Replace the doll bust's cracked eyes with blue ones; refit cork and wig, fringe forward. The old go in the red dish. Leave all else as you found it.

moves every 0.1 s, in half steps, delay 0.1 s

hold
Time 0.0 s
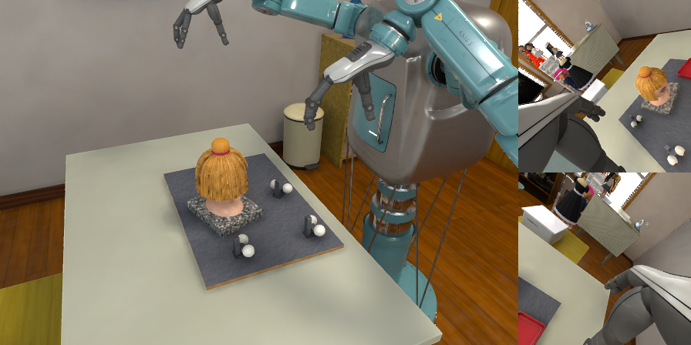C531 R466557510500600500403500477096t515488623i521606624m504606625e511539579 L539568413500600500597500523096t515512623i523394624m506394625e602560372

hold
Li501500500
Li502500500m501500500
Li502500500m502500500
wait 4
R499498503 L498500501i501502501
R497488512 L486504508500496500500t500495501i501509501m500506500e479500503
R494474527 L470510520500492500500t500489501i500514501m500512500e457500506
R490458542 L449518534500488500500t500488501i500512500m500512500e435498512
R489448549 L432522544500484500500t500487500i500510500m500512500e420488518
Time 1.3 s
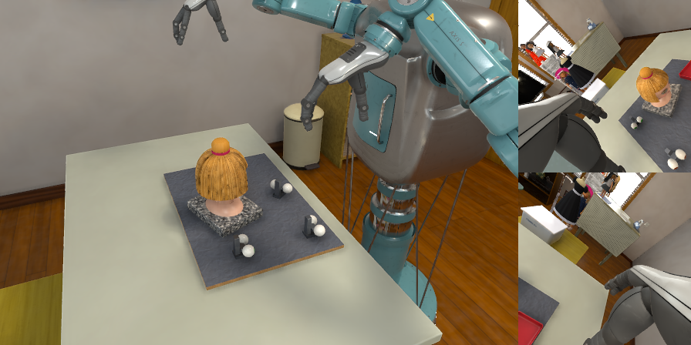C531 R465553514500600500403500477096t515488623i521606624m504606625e512537582 L534569416500600500596500526085t515504624i524407626m506402625e593560373

R491454543 L422526550500482500500t500489500i500504500m500511500e410480529
R492468532 L418528552500482500500t500495500i500504500m500505500e414472534
R495484518 L416528553501480502500i500499500m501500500e419470539
L416528553501480502500t500494500i500503500m500502500e423466543
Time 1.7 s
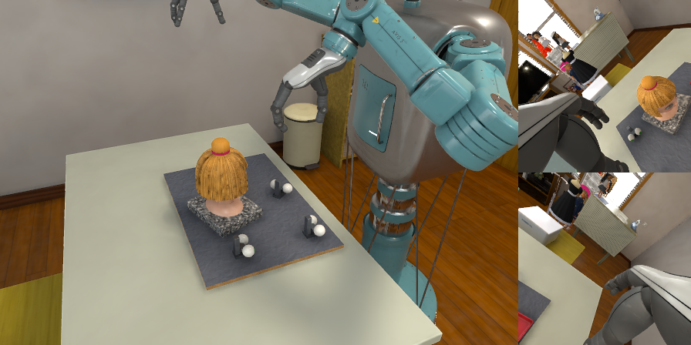C531 R463544522500600500403500477096t515488623i521606624m504606625e513534585 L518575427501600500592499539065t515493624i524413626m506413625e574554380

L416528553501480502500t500498500i500502500e424466551
L418528552501480502500t500496500m500503500e424476560
L416528553501480502500t500501500m500501500e426494564
R500500500 L416530553501480502500e427502572
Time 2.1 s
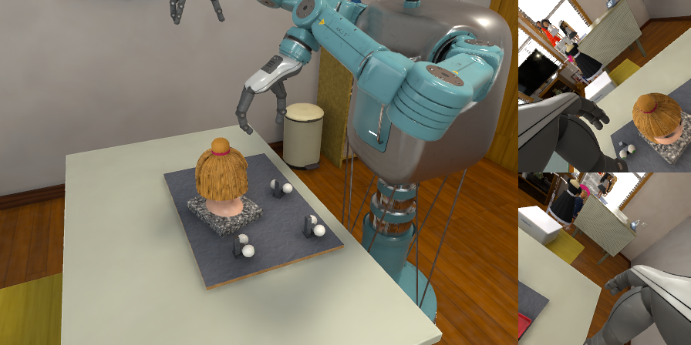C531 R463544523500600500403500477096t515488623i521606624m504606625e513534585 L500581438500600500585500552060t515490624i524415626m506415625e558549392

L420528551500482500500
L428524545501484502500
L446520535501486502500
L462514523501490502500
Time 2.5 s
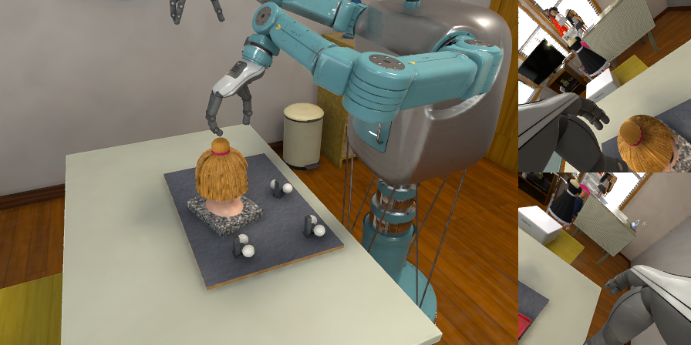C531 R463544523500600500403500477096t515488623i521606624m504606625e513534585 L484586447500600500578500563061t515491624i524415626m506415625e546550407

L482508513
hold
L500500500
hold
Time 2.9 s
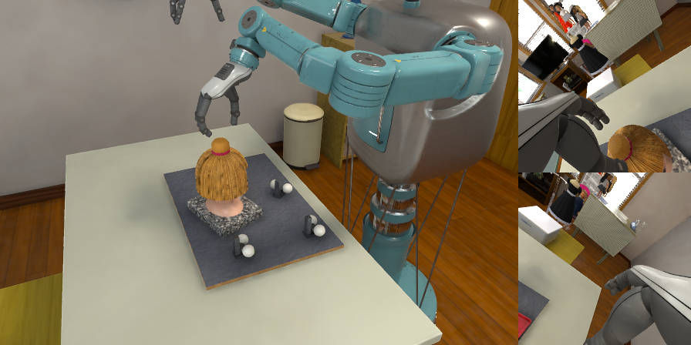C531 R463544523500600500403500477096t515488623i521606624m504606625e513534585 L480588450500600500576500565061t515491624i524415626m506415625e545551409

L499504498t500498500i500502500m500503500
L499526492t500495500i500504500m500505500
L498548486i500504500m500505500
L500550485t500496500i500505500m500505500
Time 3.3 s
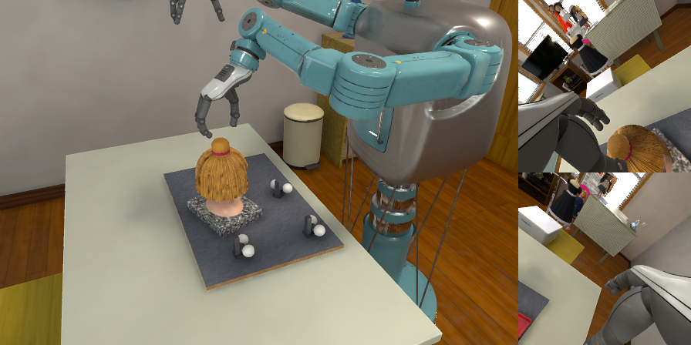C531 R463544523500600500403500477096t515488623i521606624m504606625e513534585 L480591449500600500576500565055t515488624i524418626m506419625e545554408

L500540489t500496500i500505500m500505500
L500528496t500496500i500505500m500505500
L499516498t500496500i500505500m500505500
L500508500t499496500i500505500m500505500
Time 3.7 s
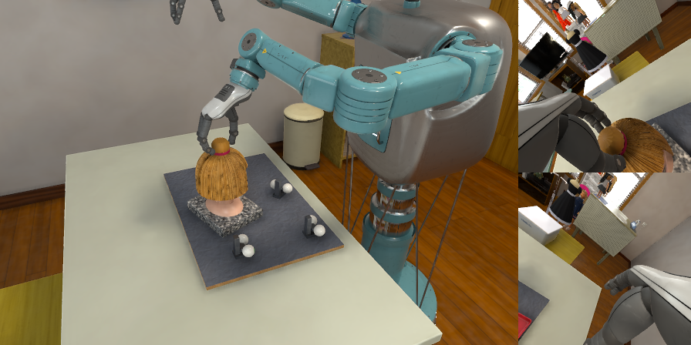C531 R463544523500600500403500477096t515488623i521606624m504606625e513534585 L480599447500600500576500565044t516483625i524423626m506425625e546557407

Lt499496500i500506500m500505500
Lt500496500i500506500m500505500
Lt500495500i500506500m500505500
Lt500495499i500503499m500502499
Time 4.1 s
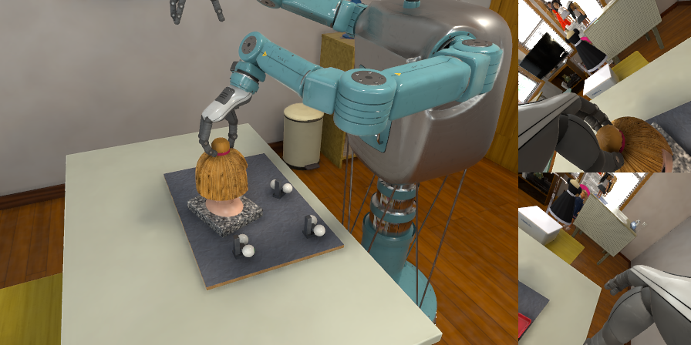C531 R463544523500600500403500477096t515488623i521606624m504606625e513534585 L480599447500600500576500565036t515480625i524429626m506430626e546558407

Lt501484496i499507498m500506497
Lt502474493i498511497m500511496
Lt503473492i498513496m500512495
Lt503473492i498515496m500514495
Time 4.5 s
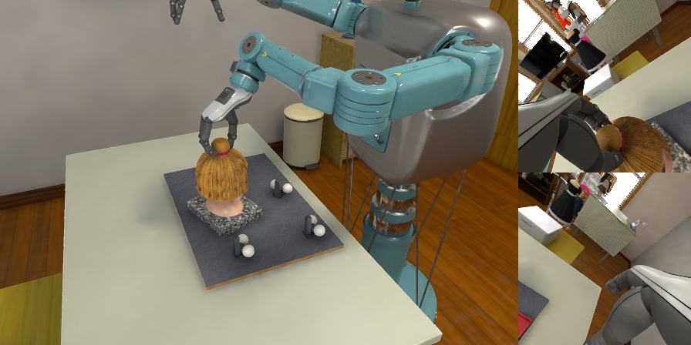C531 R463544523500600500403500477096t515488623i521606624m504606625e513534585 L480599447500600500576500565033t515478624i524430625m506431625e546558407

Lt502480495i499512497m500510497
Lt501481495i499511497
L500498500
L500494500i499510498
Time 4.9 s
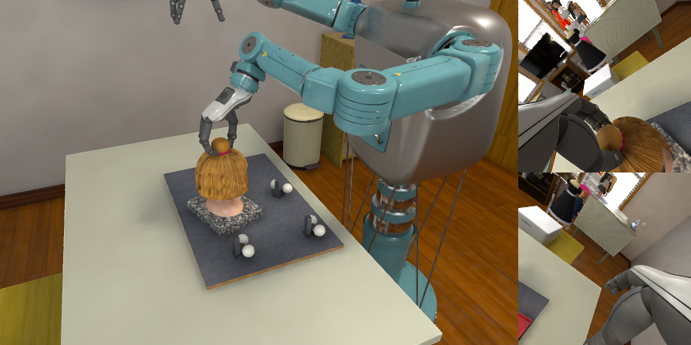C531 R463544523500600500403500477096t515488623i521606624m504606625e513534585 L480599447500600500576500565033t515478624i524430625m507431625e546558407

L500490500
L500480500
L500466500e499476503
L500438500e498462505
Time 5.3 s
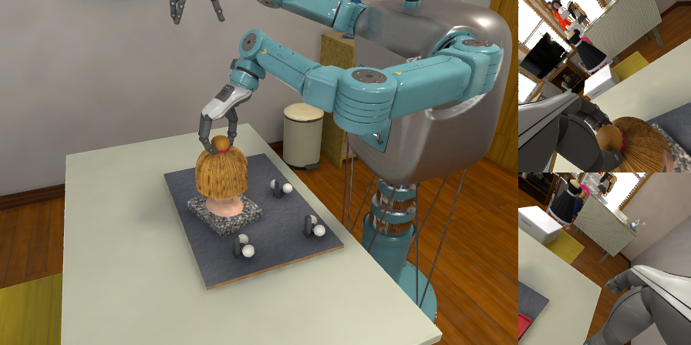C531 R463544523500600500403500477096t515488623i521606624m504606625e513534585 L480596447500600500576500565033t515478624i525430626m507431625e546555407

L500414500t502478494i498512497m499511496e497454508
L500394500t502475493i498513496m499512495e500442509
L502390495t503473492i498515496m499513495e506428508
L504400474e519430494
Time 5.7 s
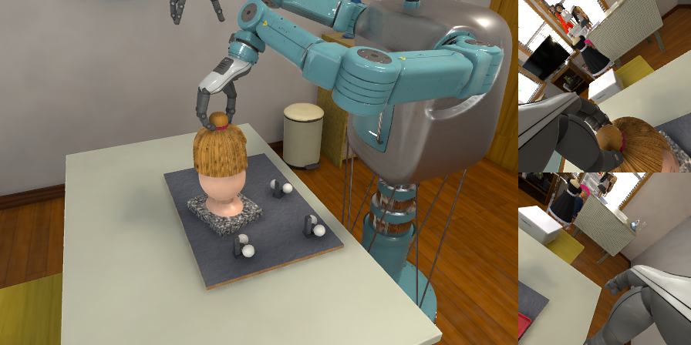C531 R463544523500600500403500477096t515488623i521606624m504606625e513534585 L480578447500600500576500565032t515478624i524431625m506431625e546543409

L508422448t502479495i498511497m500509497
L510472423t502481495i498510497
L511522407
L511554403t502480495
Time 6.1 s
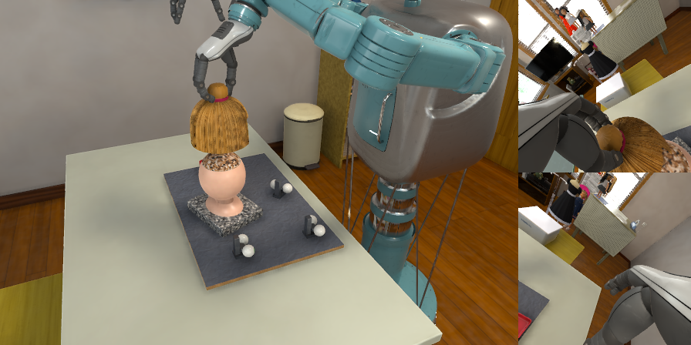C531 R463544523500600500403500477096t515488623i521606624m504606625e514534585 L482566434500600500576500565032t515478624i524431625m506431625e553539400

L513564407
L512564409
L512564409e549528452
L512566409e550534456
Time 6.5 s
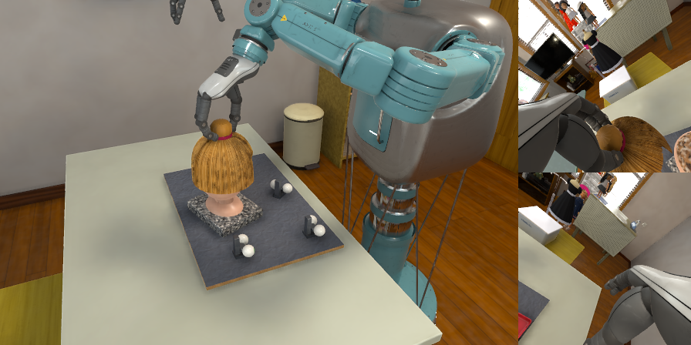C531 R463544523500600500403500477096t515488623i521606624m504606625e514534585 L484579414500600500576500565032t516478624i524431625m506431625e564548388

L513566411
L513566411
L512564409
L512566409
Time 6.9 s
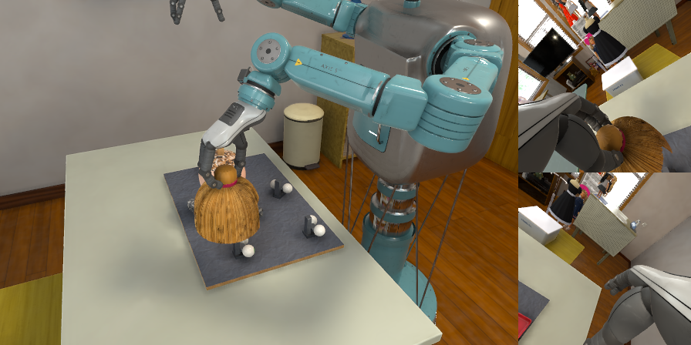C531 R463544523500600500403500477096t515488623i521606624m504606625e513534585 L487593395500600500576500565032t516478624i524431625m506431625e574555381

L513568411
L513572415
L510574423500500500500
L508574444
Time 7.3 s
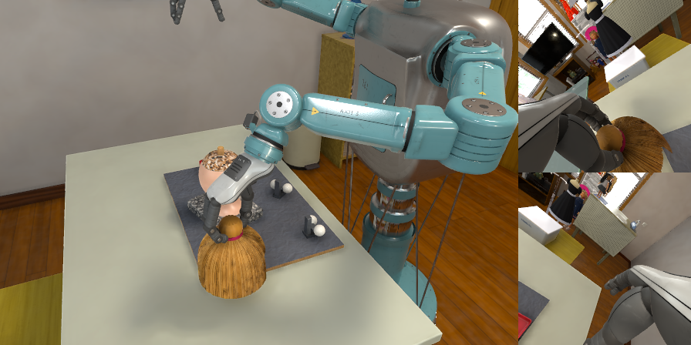C531 R463544523500600500403500477096t515488623i521606624m504606625e513534585 L490608377500600500576500565032t516478624i524431625m506431625e581561377

L504570465t501477494i498512497m500510497
L502554484t501479495i499511498m500509498e498512501
L500536496t501480496i499510498
L500516500t501480495m499509497
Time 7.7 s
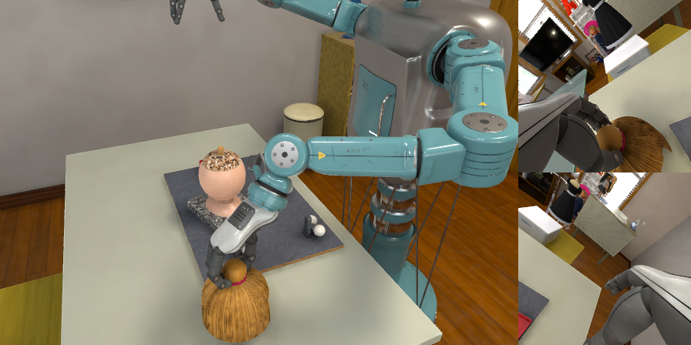C531 R463544523500600500403500477096t515488623i521606624m504606625e513534585 L491622370500600500576500565032t515478624i524430625m507431625e582564377

hold
hold
hold
Lt501490498i499505499m500505499
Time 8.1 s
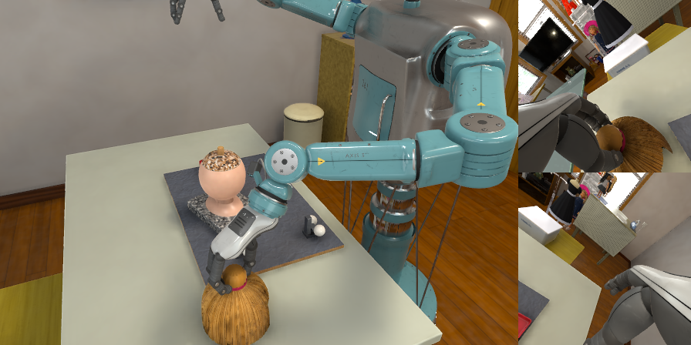C531 R463544523500600500403500477096t515488623i521606624m504606625e513534585 L491623370500600500576500565033t515478624i524430626m506431625e582565377

Lt500501500i501500500m501500500
Li500499500m500499500
Lt500501500i500498500m500498500
Lt500501500i500498500m500498500
Lt500502500i500497500m500497500
Lt500506500i500493500m500492500
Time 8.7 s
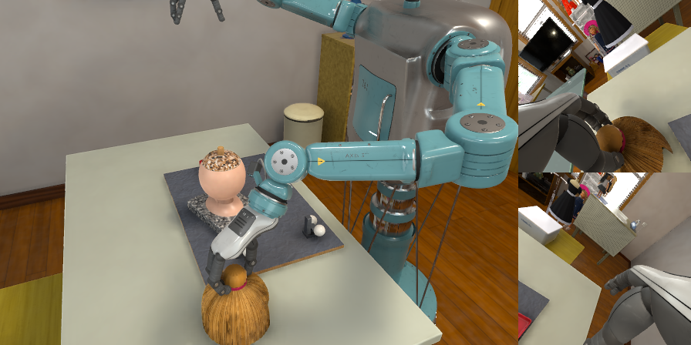C531 R463544523500600500403500477096t515488623i521606624m504606625e513534585 L491623370500600500576500565038t515481624i525428626m506429626e582565377

L498496501t500504500i499494500m500494500
L498480501
L500458504
L498438521
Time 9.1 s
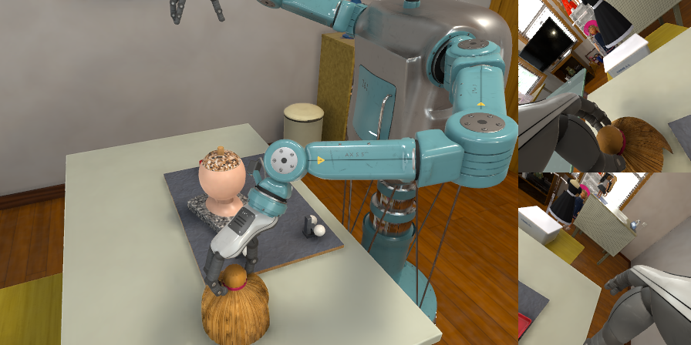C531 R463544523500600500403500477096t515488623i521606624m504606625e513534585 L490620370500600500576500565048t515485624i524422626m506422626e582563377

L495428542
L490436570
L487452593
L486468605e459486521
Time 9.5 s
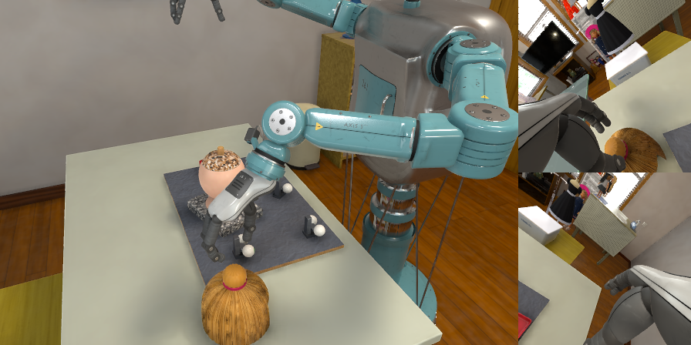C531 R463544523500600500403500477096t515488623i521606624m504606625e513534585 L489607381500600500576500565048t515485624i524421626m506422626e578560379

L485472608e451484527
L486476607e448488530
L486478607e447490533
L486478607
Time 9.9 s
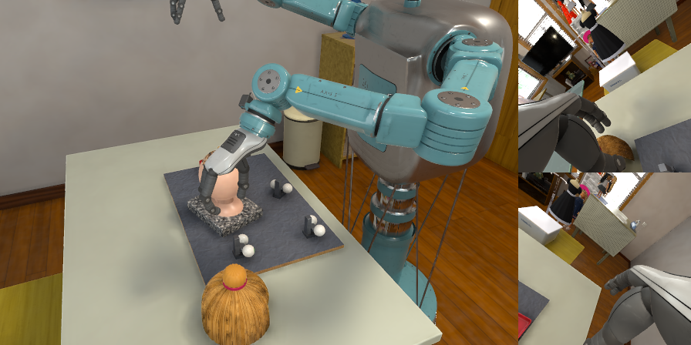C531 R463544523500600500403500477096t515488623i521606624m504606625e513534585 L486601404500600500576500565048t515485624i524421626m506422626e567557385

L485476608
L485474608
L486476605
L487482602e446484561
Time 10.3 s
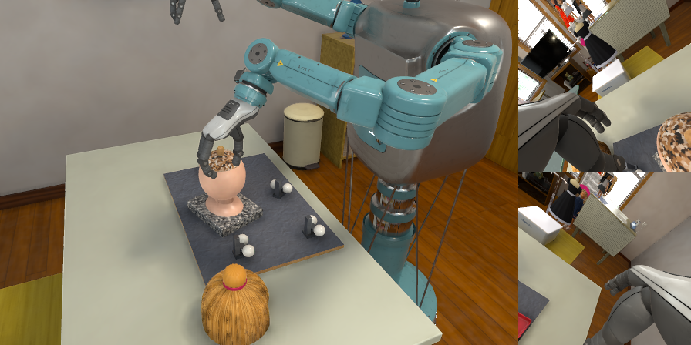C531 R463544523500600500403500477096t515488623i521606624m504606625e513534585 L483595427500600500576500565048t515485624i524421626m506422626e555555396

L486486596
L490496575
L493506549
L497508523
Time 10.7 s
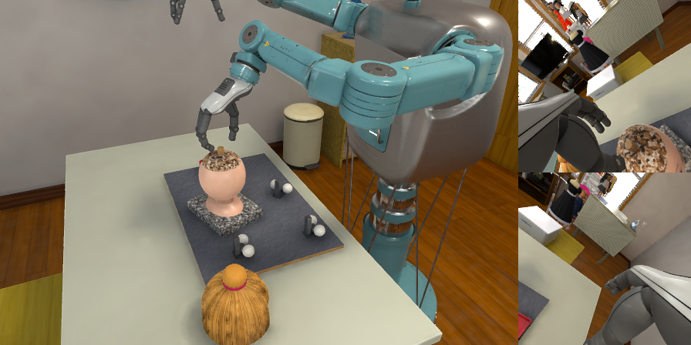C531 R463544523500600500403500477096t515488623i521606624m504606625e513534585 L480593445500600500576500565048t515485624i524421626m506422626e546554406

hold
hold
hold
L499508498t500495500i500503500m500503500
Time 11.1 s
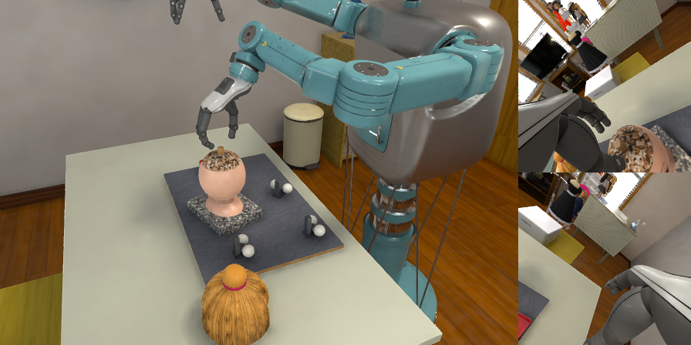C531 R463544523500600500403500477096t515488623i521606624m504606625e513534585 L480594447500600500576500565048t515485624i524421626m506422626e546554407

L500516500t500493500i500505500m500506500
L502518499i500505500
L502516499t500495500i500506500m500506500
L500514500t500496500i500506500m500506500
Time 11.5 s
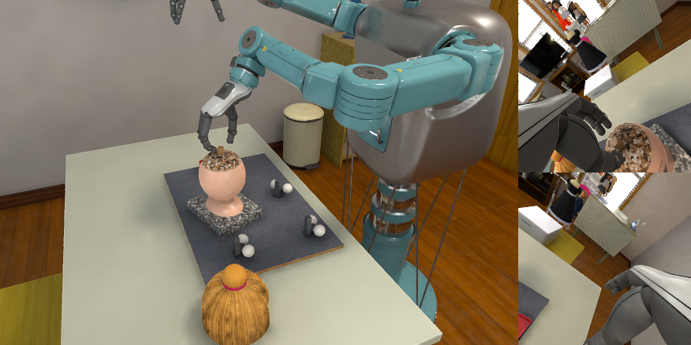C531 R463544523500600500403500477096t515488623i521606624m504606625e513534585 L480598447500600500576500565035t515478624i524427626m506428626e546556407

L500514500t500496500i500506500m500506500
L500512500t500496500i500506500m500506500
L500510500t500496500i500506500m500506500
L500508500t500495500i500506500m500506500
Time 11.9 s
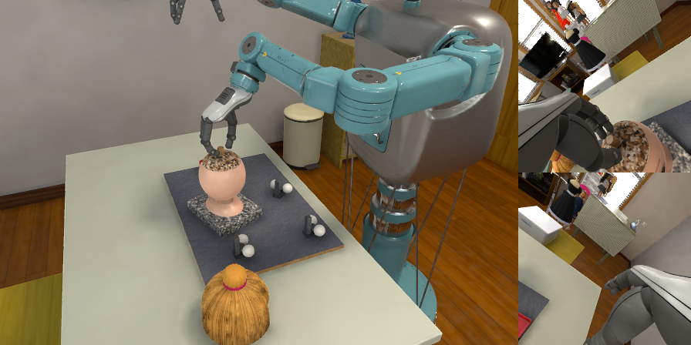C531 R463544523500600500403500477096t515488623i521606624m504606625e513534585 L480600447500600500576500565023t515474625i524435626m506436626e546557407

L500506500t500495500i500506500m500506500
Lt500495500i500506500m500506500
L500502500t500495500i500506500m500506500
Lt500495500i500507500m500506500
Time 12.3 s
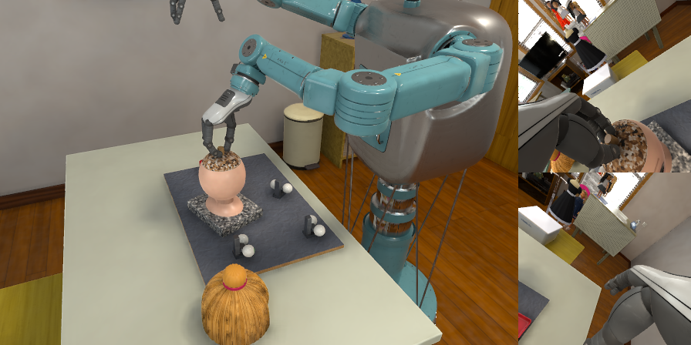C531 R463544523500600500403500477096t515488623i521606624m504606625e513534585 L480601447500600500576500565011t516468625i524441626m506443626e546558407

Lt500499499i500501499m500504499
Lt500490497i499506497m500505497
Lt502480493i498510496m499508495
Lt503473489i497514494m499511493
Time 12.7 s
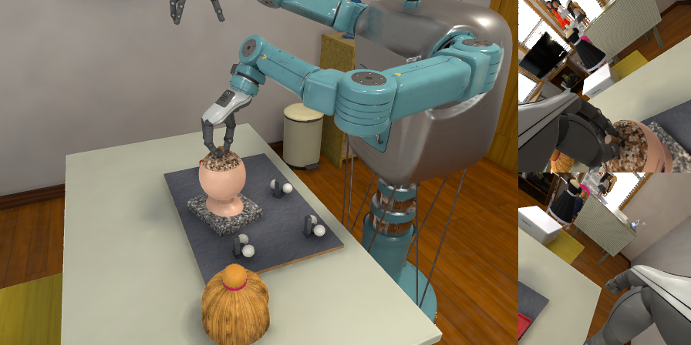C531 R463544523500600500403500477096t515488623i521606624m504606625e513534585 L480601447500600500576500565006t515466624i525444626m506446625e546558407

L500500500t502481493i497510496m499508496
Lt502483494m500507496
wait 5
L500496500
L500492500
L498484501t502482493i498511496m499508496
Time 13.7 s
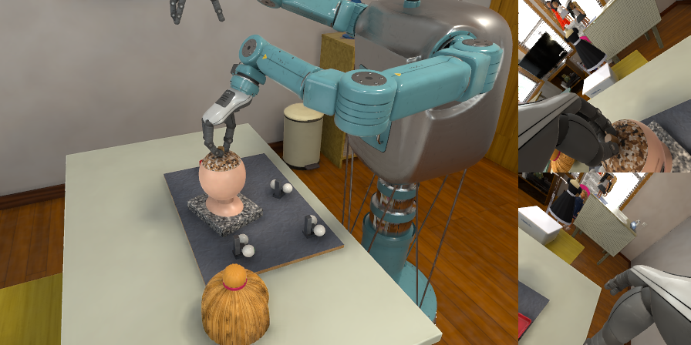C531 R463544523500600500403500477096t515488623i521606624m504606625e513534585 L480601447500600500576500565006t516466624i524443626m507446625e546558407

L500478500500500500500t502479492i498512495m499509495
L500474500t502477491i497514495m499510495
L501476502t502479492i497513495
L500486500t502480492i497512495m499509495
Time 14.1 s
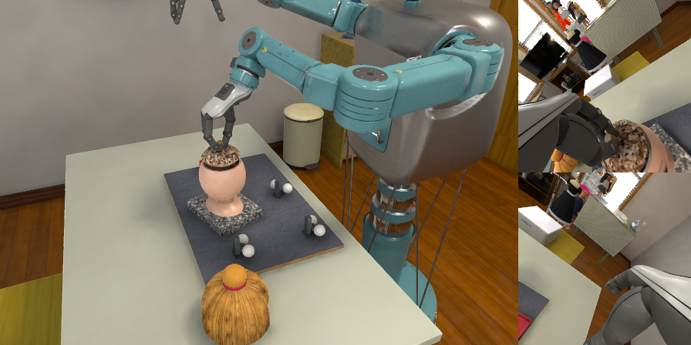C531 R463544523500600500403500477096t515488623i521606624m504606625e513534585 L480596447500600500576500565006t516465624i524443626m506446625e546556407

L500496500
hold
hold
L508486494e505486491
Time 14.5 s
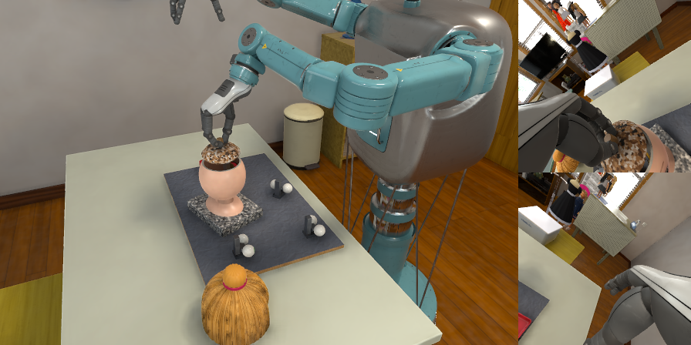C531 R463544523500600500403500477096t515488623i521606624m504606625e513534585 L480595447500600500576500565005t515465624i524443625m506446625e546555407

L521472484t503479492i497513495
L546474462t503478491m500510495
L568490446i497514494
L580510434t503477490i496515494
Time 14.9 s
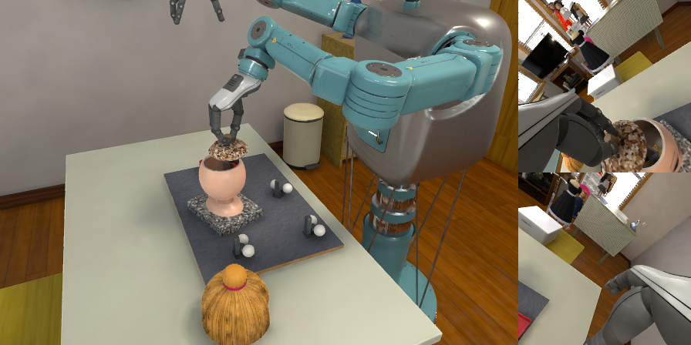C531 R463544523500600500403500477096t515488623i521606624m504606625e513534585 L489591440500600500576500565005t516464624i525443625m506446625e552553398

L581528435
L573552443e571522438
L561574451499500498500e564528452
L545590463e552536466
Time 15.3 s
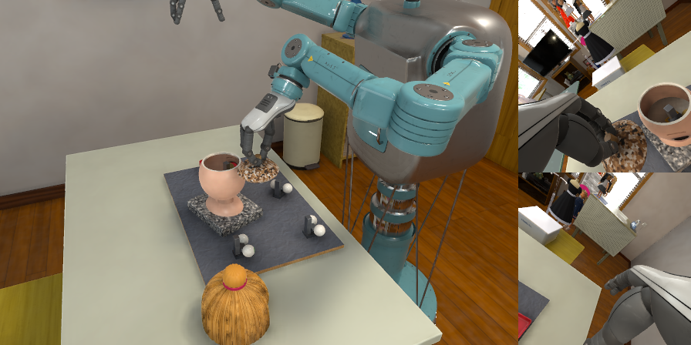C531 R463544523500600500403500477096t515488623i521606624m504606625e513534585 L504601427500600500576500565005t516464623i524442626m506446625e567558385

L532600475e539542478
L521606484e527544488
L513608490e516546497
L506596495e508540503
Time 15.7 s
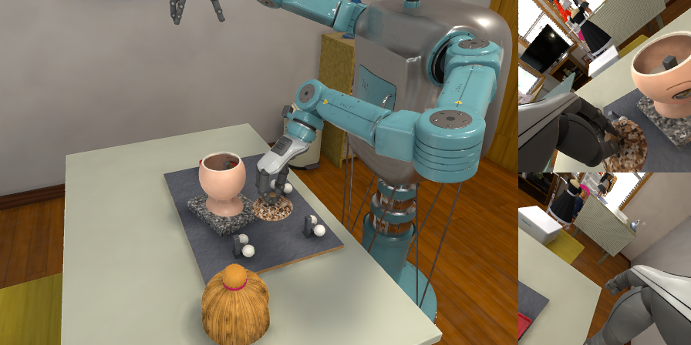C531 R463544523500600500403500477096t515488623i521606624m504606625e513534585 L510623423500600500576500565005t516464623i524442626m506446625e574567382

L504580498
L500556500
L500536500
L500518500
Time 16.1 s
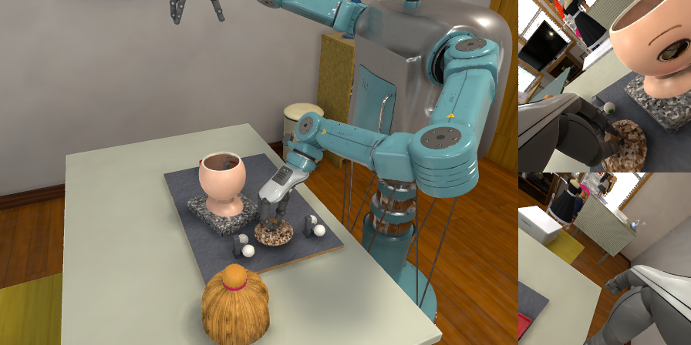C531 R463544523500600500403500477096t515488623i521606624m504606625e513534585 L510636423500600500576500565005t516464623i524443626m506446625e574573383

hold
hold
hold
Lt501488496i498508497m500505498
Lt500499500i500499500m500499500
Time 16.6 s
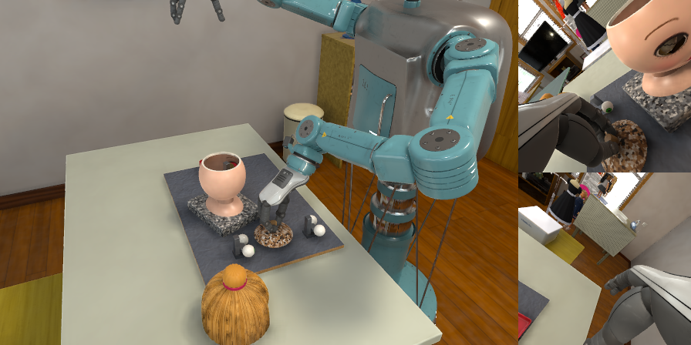C531 R463544523500600500403500477096t515488623i521606624m504606625e513534585 L510637423500600500576500565006t516465624i524443626m506447625e574574383

Lt500501500
Lt500501500i500498500m500498500
Lt500501500i500497500m500498500
Lt500502499i500496500m500497499
Lt500506500i500491500m500489500
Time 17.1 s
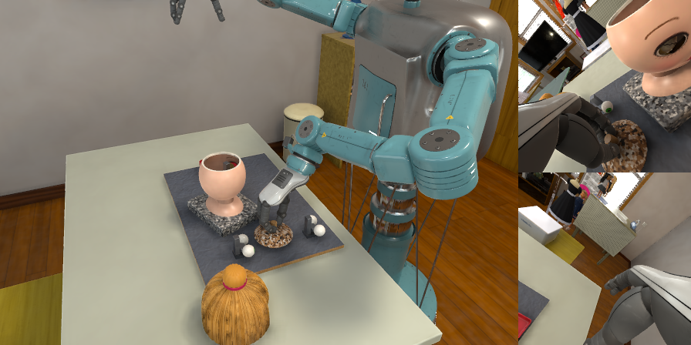C531 R463544523500600500403500477096t515488623i521606624m504606625e513534585 L510637423500600500576500565011t516468624i524441625m506444625e574574383

L502500499i500491500m500488500
L502490499t500503501i500491501m500493501
L499480498t500500501m500499501
L497476499i500501500
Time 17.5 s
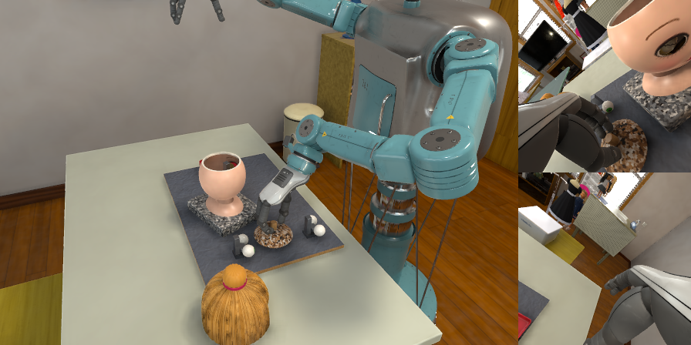C531 R463544523500600500403500477096t515488623i521606624m504606625e513534585 L510635423500600500576500565026t516473625i524431626m506433625e574573383

L500478500i500503500m500501500
L500486500i500503500
hold
L500500500i500501500
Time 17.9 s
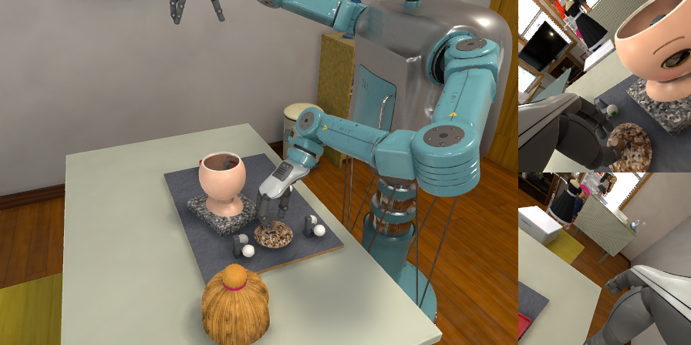C531 R463544523500600500403500477096t515488623i521606624m504606625e513534585 L510632423500600500576500565023t516472625i524435626m506435625e574572382

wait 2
Lt499504500i499494501m500504498
Lt499516502i498481503m499515486
Lt500528501i498468501m499523466
Lt500531499i495472498m500517460
Lt500525496i494480495m501506469
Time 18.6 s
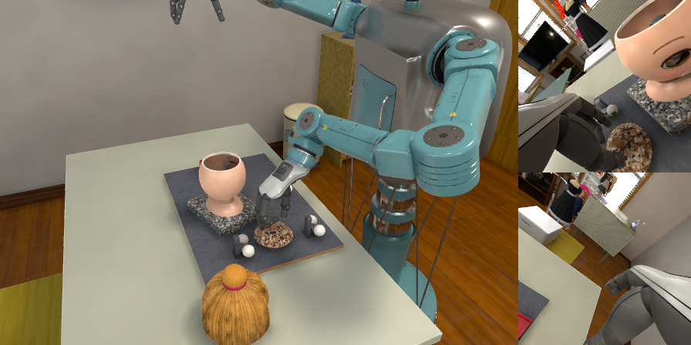C531 R463544523500600500403500477096t515488623i521606624m504606625e513534585 L510632423500600500576500565046t515493627i522408628m505455600e574572382

Li494490497m501500485
Lm501500494
Lm500499495
hold
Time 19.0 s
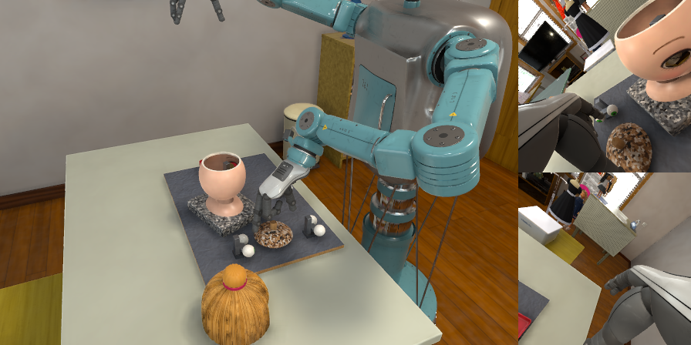C531 R463544523500600500403500477096t515488623i521606624m504606625e513534585 L510632423500600500576500565070t515512623i515395624m506457577e574572382

Lm500499498
hold
hold
L498486501t501494502i500506502
L497472503t501488502i500513502
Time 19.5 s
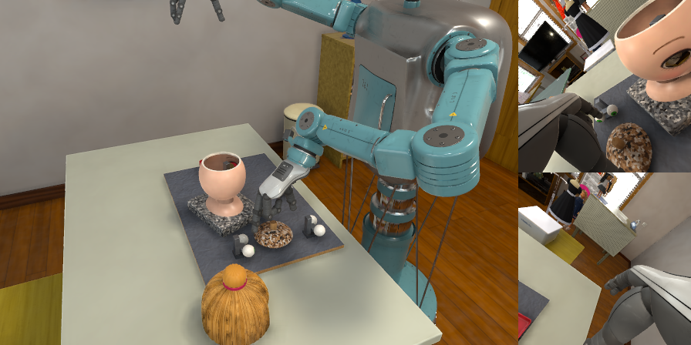C531 R463544523500600500403500477096t515488623i521606624m504606625e513534585 L510632423500600500576500565072t515512623i515395624m506456574e574571382

L494458507t500485501i500516501
L489448509502500499500t500489500i500512500e485474505
L482442514503500497500t500492499i500510499e477470508
L477440521503500497500t500490500i500512500e471472513
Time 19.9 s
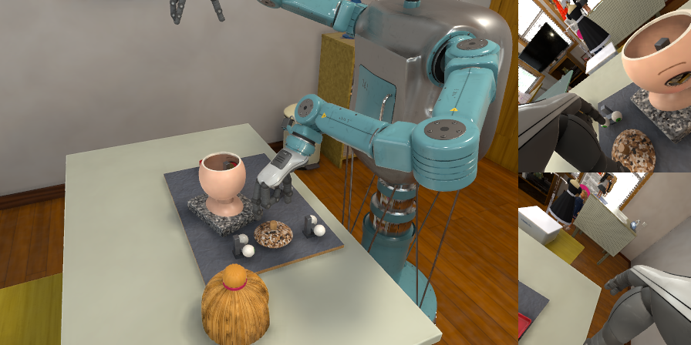C531 R463544523500600500403500477096t515488623i521606624m504606625e513534585 L508622424501600501576499565047t515496625i515412625m506456574e571567383

L469442529503500497500t500488500i500512500
L462444532504500494500t500488500i500512500
L455448537506500493500t500490500i500510500
L453454541506500493500t500491500i500505500
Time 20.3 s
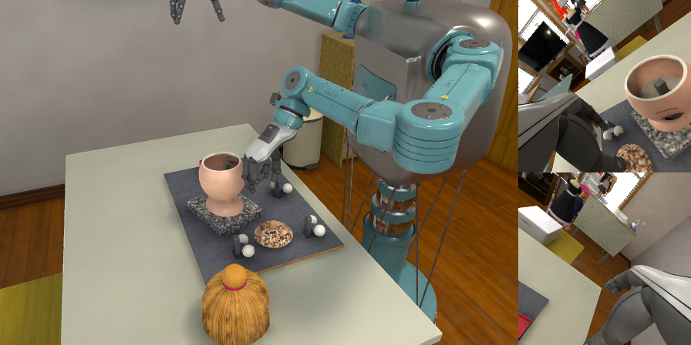C531 R463544523500600500403500477096t515488623i521606624m504606625e513534585 L501610431504600503576494565027t515483625i515427625m506456574e562562389

L452460545506502493500t500502500i500501500
L451466546506502493500t500495499i500508499m500500499
L450476544506500495500t500498500i500502500m500501500
L451488542505500496500t500495500m500500501
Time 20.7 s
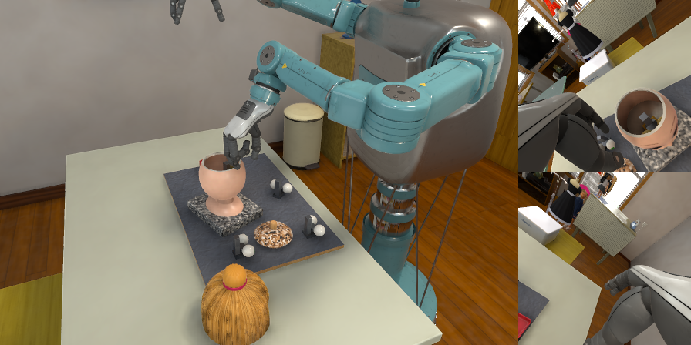C531 R463544523500600500403500477096t515488623i521606624m504606625e513534585 L491602440510599508576487564018t515478624i515434625m506456574e552559399

L457502537505500496500t500495499i500504499m499500500e467492543
L466512531503500497500t501488497i502512497m500500497
L480520518502500499500t500499500i500498500m500499500
L491524509502500499500m500500501
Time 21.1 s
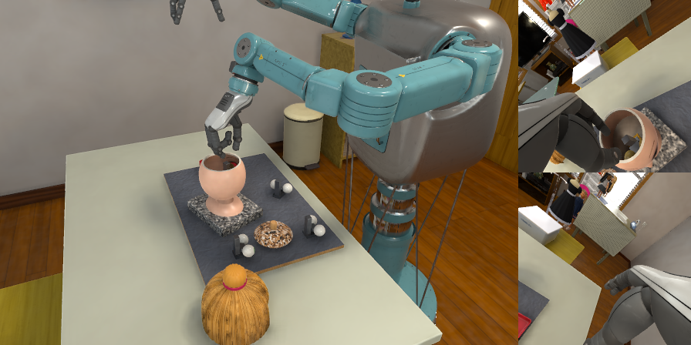C531 R463544523500600500403500477096t515488623i521606624m504606625e513534585 L483603448513599510575483564006t516469623i517440624m506457572e546558406

L499516503
L500506500
hold
Lt500501500
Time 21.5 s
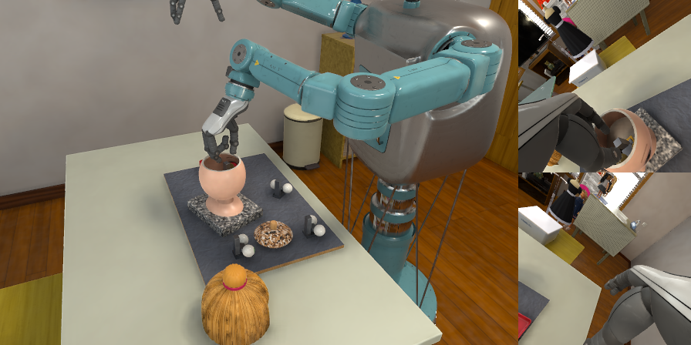C531 R463544523500600500403500477096t515488623i521606624m504606625e513534585 L482605448514598511575482564015t515474624i516432625m506456574e546560407

L500504500t500497500i499501500
L500520500t500495500i499503500
L500536500
L499536498t500496500i500504500
L499522498t500497500i501504500
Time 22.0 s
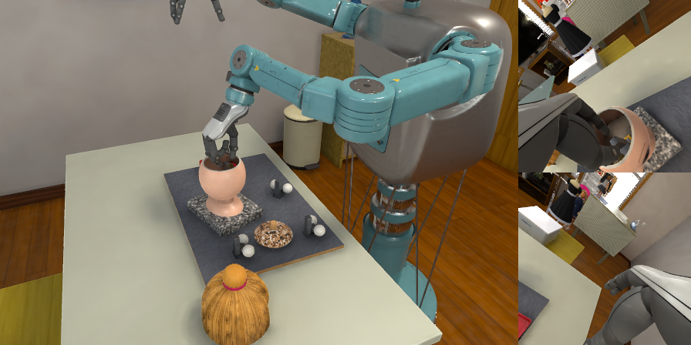C531 R463544523500600500403500477096t515488623i521606624m504606625e513534585 L482610448514598511575482564009t515469624i515434625m506457574e546563407

L502510499t500497500i501504500
Lt499496500i500504500
L500500500t500496500i500504500
Lt500496500i500504500
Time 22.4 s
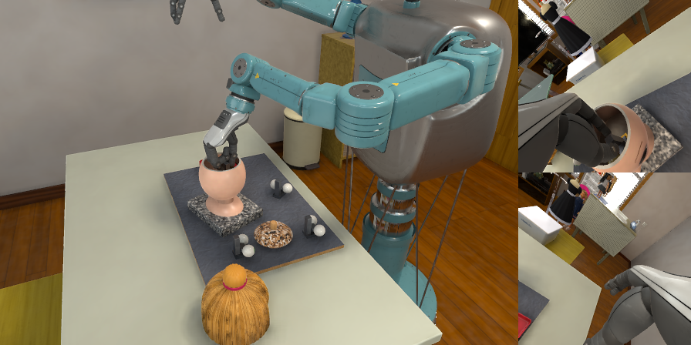C531 R463544523500600500403500477096t515488623i521606624m504606625e513534585 L482612448514598511575482564003t515466624i516439625m506457574e547563407

Lt500501500i500504500
Lt500498499i500502499
Lt501493498i501505498m500500498
Lt501488496i501508497m500500497
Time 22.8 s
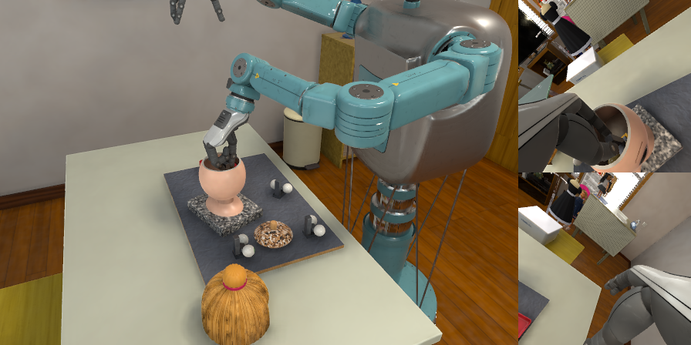C531 R463544523500600500403500477096t515488623i521606624m504606625e513534585 L482612448514598511575482564002t515466624i516441625m506457574e547563407

L500492500m500500497
L500482500i502509497m500500497
L497478497m500500497
L493476494m500500497
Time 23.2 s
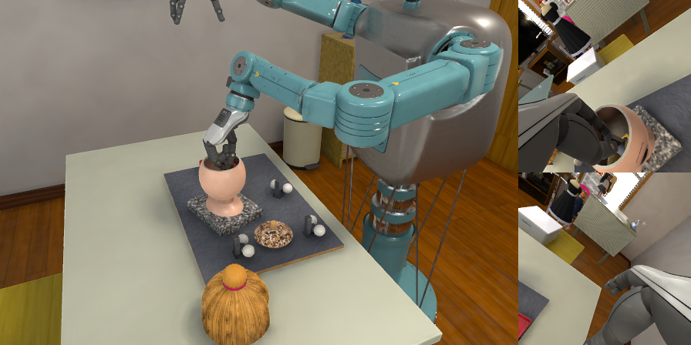C531 R463544523500600500403500477096t515488623i521606624m504606625e513534585 L482610448513598511575483564000t515463624i516441625m506456570e546562407

L487474490500498500500m500500497
L483470486
L483464486t501492498m500500497
L484456489
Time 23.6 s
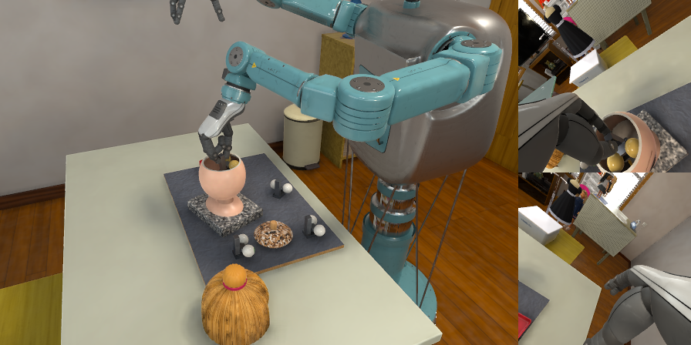C531 R463544523500600500403500477096t515488623i521606624m504606625e513534585 L479604446513598511574483565000t515463624i517441625m506456567e546559407

L490436498m500500497e495462509
L496424515e492454517
L492448552500494500500e477468546
L488490586500490500500t501491497m500499498e466490570
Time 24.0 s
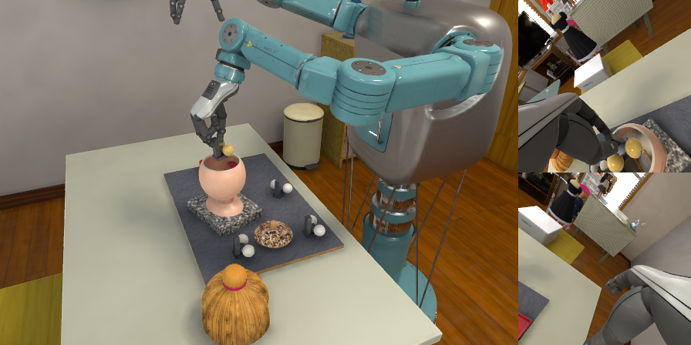C531 R463544523500600500403500477096t515488623i521606624m504606625e513534585 L477591447513598511574483565000t515463624i517441625m506456564e543551412

L486526601500490500500e464508582
L486544601498490501500e470518586
L489554597498488501500e475522590
L488558595501490502500e481522590
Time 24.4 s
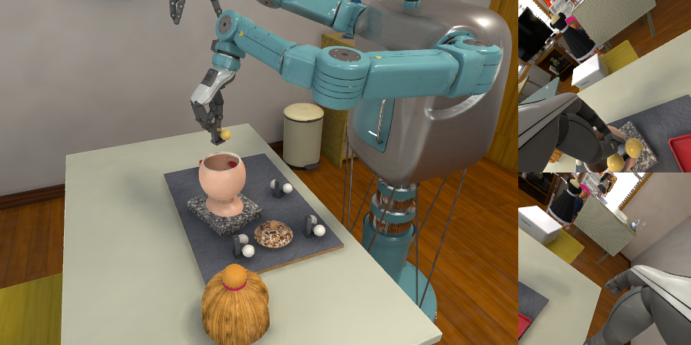C531 R463544523500600500403500477096t515488623i521606624m504606625e513534585 L474597468512599512569483571000t515463624i517441625m506455562e536554431

L487564589501490502500e487516589
L489574579500492500500e495522586
L493584562500494500500e500536572
L494586544501496502500e506550557
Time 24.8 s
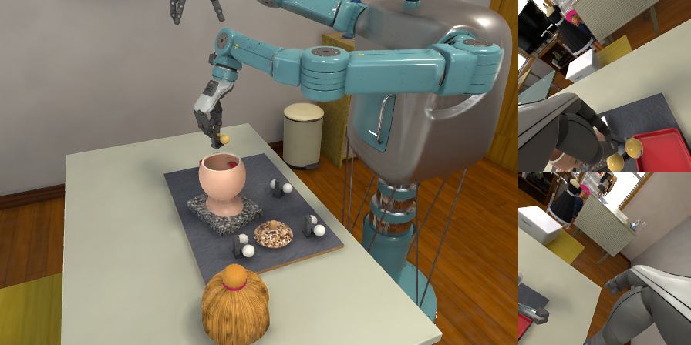C531 R463544523500600500403500477096t515488623i521606624m504606625e513534585 L472611486512599513564483575000t515463624i517441625m506455562e535560449

L495572524
L500552509
L501528502
hold
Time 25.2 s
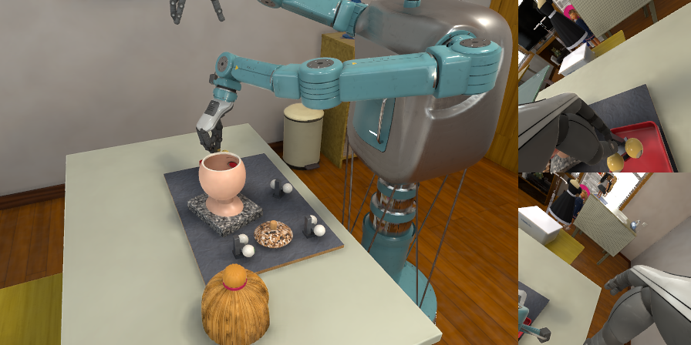C531 R463544523500600500403500477096t515488623i521606624m504606625e513534585 L471625491511599513563483576000t515463624i517441625m506455562e536567454

hold
hold
L500516500
L502534499
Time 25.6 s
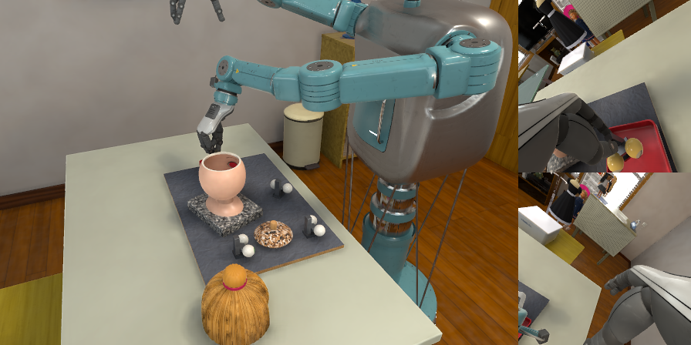C531 R463544523500600500403500477096t515488623i521606624m504606625e514534585 L471626491511599513563483576000t515463624i517441625m506455562e536567454

L503538501
L502528499500498500500
L500516500
L500506500500500500500
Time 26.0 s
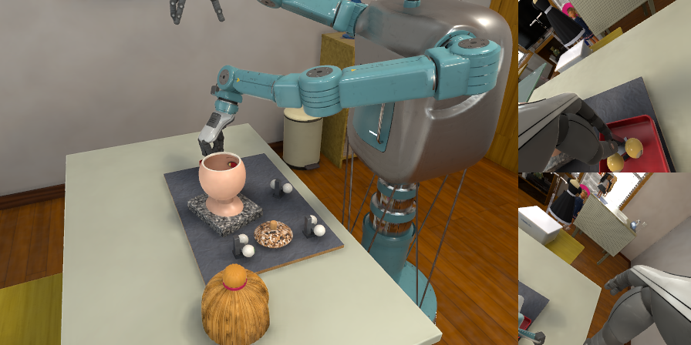C531 R463544523500600500403500477096t515488623i521606624m504606625e513534585 L472633491511599513562483576000t515463624i517441625m506455562e537571455

L500500500
hold
Lt502494498i501507498
Lt501498499i500502499
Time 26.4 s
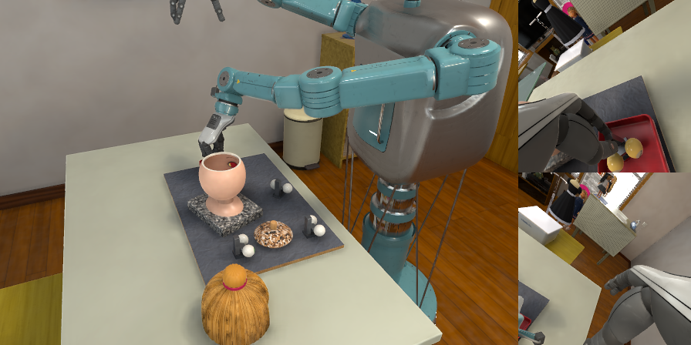C531 R463544523500600500403500477096t515488623i521606624m504606625e513534585 L471633491511599513563483576000t515463624i517441625m506455562e537571455

L500502500500498500500t500501500i500499500
Li500499500
L500500500t500502500i500498500
Lt500502500i500497500
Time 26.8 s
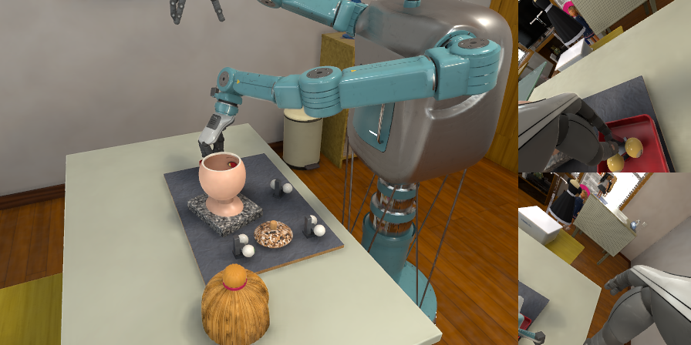C531 R463544523500600500403500477096t515488623i521606624m504606625e513534585 L471633491511599513562483577003t516465624i517440625m506455562e537571456

Lt500507500i500494500m500500502
Lt500508500i499494500m500503504
L500498500m500500507
L500484500m500500506
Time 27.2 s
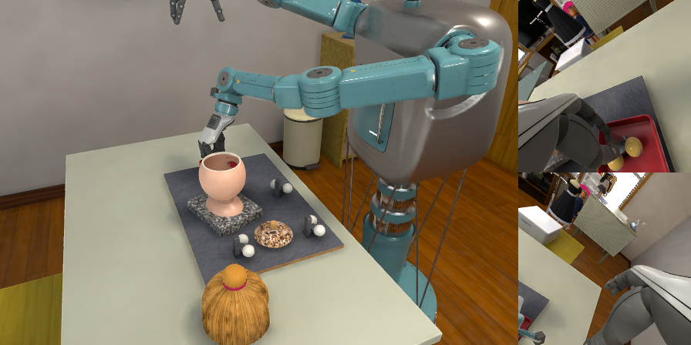C531 R463544523500600500403500477096t515488623i521606624m504606625e513534585 L471633491511599513562483577012t515472624i516434625m506457565e537571455

L504468498i499499500m500500503
L522460486m500500502
L545460469500496500500m500500502
L566474453500494500500m500500502e499490404
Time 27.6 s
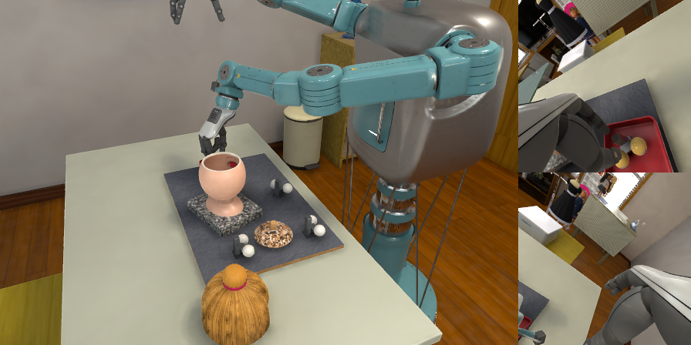C531 R463544523500600500403500477096t515488623i521606624m504606625e513534585 L475627489510599513562483577015t515474624i515432625m506456570e536568446

L578488445501492497500m500500502
L584496443501490497500m500500502
L584498443501490497500m500500502e519496415
L582500444499492498500m500500502e518470422
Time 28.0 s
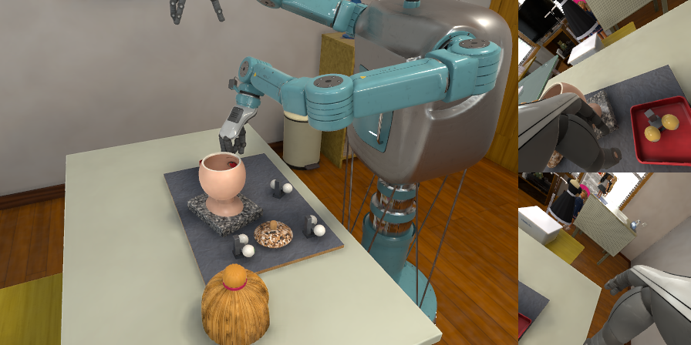C531 R463544523500600500403500477096t515488623i521606624m504606625e513534585 L491624478509599515557483580015t515474624i515432625m506457572e539568426

L582502444499492498500e520464427
L579506447501490497500e524474437
L572510450500492496500e524476446
L554514463498494496500e518486461
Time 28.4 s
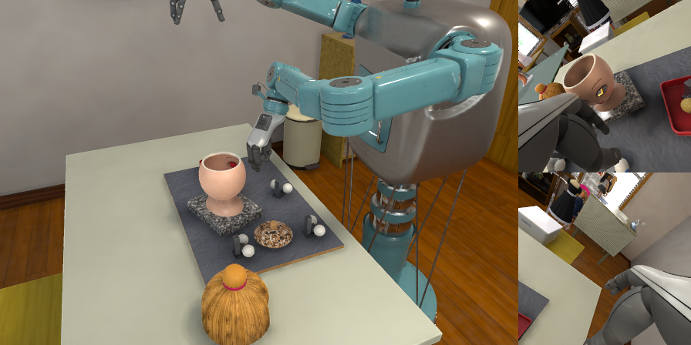C531 R463544523500600500403500477096t515488623i521606624m504606625e513534585 L508624466508598515552483584015t515474624i515432625m506457574e543561412

L534516478499496498500e512500477
L516510491
L505504498
hold
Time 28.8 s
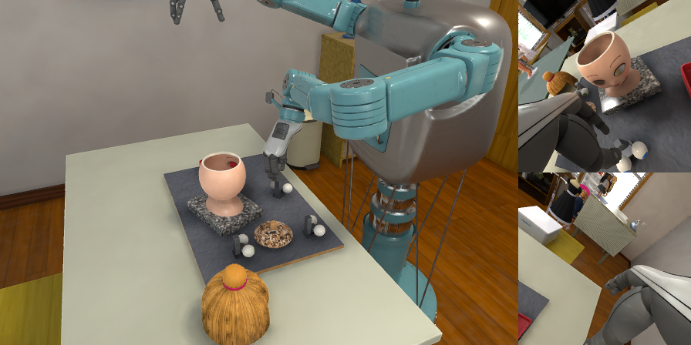C531 R463544523500600500403500477096t515488623i521606624m504606625e513534585 L514627462509598515550483585015t515474624i515432625m506457574e545561409

hold
L500522500t500498500i500502500
L500542500t500496500i500504500
L500538500i500505500
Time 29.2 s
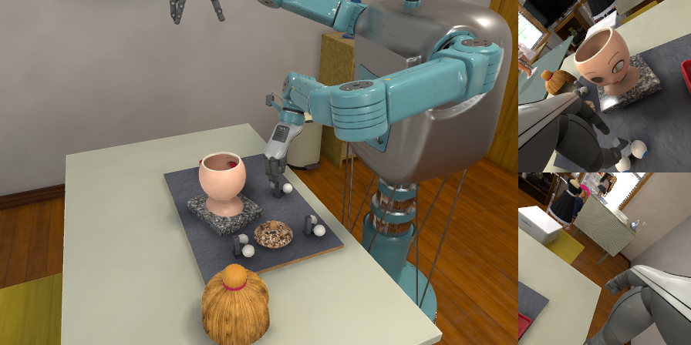C531 R463544523500600500403500477096t515488623i521606624m504606625e513534585 L514631462509598515550482585012t516472624i515434625m506457574e545564409

L500522500t499497500i500505500
L500510500t499497500i500505500
Li501505500
Lt500497500i500505500
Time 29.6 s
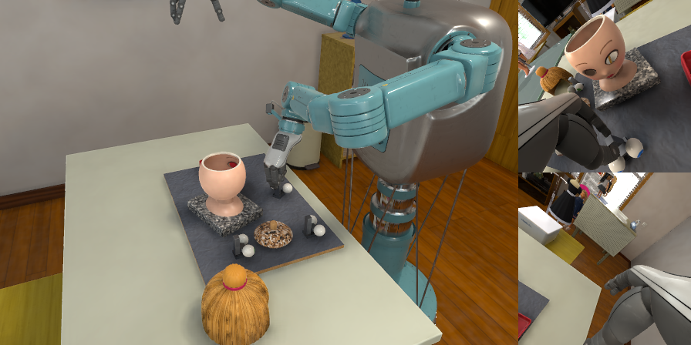C531 R463544523500600500403500477096t515488623i521606624m504606625e513534585 L514634462509598515550482585005t515469624i516440625m506457574e545566410

Lt500497500i500505500
Lt500497500i500505500
Lt501500500i500502499
Lt501496499i501505498m500500499
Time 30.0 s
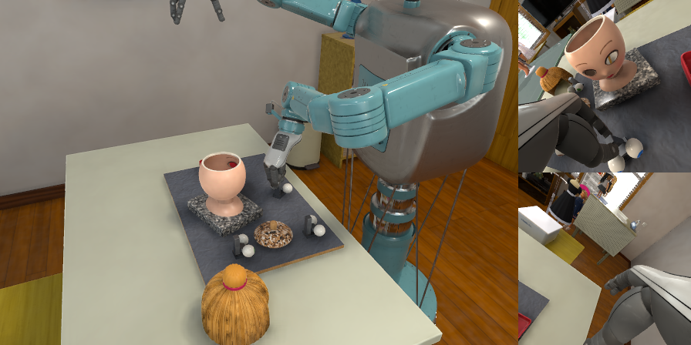C531 R463544523500600500403500477096t515488623i521606624m504606625e513534585 L514634462509598515550482585003t515468624i516443626m506457574e545566410

Lt501491497i501508496m500500497
Lt501489497i502509497
L500498500i502509497m500500497
L500484500m500500497
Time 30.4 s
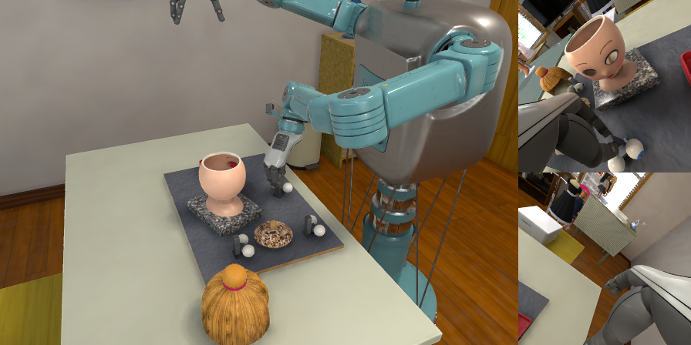C531 R463544523500600500403500477096t515488623i521606624m504606625e513534585 L514634462509598515550482585001t515466624i517444625m507457571e545566410

L500464500m500500497
L497440499m500500497
L495422498499502498500e497434497
L487408495499504498500m500500497e500416496
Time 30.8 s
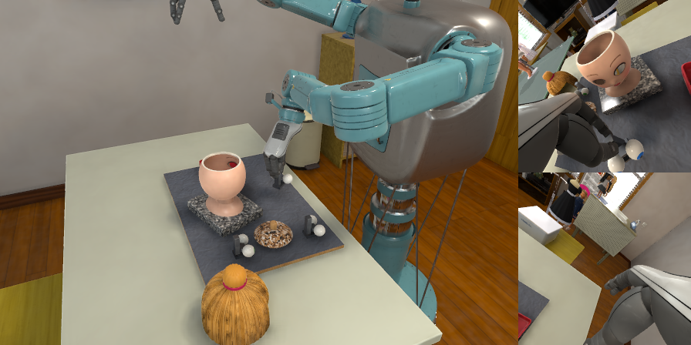C531 R463544523500600500403500477096t515488623i521606624m504606625e513534585 L514622462509598515550482585001t515466624i517444625m507456567e545558409

L478400490500506500500e507420492
L466404482500508500500m500500497e514422492
L454412477500512500500e516430493
L439424471500516500500e515452493
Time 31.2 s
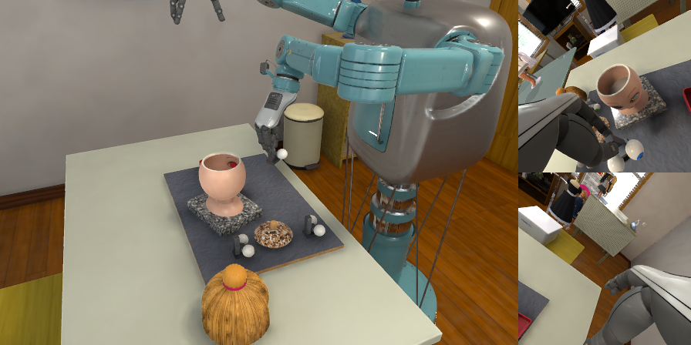C531 R463544523500600500403500477096t515488623i521606624m504606625e513534585 L507602459510598514555483581001t515466624i517444625m507456564e547542407

L425438465500520500500m500499499e509474496
L417450461500522500500e505486498
L413462458500522500500e500490504
L414476460498522501500e493502510
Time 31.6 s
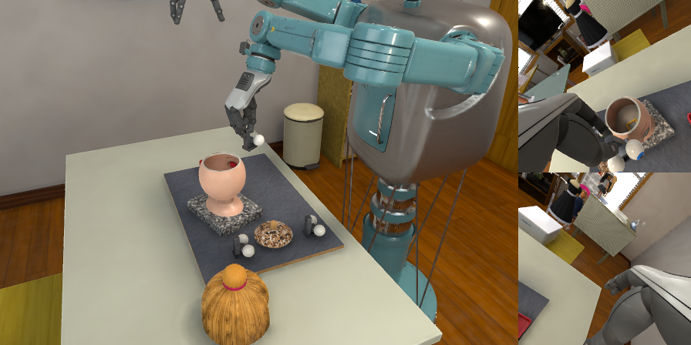C531 R463544523500600500403500477096t515488623i521606624m504606625e514534585 L490591450513598513567482572001t515466624i517444625m507455563e549537407

L420490463498522501500e491518509
L442510473501516502500
L469522485501508502500
L491520495
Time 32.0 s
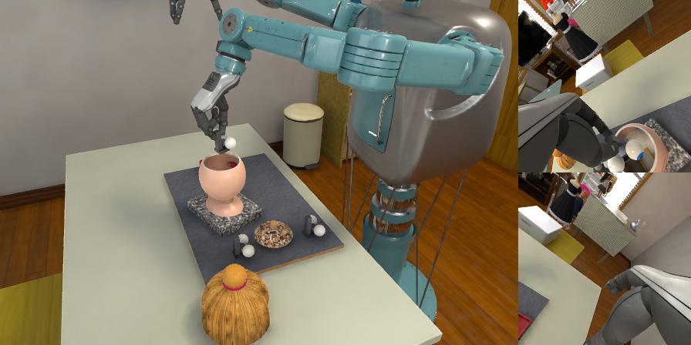C531 R463544523500600500403500477096t515488623i521606624m504606625e513534585 L478592444514598511575482564001t515466624i517444625m507455563e547541408

L497510499
hold
hold
L500512500498496501500
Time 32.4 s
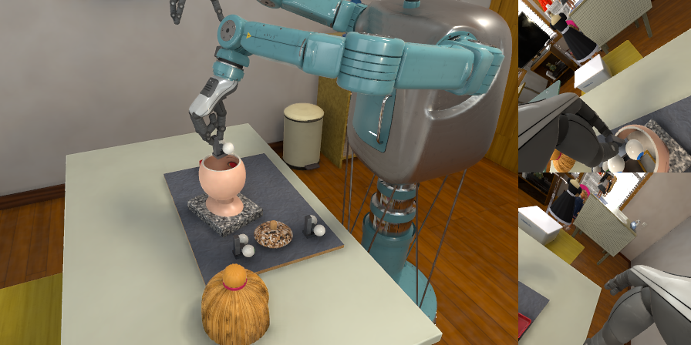C531 R463544523500600500403500477096t515488623i521606624m504606625e513534585 L477593444514598511575482564001t515466624i517444625m507455563e547542408

L500526500498492501500
L501538502500492500500
L503546501500494500500
L508550503
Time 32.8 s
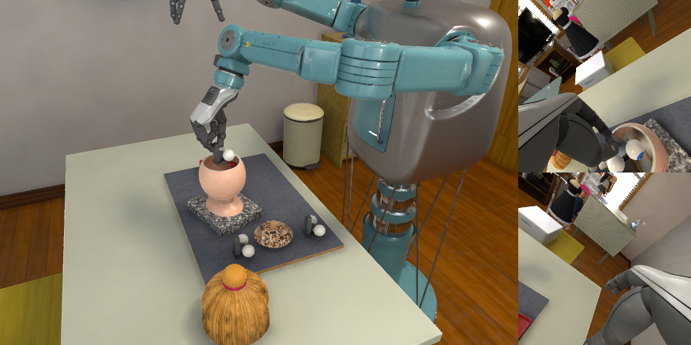C531 R463544523500600500403500477096t515488623i521606624m504606625e513534585 L477600444513599511572483568001t515466624i517444625m507455563e546545409

L512548508
L518538516
L522530519e498506501
L517522514
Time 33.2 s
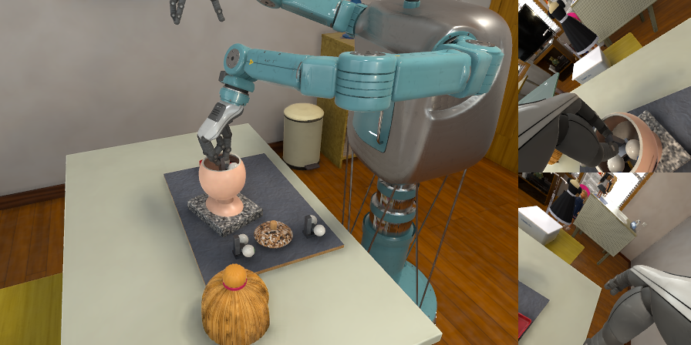C531 R463544523500600500403500477096t515488623i521606624m504606625e513534585 L481609447513599511571483568001t515466624i517444625m507455563e546549408

L508514507
L500510500
L499508498
L499508498t502491498
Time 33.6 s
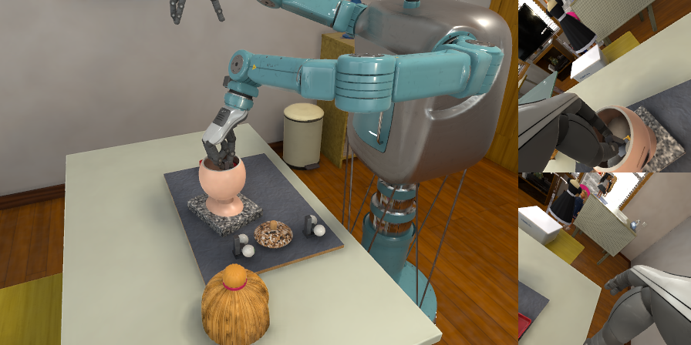C531 R463544523500600500403500477096t515488623i521606624m504606625e513534585 L482611448513599511571483568001t515466624i517444625m507455563e545550408

L499508498
hold
hold
hold
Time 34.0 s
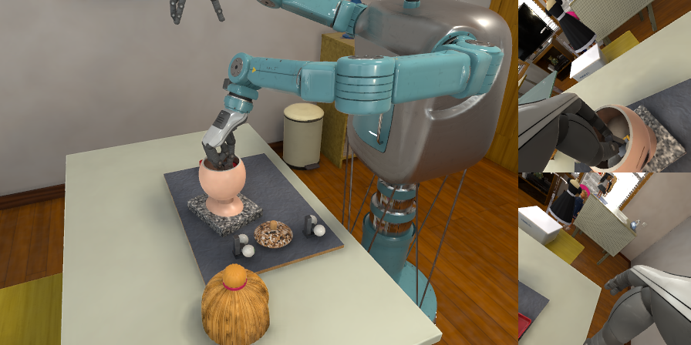C531 R463544523500600500403500477096t515488623i521606624m504606625e513534585 L482612448513599511571483568001t516465624i517444625m507455563e545550408

Lt501496499i500505499
Lt500501500i500501500
Li500499500
Lt500501500i500499500
Lt500502500i500498500
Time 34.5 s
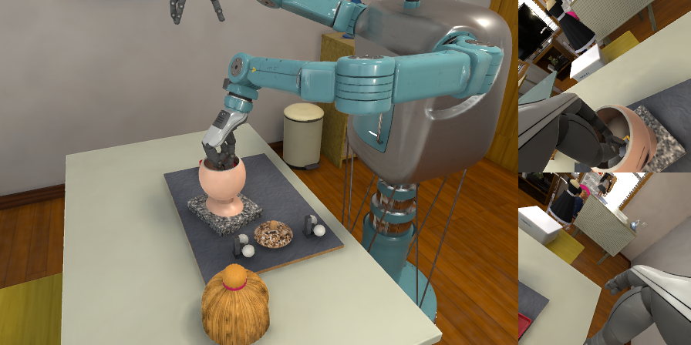C531 R463544523500600500403500477096t515488623i521606624m504606625e513534585 L481612448513599511571483568004t515467624i517442626m507455563e545550408

Lt500503500i500497500
Lt501504500i500496500
hold
Lt500501500
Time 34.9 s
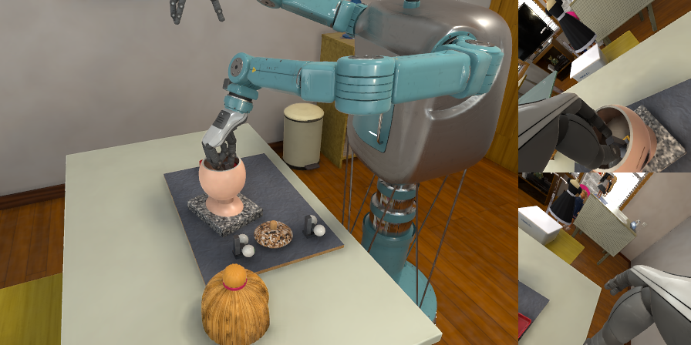C531 R463544523500600500403500477096t515488623i521606624m504606625e513534585 L482612448513599511571483568009t516471624i517438626m507455563e545550408

hold
L500490500
L500472500
L505448496
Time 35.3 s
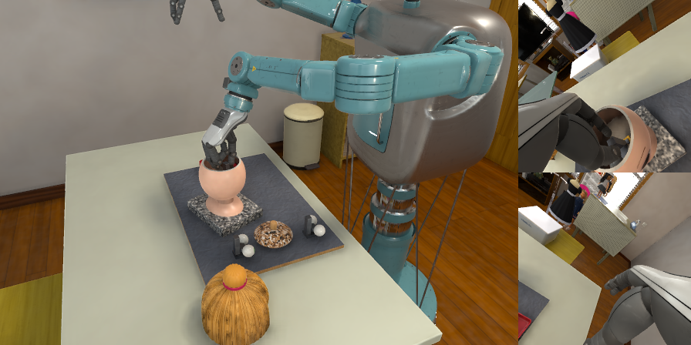C531 R463544523500600500403500477096t515488623i521606624m504606625e513534585 L481610448513599511571483568010t516471624i517438626m507455563e546549408

L515426489498500501500i500499500m500501503
L532442473495502504500t500499500i499499500m500500506
L553488452494502507500m500501507e543488444
L568534441493502508500m500500504e553504432
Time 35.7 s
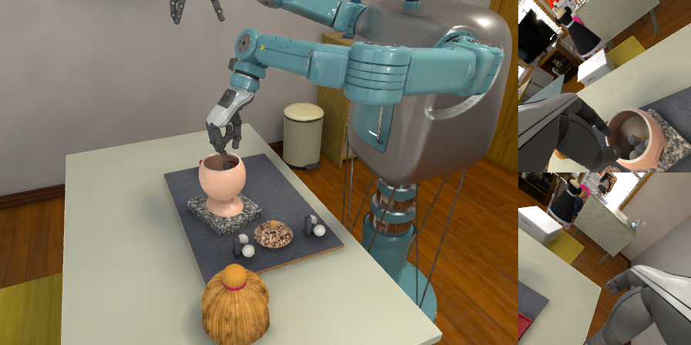C531 R463544523500600500403500477096t515488623i521606624m504606625e513534585 L488600442510599508572487568009t516471624i516437626m507456569e551544401

L568558441493504510500i499499500m500500502
L563568445493504508500t499500500m500500502
L560572449494504507500
L556574453494502507500m500500502
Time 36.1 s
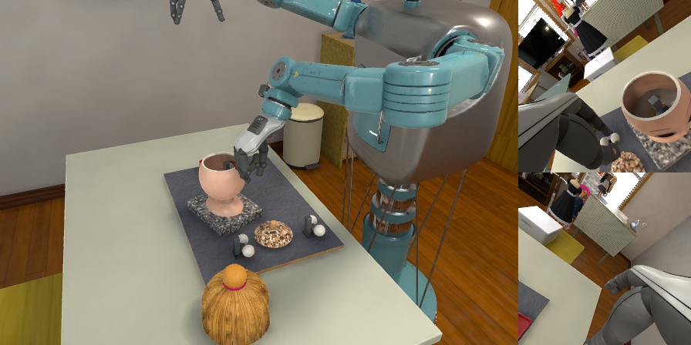C531 R463544523500600500403500477096t515488623i521606624m504606625e513534585 L502614430504600503575495566009t515470624i515436626m507457571e563550388

L549576458494502507500m499500502
L536568468495502504500m499500502e530528478
L520554482
L507534492m500500501
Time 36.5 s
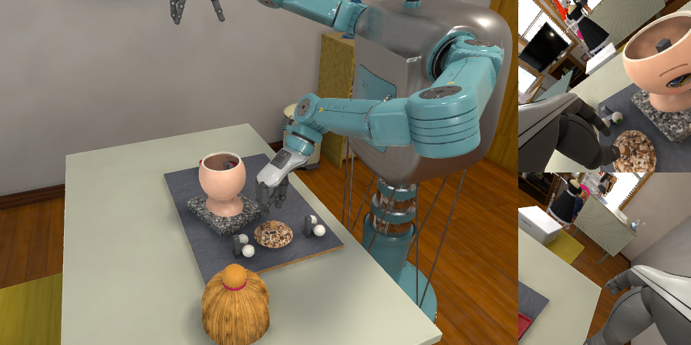C531 R463544523500600500403500477096t515488623i521606624m504606625e513534585 L510628423500600500576500565009t515471624i515436626m506457574e570557383

hold
hold
L500500500
hold
L500508500
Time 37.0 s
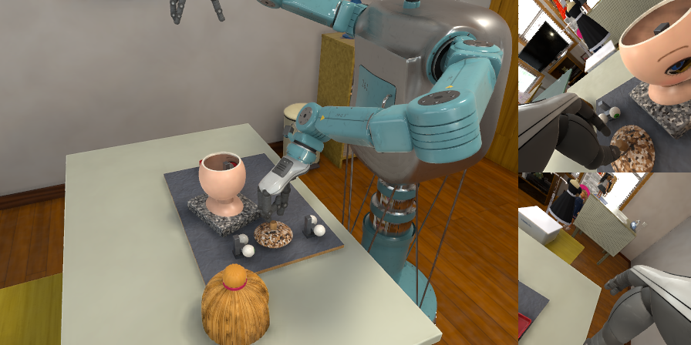C531 R463544523500600500403500477096t515488623i521606624m504606625e513534585 L510630423500600500576500565009t515471624i515436626m506457574e570558383

L498522501
L498532501
L498532501
L500522500
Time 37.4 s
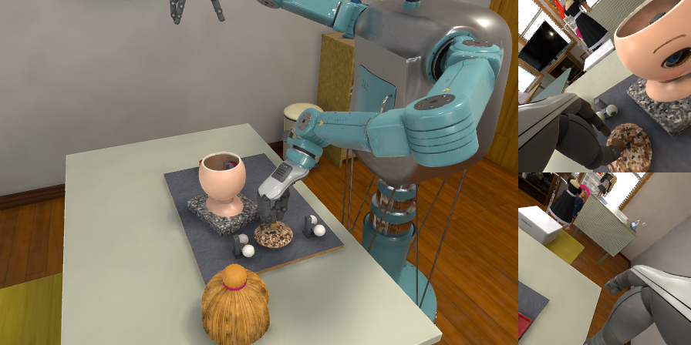C531 R463544523500600500403500477096t515488623i521606624m504606625e513534585 L510634423500600500576500565009t515471624i515436626m506457574e569561384

hold
hold
hold
Lt500495500i501507500
hold
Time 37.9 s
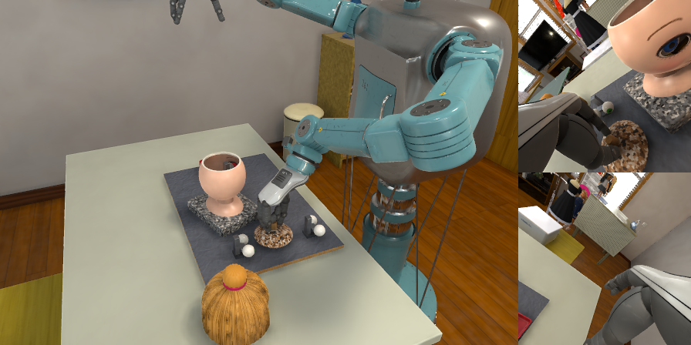C531 R463544523500600500403500477096t515488623i521606624m504606625e513534585 L510636423500600500576500565009t515470624i515436626m506457574e569561384

Lt500495500i501508500
Lt500499500i500504499
Lt501494498i501508497m500500499
Lt501488496i502512495m500500497
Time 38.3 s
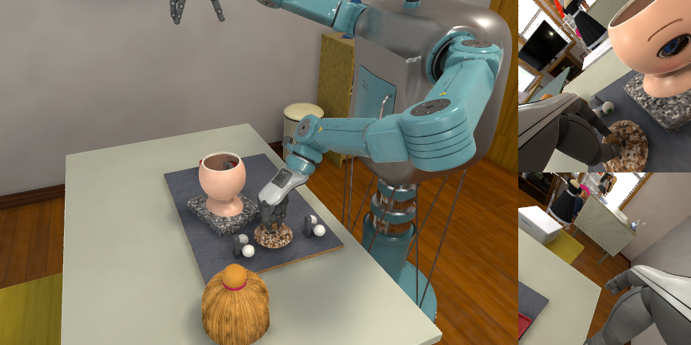C531 R463544523500600500403500477096t515488623i521606624m504606625e513534585 L510636423500600500576500565004t515468625i516441626m506457574e569561384

Lt501485495i502513495
Lm500500497
L500492500i502513495m500500497
L500474500m500500497
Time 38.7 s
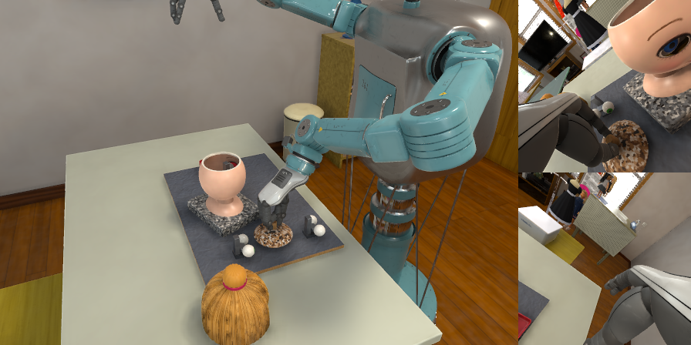C531 R463544523500600500403500477096t515488623i521606624m504606625e513534585 L510636423500600500576500565002t515467624i516442626m506456571e569561384

L498450501m500500497e505472496
L496428502e506460495
L494412505498500501500t502487496m500500497e506454495
L491402509e504454498
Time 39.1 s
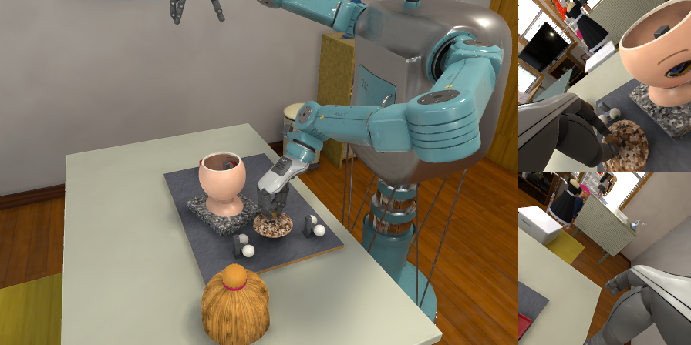C531 R463544523500600500403500477096t515488623i521606624m504606625e513534585 L509624423500600500576500565002t515467624i516442625m506456568e570554383

L484400514m500500497e494452507
L476402520e485450515
L465408529m500499498
L454418538
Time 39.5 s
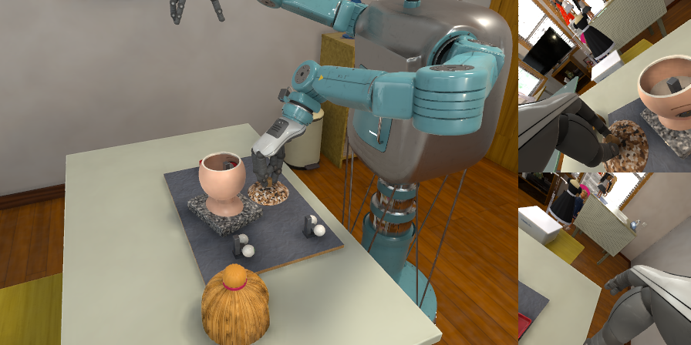C531 R463544523500600500403500477096t515488623i521606624m504606625e514534585 L505603426500600499576501565003t515467624i516442625m506456564e567544386

L442436548
L431452555
L426468560
L428478559e443486569
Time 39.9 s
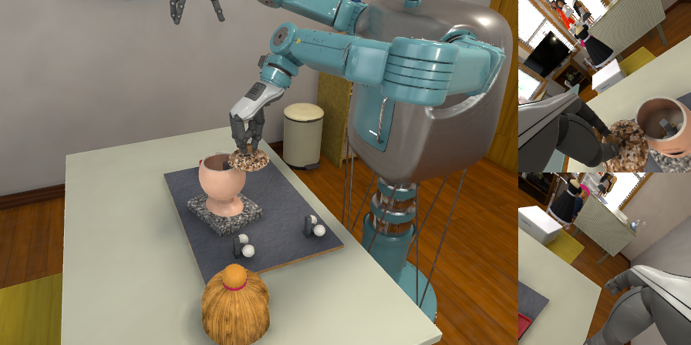C531 R463544523500600500403500477096t515488623i521606624m504606625e514534585 L492590437500600499576500565003t515467624i516442625m506455564e555539398

L439490549e455490562
L456500535
L476506520
L493506508
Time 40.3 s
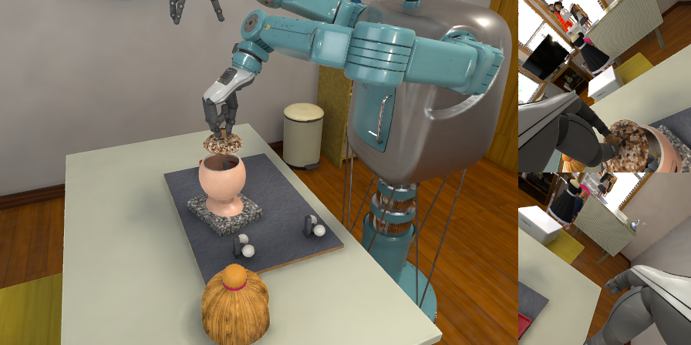C531 R463544523500600500403500477096t515488623i521606624m504606625e513534585 L481589446500600499576500565003t515467624i516442625m506455564e548538408

hold
L500500500
hold
L500506500
L500516500
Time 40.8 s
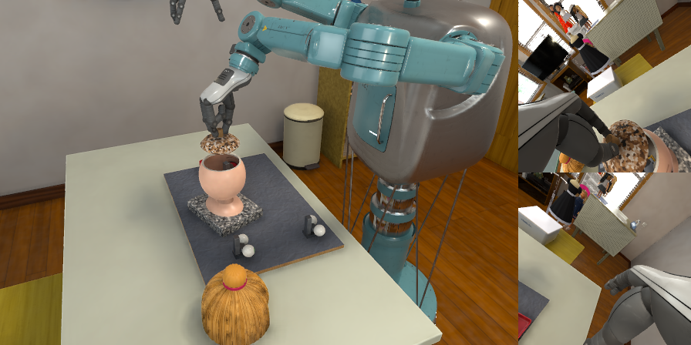C531 R463544523500600500403500477096t515488623i521606624m504606625e513534585 L480589447500600499576501565003t515467624i516442625m506455564e548538408

L500528500502500499500
L500538500
L502540499
L502534499
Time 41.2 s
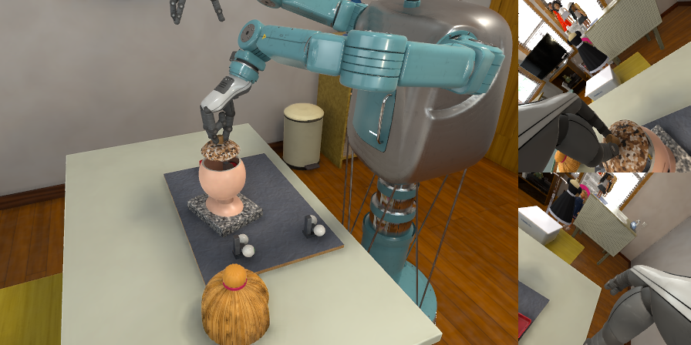C531 R463544523500600500403500477096t515488623i521606624m504606625e513534585 L480596447500600500576500565003t515467624i516442625m506455564e547542407

L500524500
L500518500
L500516500
L500518500
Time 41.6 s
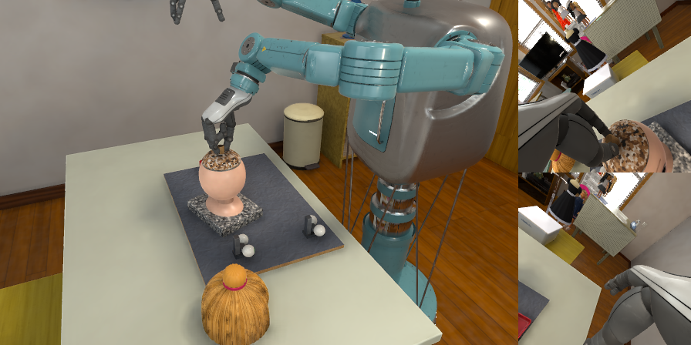C531 R463544523500600500403500477096t515488623i521606624m504606625e513534585 L480600446500600500576500565003t515466624i516442625m506455564e547545407

L498518501
L501520502
L501524502
hold
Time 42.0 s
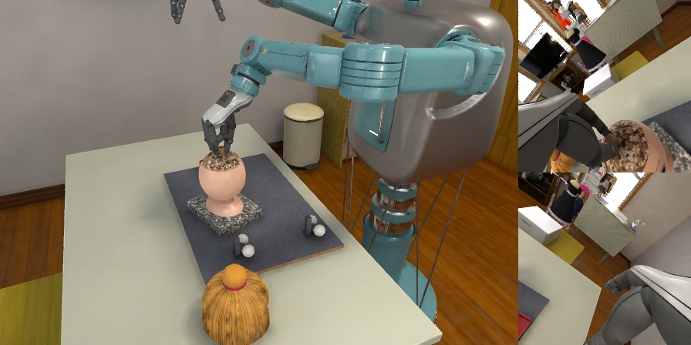C531 R464544523500600500403500477096t515488623i521606624m504606625e513534585 L480601446499600500576501565003t515467624i516442625m506455564e547545407

L500518500
L500508500
L501502502e499494503
Le501490502
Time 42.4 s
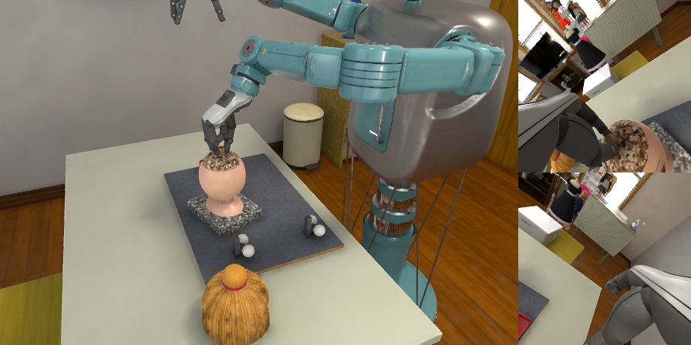C531 R463544523500600500403500477096t515488623i521606624m504606625e513534585 L480601446500600500576500565003t515467624i516442625m506455564e547544407

hold
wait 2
Lt501493498i501507498
L500502500500498500500t500499500i500500501
Lt500501500i500499500
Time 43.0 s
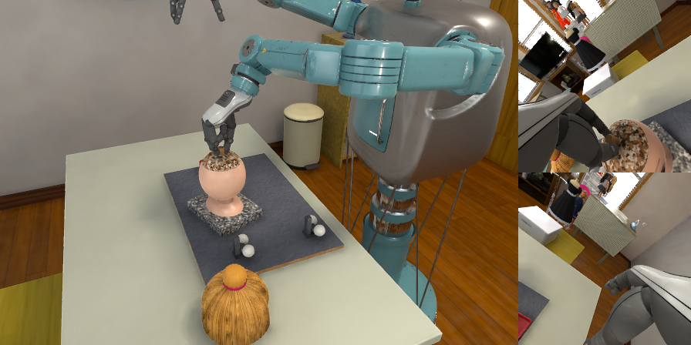C531 R463544523500600500403500477096t515488623i521606624m504606625e513534585 L480601446500600500576500565003t515467624i516442626m506455564e547544407

Lt500502500i500499500
Lt500502500i500498499
Lt500503500i499497500
Lt500508500i499489500m500500502
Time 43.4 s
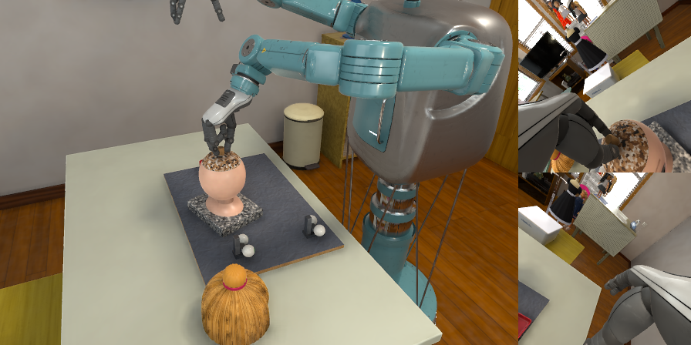C531 R463544523500600500403500477096t515488623i521606624m504606625e513534585 L480601446500600500575500566007t514469624i516440625m506455564e547544408

L500498500t500513500i499481499m500503504
L500484500t501516500i500474499m500501507
L500466496500502500500t500516500i500483500m500500506
L503458468t500510500i500492501m500499506
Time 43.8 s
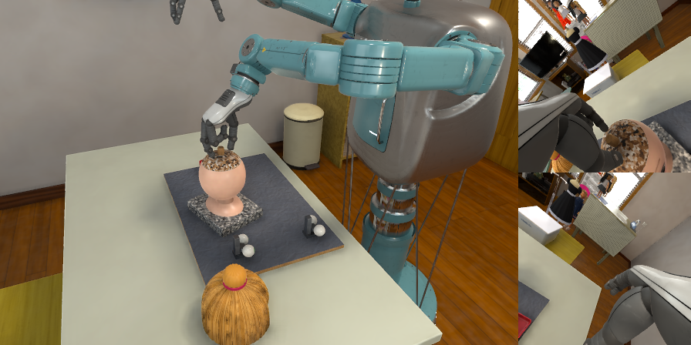C531 R463544523500600500403500477096t515488623i521606624m504606625e513534585 L480599446500600500575500566031t515484625i515418625m506457569e547542407

L509464437t500505500i500500501
L512486414i500501500
L513508402m500500501
L513520398e551512442
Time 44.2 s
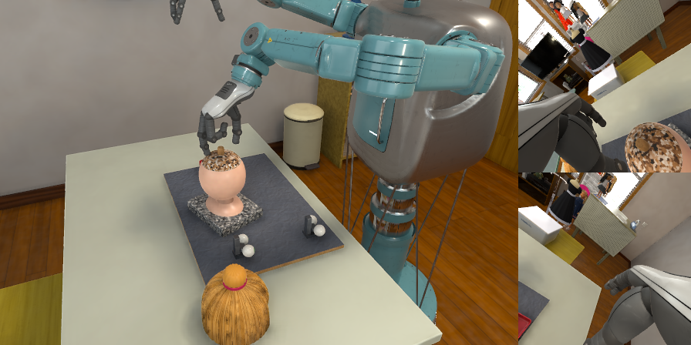C531 R463544523500600500403500477096t515488623i521606624m504606625e513534585 L482594432500600500576500565041t515491625i515415626m506456574e556542396

L514524399e554514445
L514524399e553512452
L514526399
L514526399
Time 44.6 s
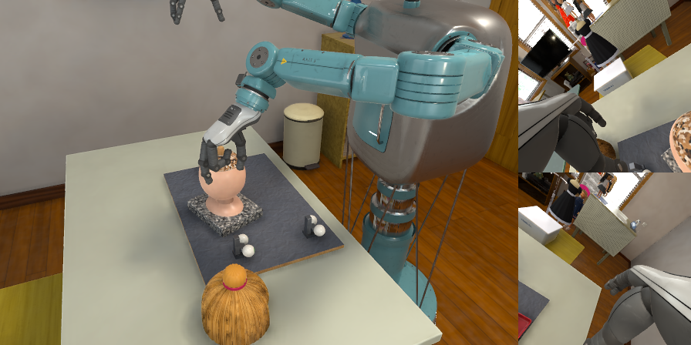C531 R463544523500600500403500477096t515488623i521606624m504606625e514534585 L485598411500600500576500565041t515491625i515415625m506456574e567545386

L514528399
L514524399
L515526401
L515526406e539510480
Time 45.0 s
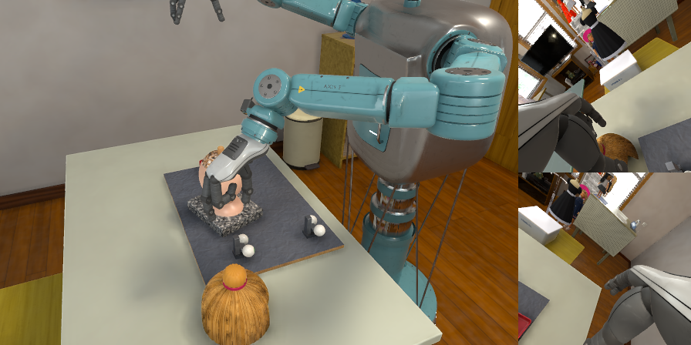C531 R463544523500600500403500477096t515488623i521606624m504606625e514534585 L488604389500600500576500565041t515491625i515415625m506456574e577550379

L513530415
L507528438
L505526463
L503514483
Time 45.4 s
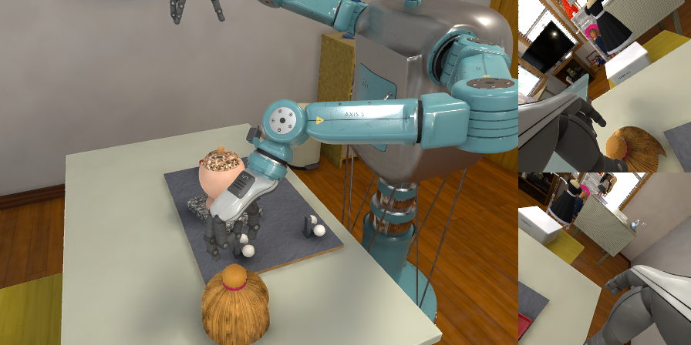C531 R463544523500600500403500477096t515488623i521606624m504606625e514534585 L491610374500600500576500565041t515491625i515415625m506456574e582552377

hold
hold
hold
L497524493t500496500i500505500
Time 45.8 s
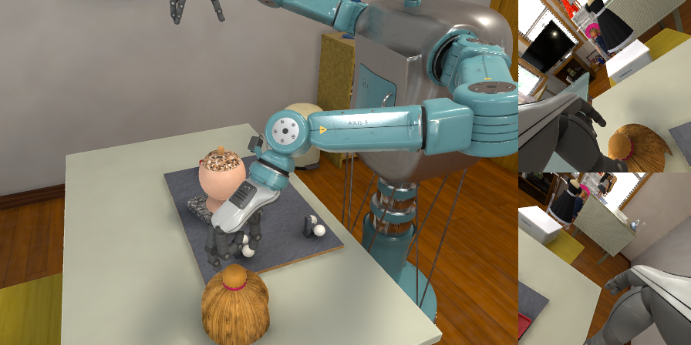C531 R463544523500600500403500477096t515488623i521606624m504606625e514534585 L491611372500600500576500565041t515491625i515415625m506456574e582552377

L494548487
L495552489t500496500i500505500
L497538493t500497500i500505500
L498526496t500497500i500505500
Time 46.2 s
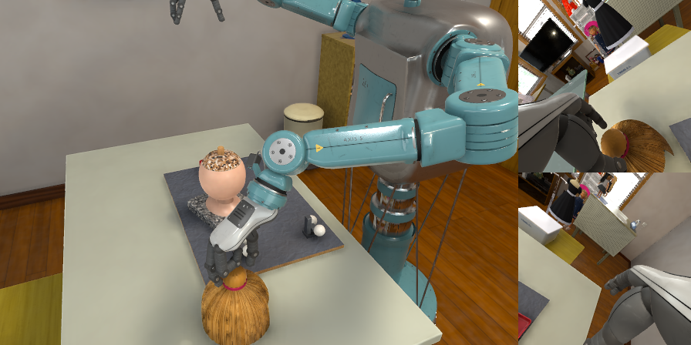C531 R463544523500600500403500477096t515488623i521606624m504606625e514534585 L490620370500600500576500565033t515487625i515421625m506456574e580556378

L502516499t500497500i500505500
L500508500t500496500i500505500
L500502500t500496500i500505500
Lt500496500i500505500
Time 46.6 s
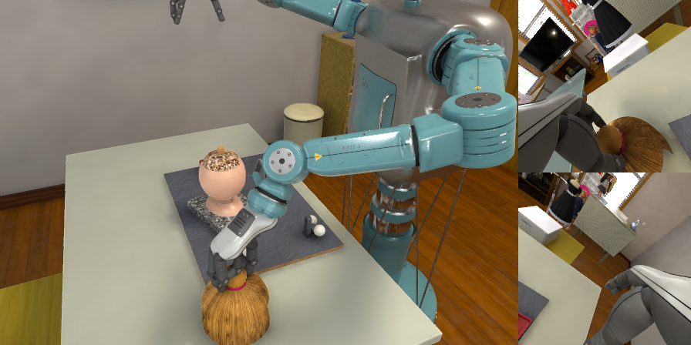C531 R463544523500600500403500477096t515488623i521606624m504606625e514534585 L490623370500600500576500565026t515483625i515427625m506456574e580557378

Lt500495500i500505500
Lt500499500i500501500
Lt501496499i501504499
Lt501491498i501509498m500500497
Lt501488498i501512497
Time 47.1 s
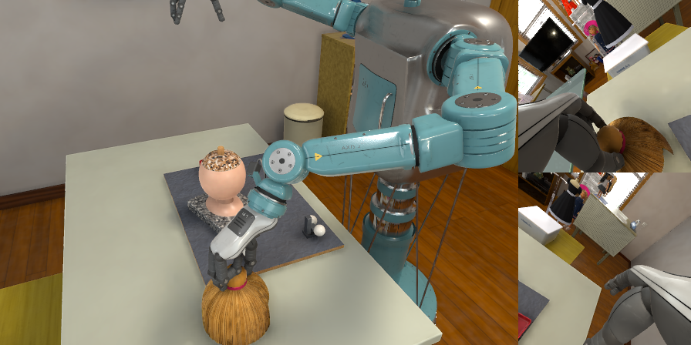C531 R463544523500600500403500477096t515488623i521606624m504606625e514534585 L490623370500600500576500565023t515481624i515430625m506456573e580557378

Lm500500497
L500496500t500488498i501512497m500500497
L500482500m500500497
L499462503m500500497
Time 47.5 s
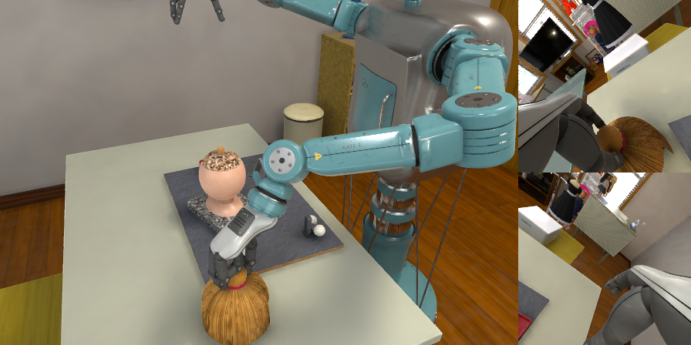C531 R463544523500600500403500477096t515488623i521606624m504606625e514534585 L490621370500600500576500565022t515480624i515430625m507456569e580556378

L498436510e505474498
L496418521i502512498m500500497e500466500
L496412539e497460503
L493414558e486466508
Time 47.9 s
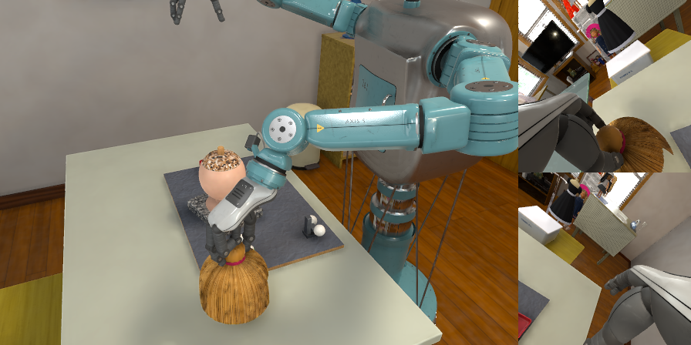C531 R463544523500600500403500477096t515488623i521606624m504606625e513534585 L490606374500600500576500565022t515480624i515431625m507456566e581550378

L490424575m500499497e480468513
L487434585
L488440591
L489446593
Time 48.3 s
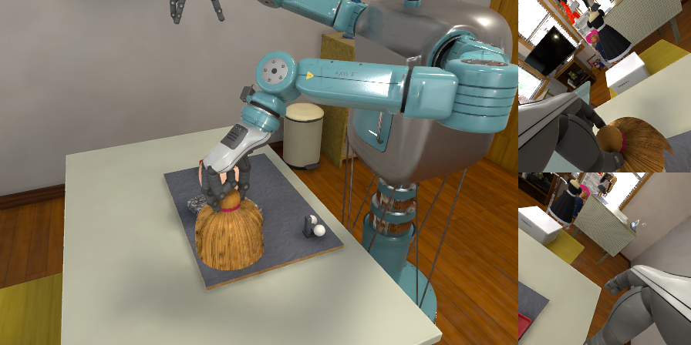C531 R463544523500600500403500477096t515488623i521606624m504606625e513534585 L487591392500600500576500565022t515480624i515431625m507455563e575543381

L487446593
L487448593e456462539
L487446593
L489446593
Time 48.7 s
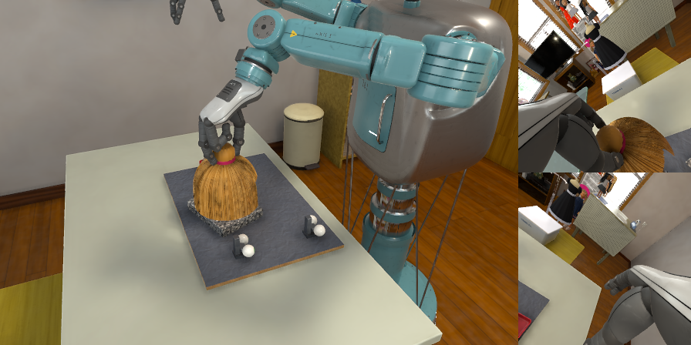C531 R463544523500600500403500477096t515488623i521606624m504606625e513534585 L485579412500600500576500565022t515480624i515431625m507455563e566536389

L489446593
L486448592
L486452596e460464562
L488464595e461466565
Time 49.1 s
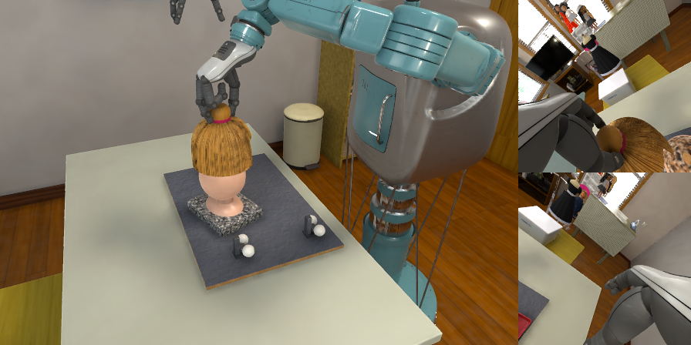C531 R463544523500600500403500477096t515488623i521606624m504606625e513534585 L482568432500600500576500565022t515480624i515431625m507455563e557529401

L490498586
L490532570t502487498
L494546540
L498542514
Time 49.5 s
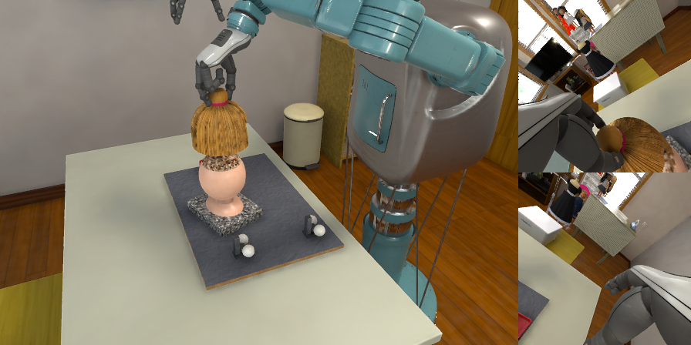C531 R463544523500600500403500477096t515488623i521606624m504606625e513534585 L480572446500600500576500565022t515480624i515431625m507455563e550529410

L501526502t501487498i502513497
L500510500
hold
hold
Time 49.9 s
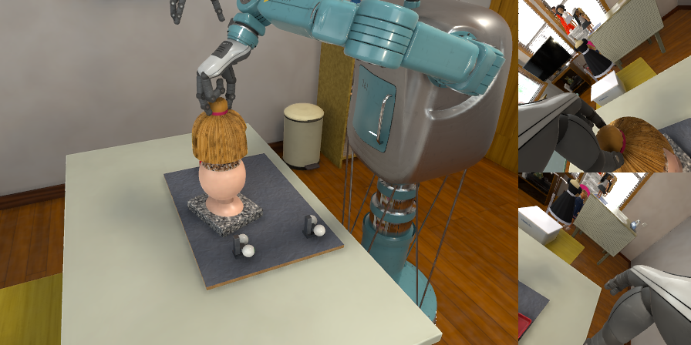C531 R463544523500600500403500477096t515488623i521606624m504606625e513534585 L480575447500600500576500565022t515480624i515430625m507455563e549531410

L502518499
L501540497
L501562497
L499572498e495526494
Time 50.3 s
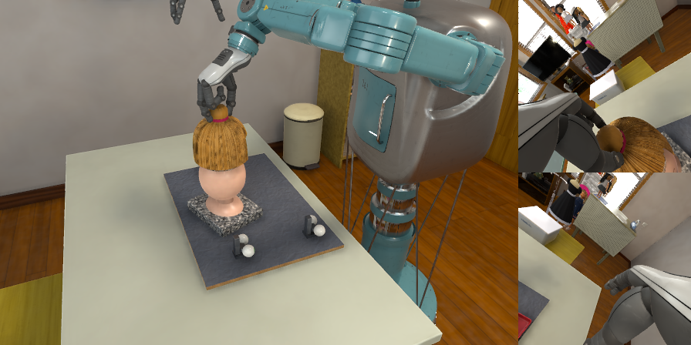C531 R463544523500600500403500477096t515488623i521606624m504606625e513534585 L480583446500600500576500565022t515480624i515430625m507455563e549535408

L500568500
L500558500
L500546500
L500536500
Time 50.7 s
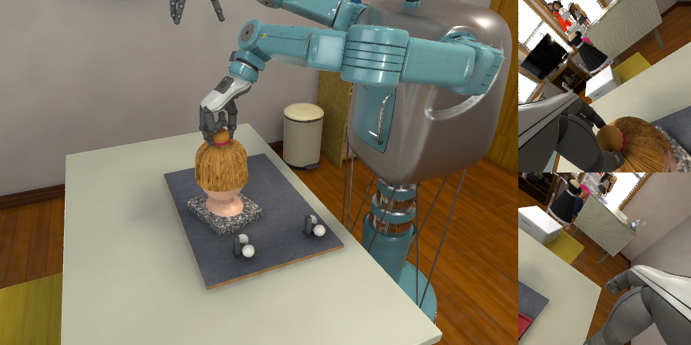C531 R463544523500600500403500477096t515488623i521606624m504606625e513534585 L480596446500600500576500565022t515480624i515430625m507455563e547540408

L500530500
L500526500
L500516500
hold
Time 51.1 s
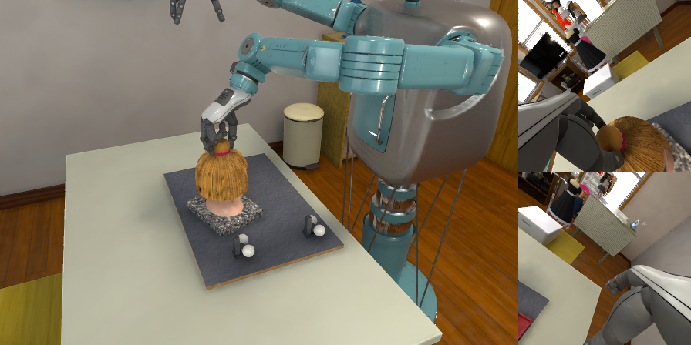C531 R463544523500600500403500477096t515488623i521606624m504606625e513534585 L480600446499600500576501565022t515480624i515431625m507455563e547542408

hold
Lt500490498i501510498
L500508500500498500500t500497499i500503499
Lt500501500i500499500
Lt500501500
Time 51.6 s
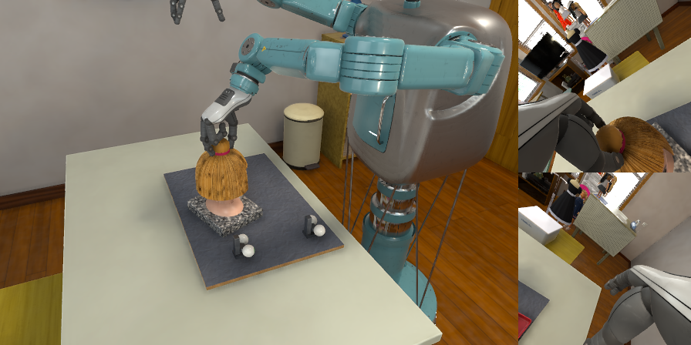C531 R463544523500600500403500477096t515488623i521606624m504606625e513534585 L480600446499600500575501566024t515481624i515430625m507455563e547543408

Lt500501500i500498500
Lt500502500i500498500
Lt501505500i501492500m500500502
L502502499t501512500i501486500m500501506
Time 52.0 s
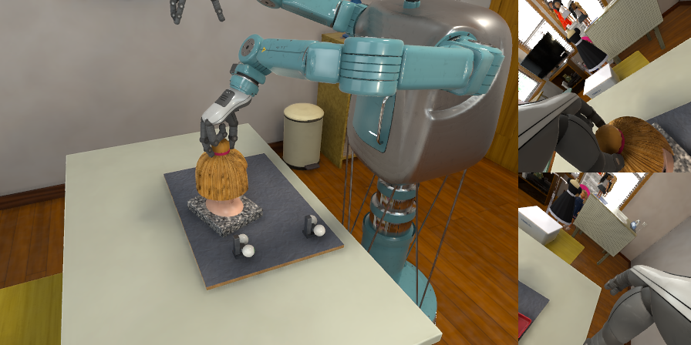C531 R463544523500600500403500477096t515488623i521606624m504606625e513534585 L480601446499600500575501566028t515483624i515426625m507455563e547543408

L503488501t501519500i501479500
L501468502t500519499i499485500m500500506
L503444503500502500500t500507500i499494500m500500506
L508430507t500499500e508462503
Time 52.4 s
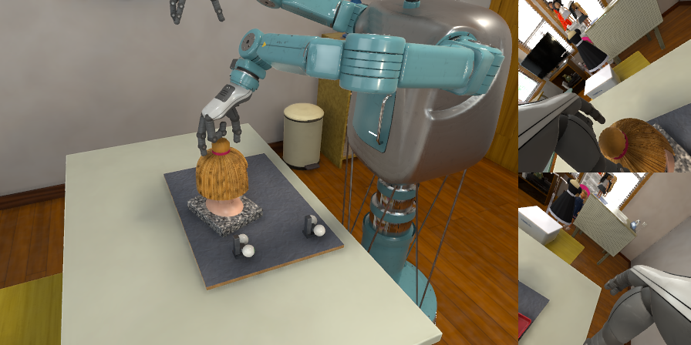C531 R463544523500600500403500477096t515488623i521606624m504606625e513534585 L480595447499600500576501566056t515503624i515407625m507456571e548540408

L528430523e507458506
L546440539t500497500e509458509
L554456548
L554470546
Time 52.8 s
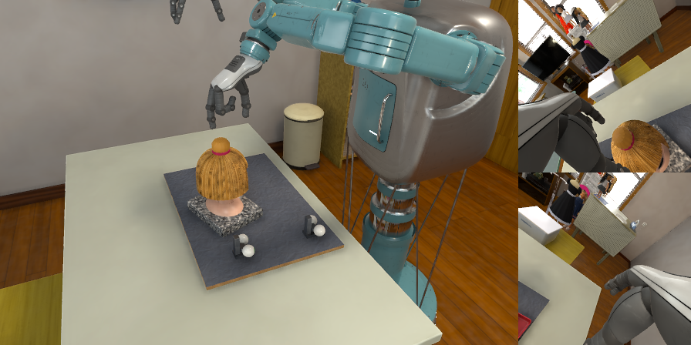C531 R463544523500600500403500477096t515488623i521606624m504606625e513534585 L488582454499600500576501565051t515498624i515408626m507456574e549532409

L542478536m500500501
L530486524
L514494511
hold
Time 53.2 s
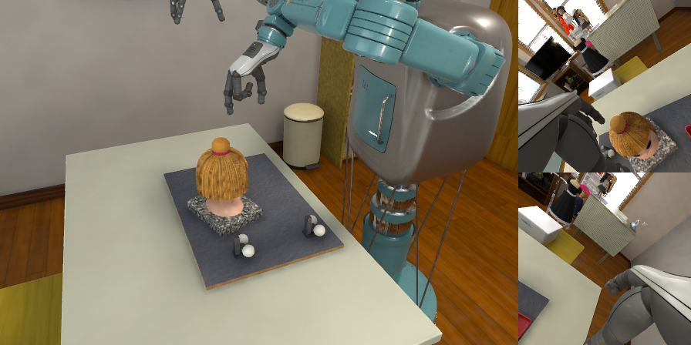C531 R463544523500600500403500477096t515488623i521606624m504606625e513534585 L495579459499600500576501565051t516498624i515408626m507456574e549529411

L498500501
hold
hold
hold
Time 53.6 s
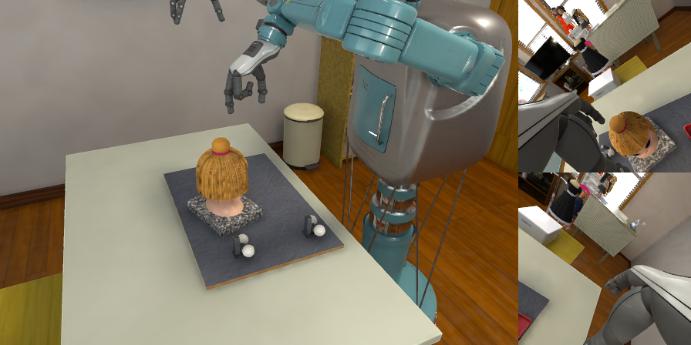C531 R463544523500600500403500477096t515488623i521606624m504606625e513534585 L495579459499600500576500565051t516498624i515408626m507456574e549529411

hold
hold
hold
hold
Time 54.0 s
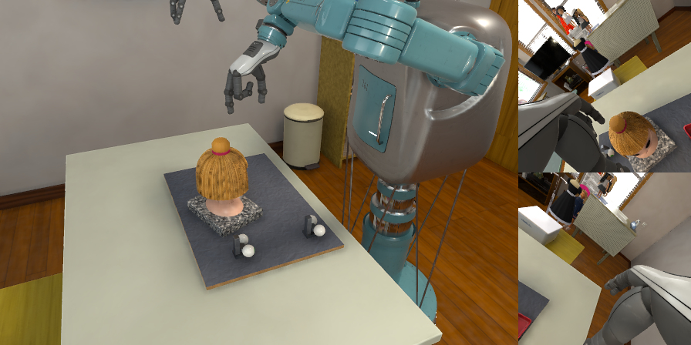C531 R463544523500600500403500477096t515488623i521606624m504606625e513534585 L495579459499600500576500565051t516498624i515408626m507456574e549529411

hold
hold
hold
hold
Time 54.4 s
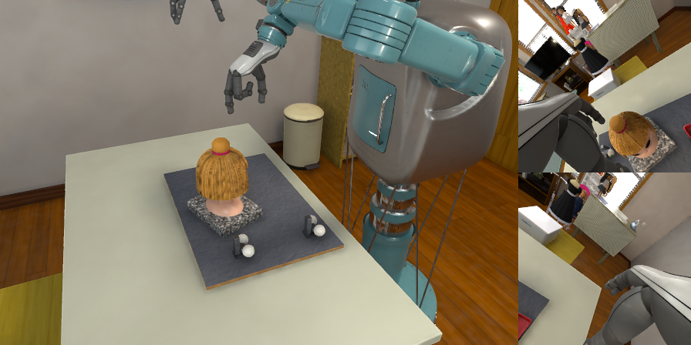C531 R463544523500600500403500477096t515488623i521606624m504606625e513534585 L495579459499600500576500565051t516498624i515408626m507456574e549529411

done
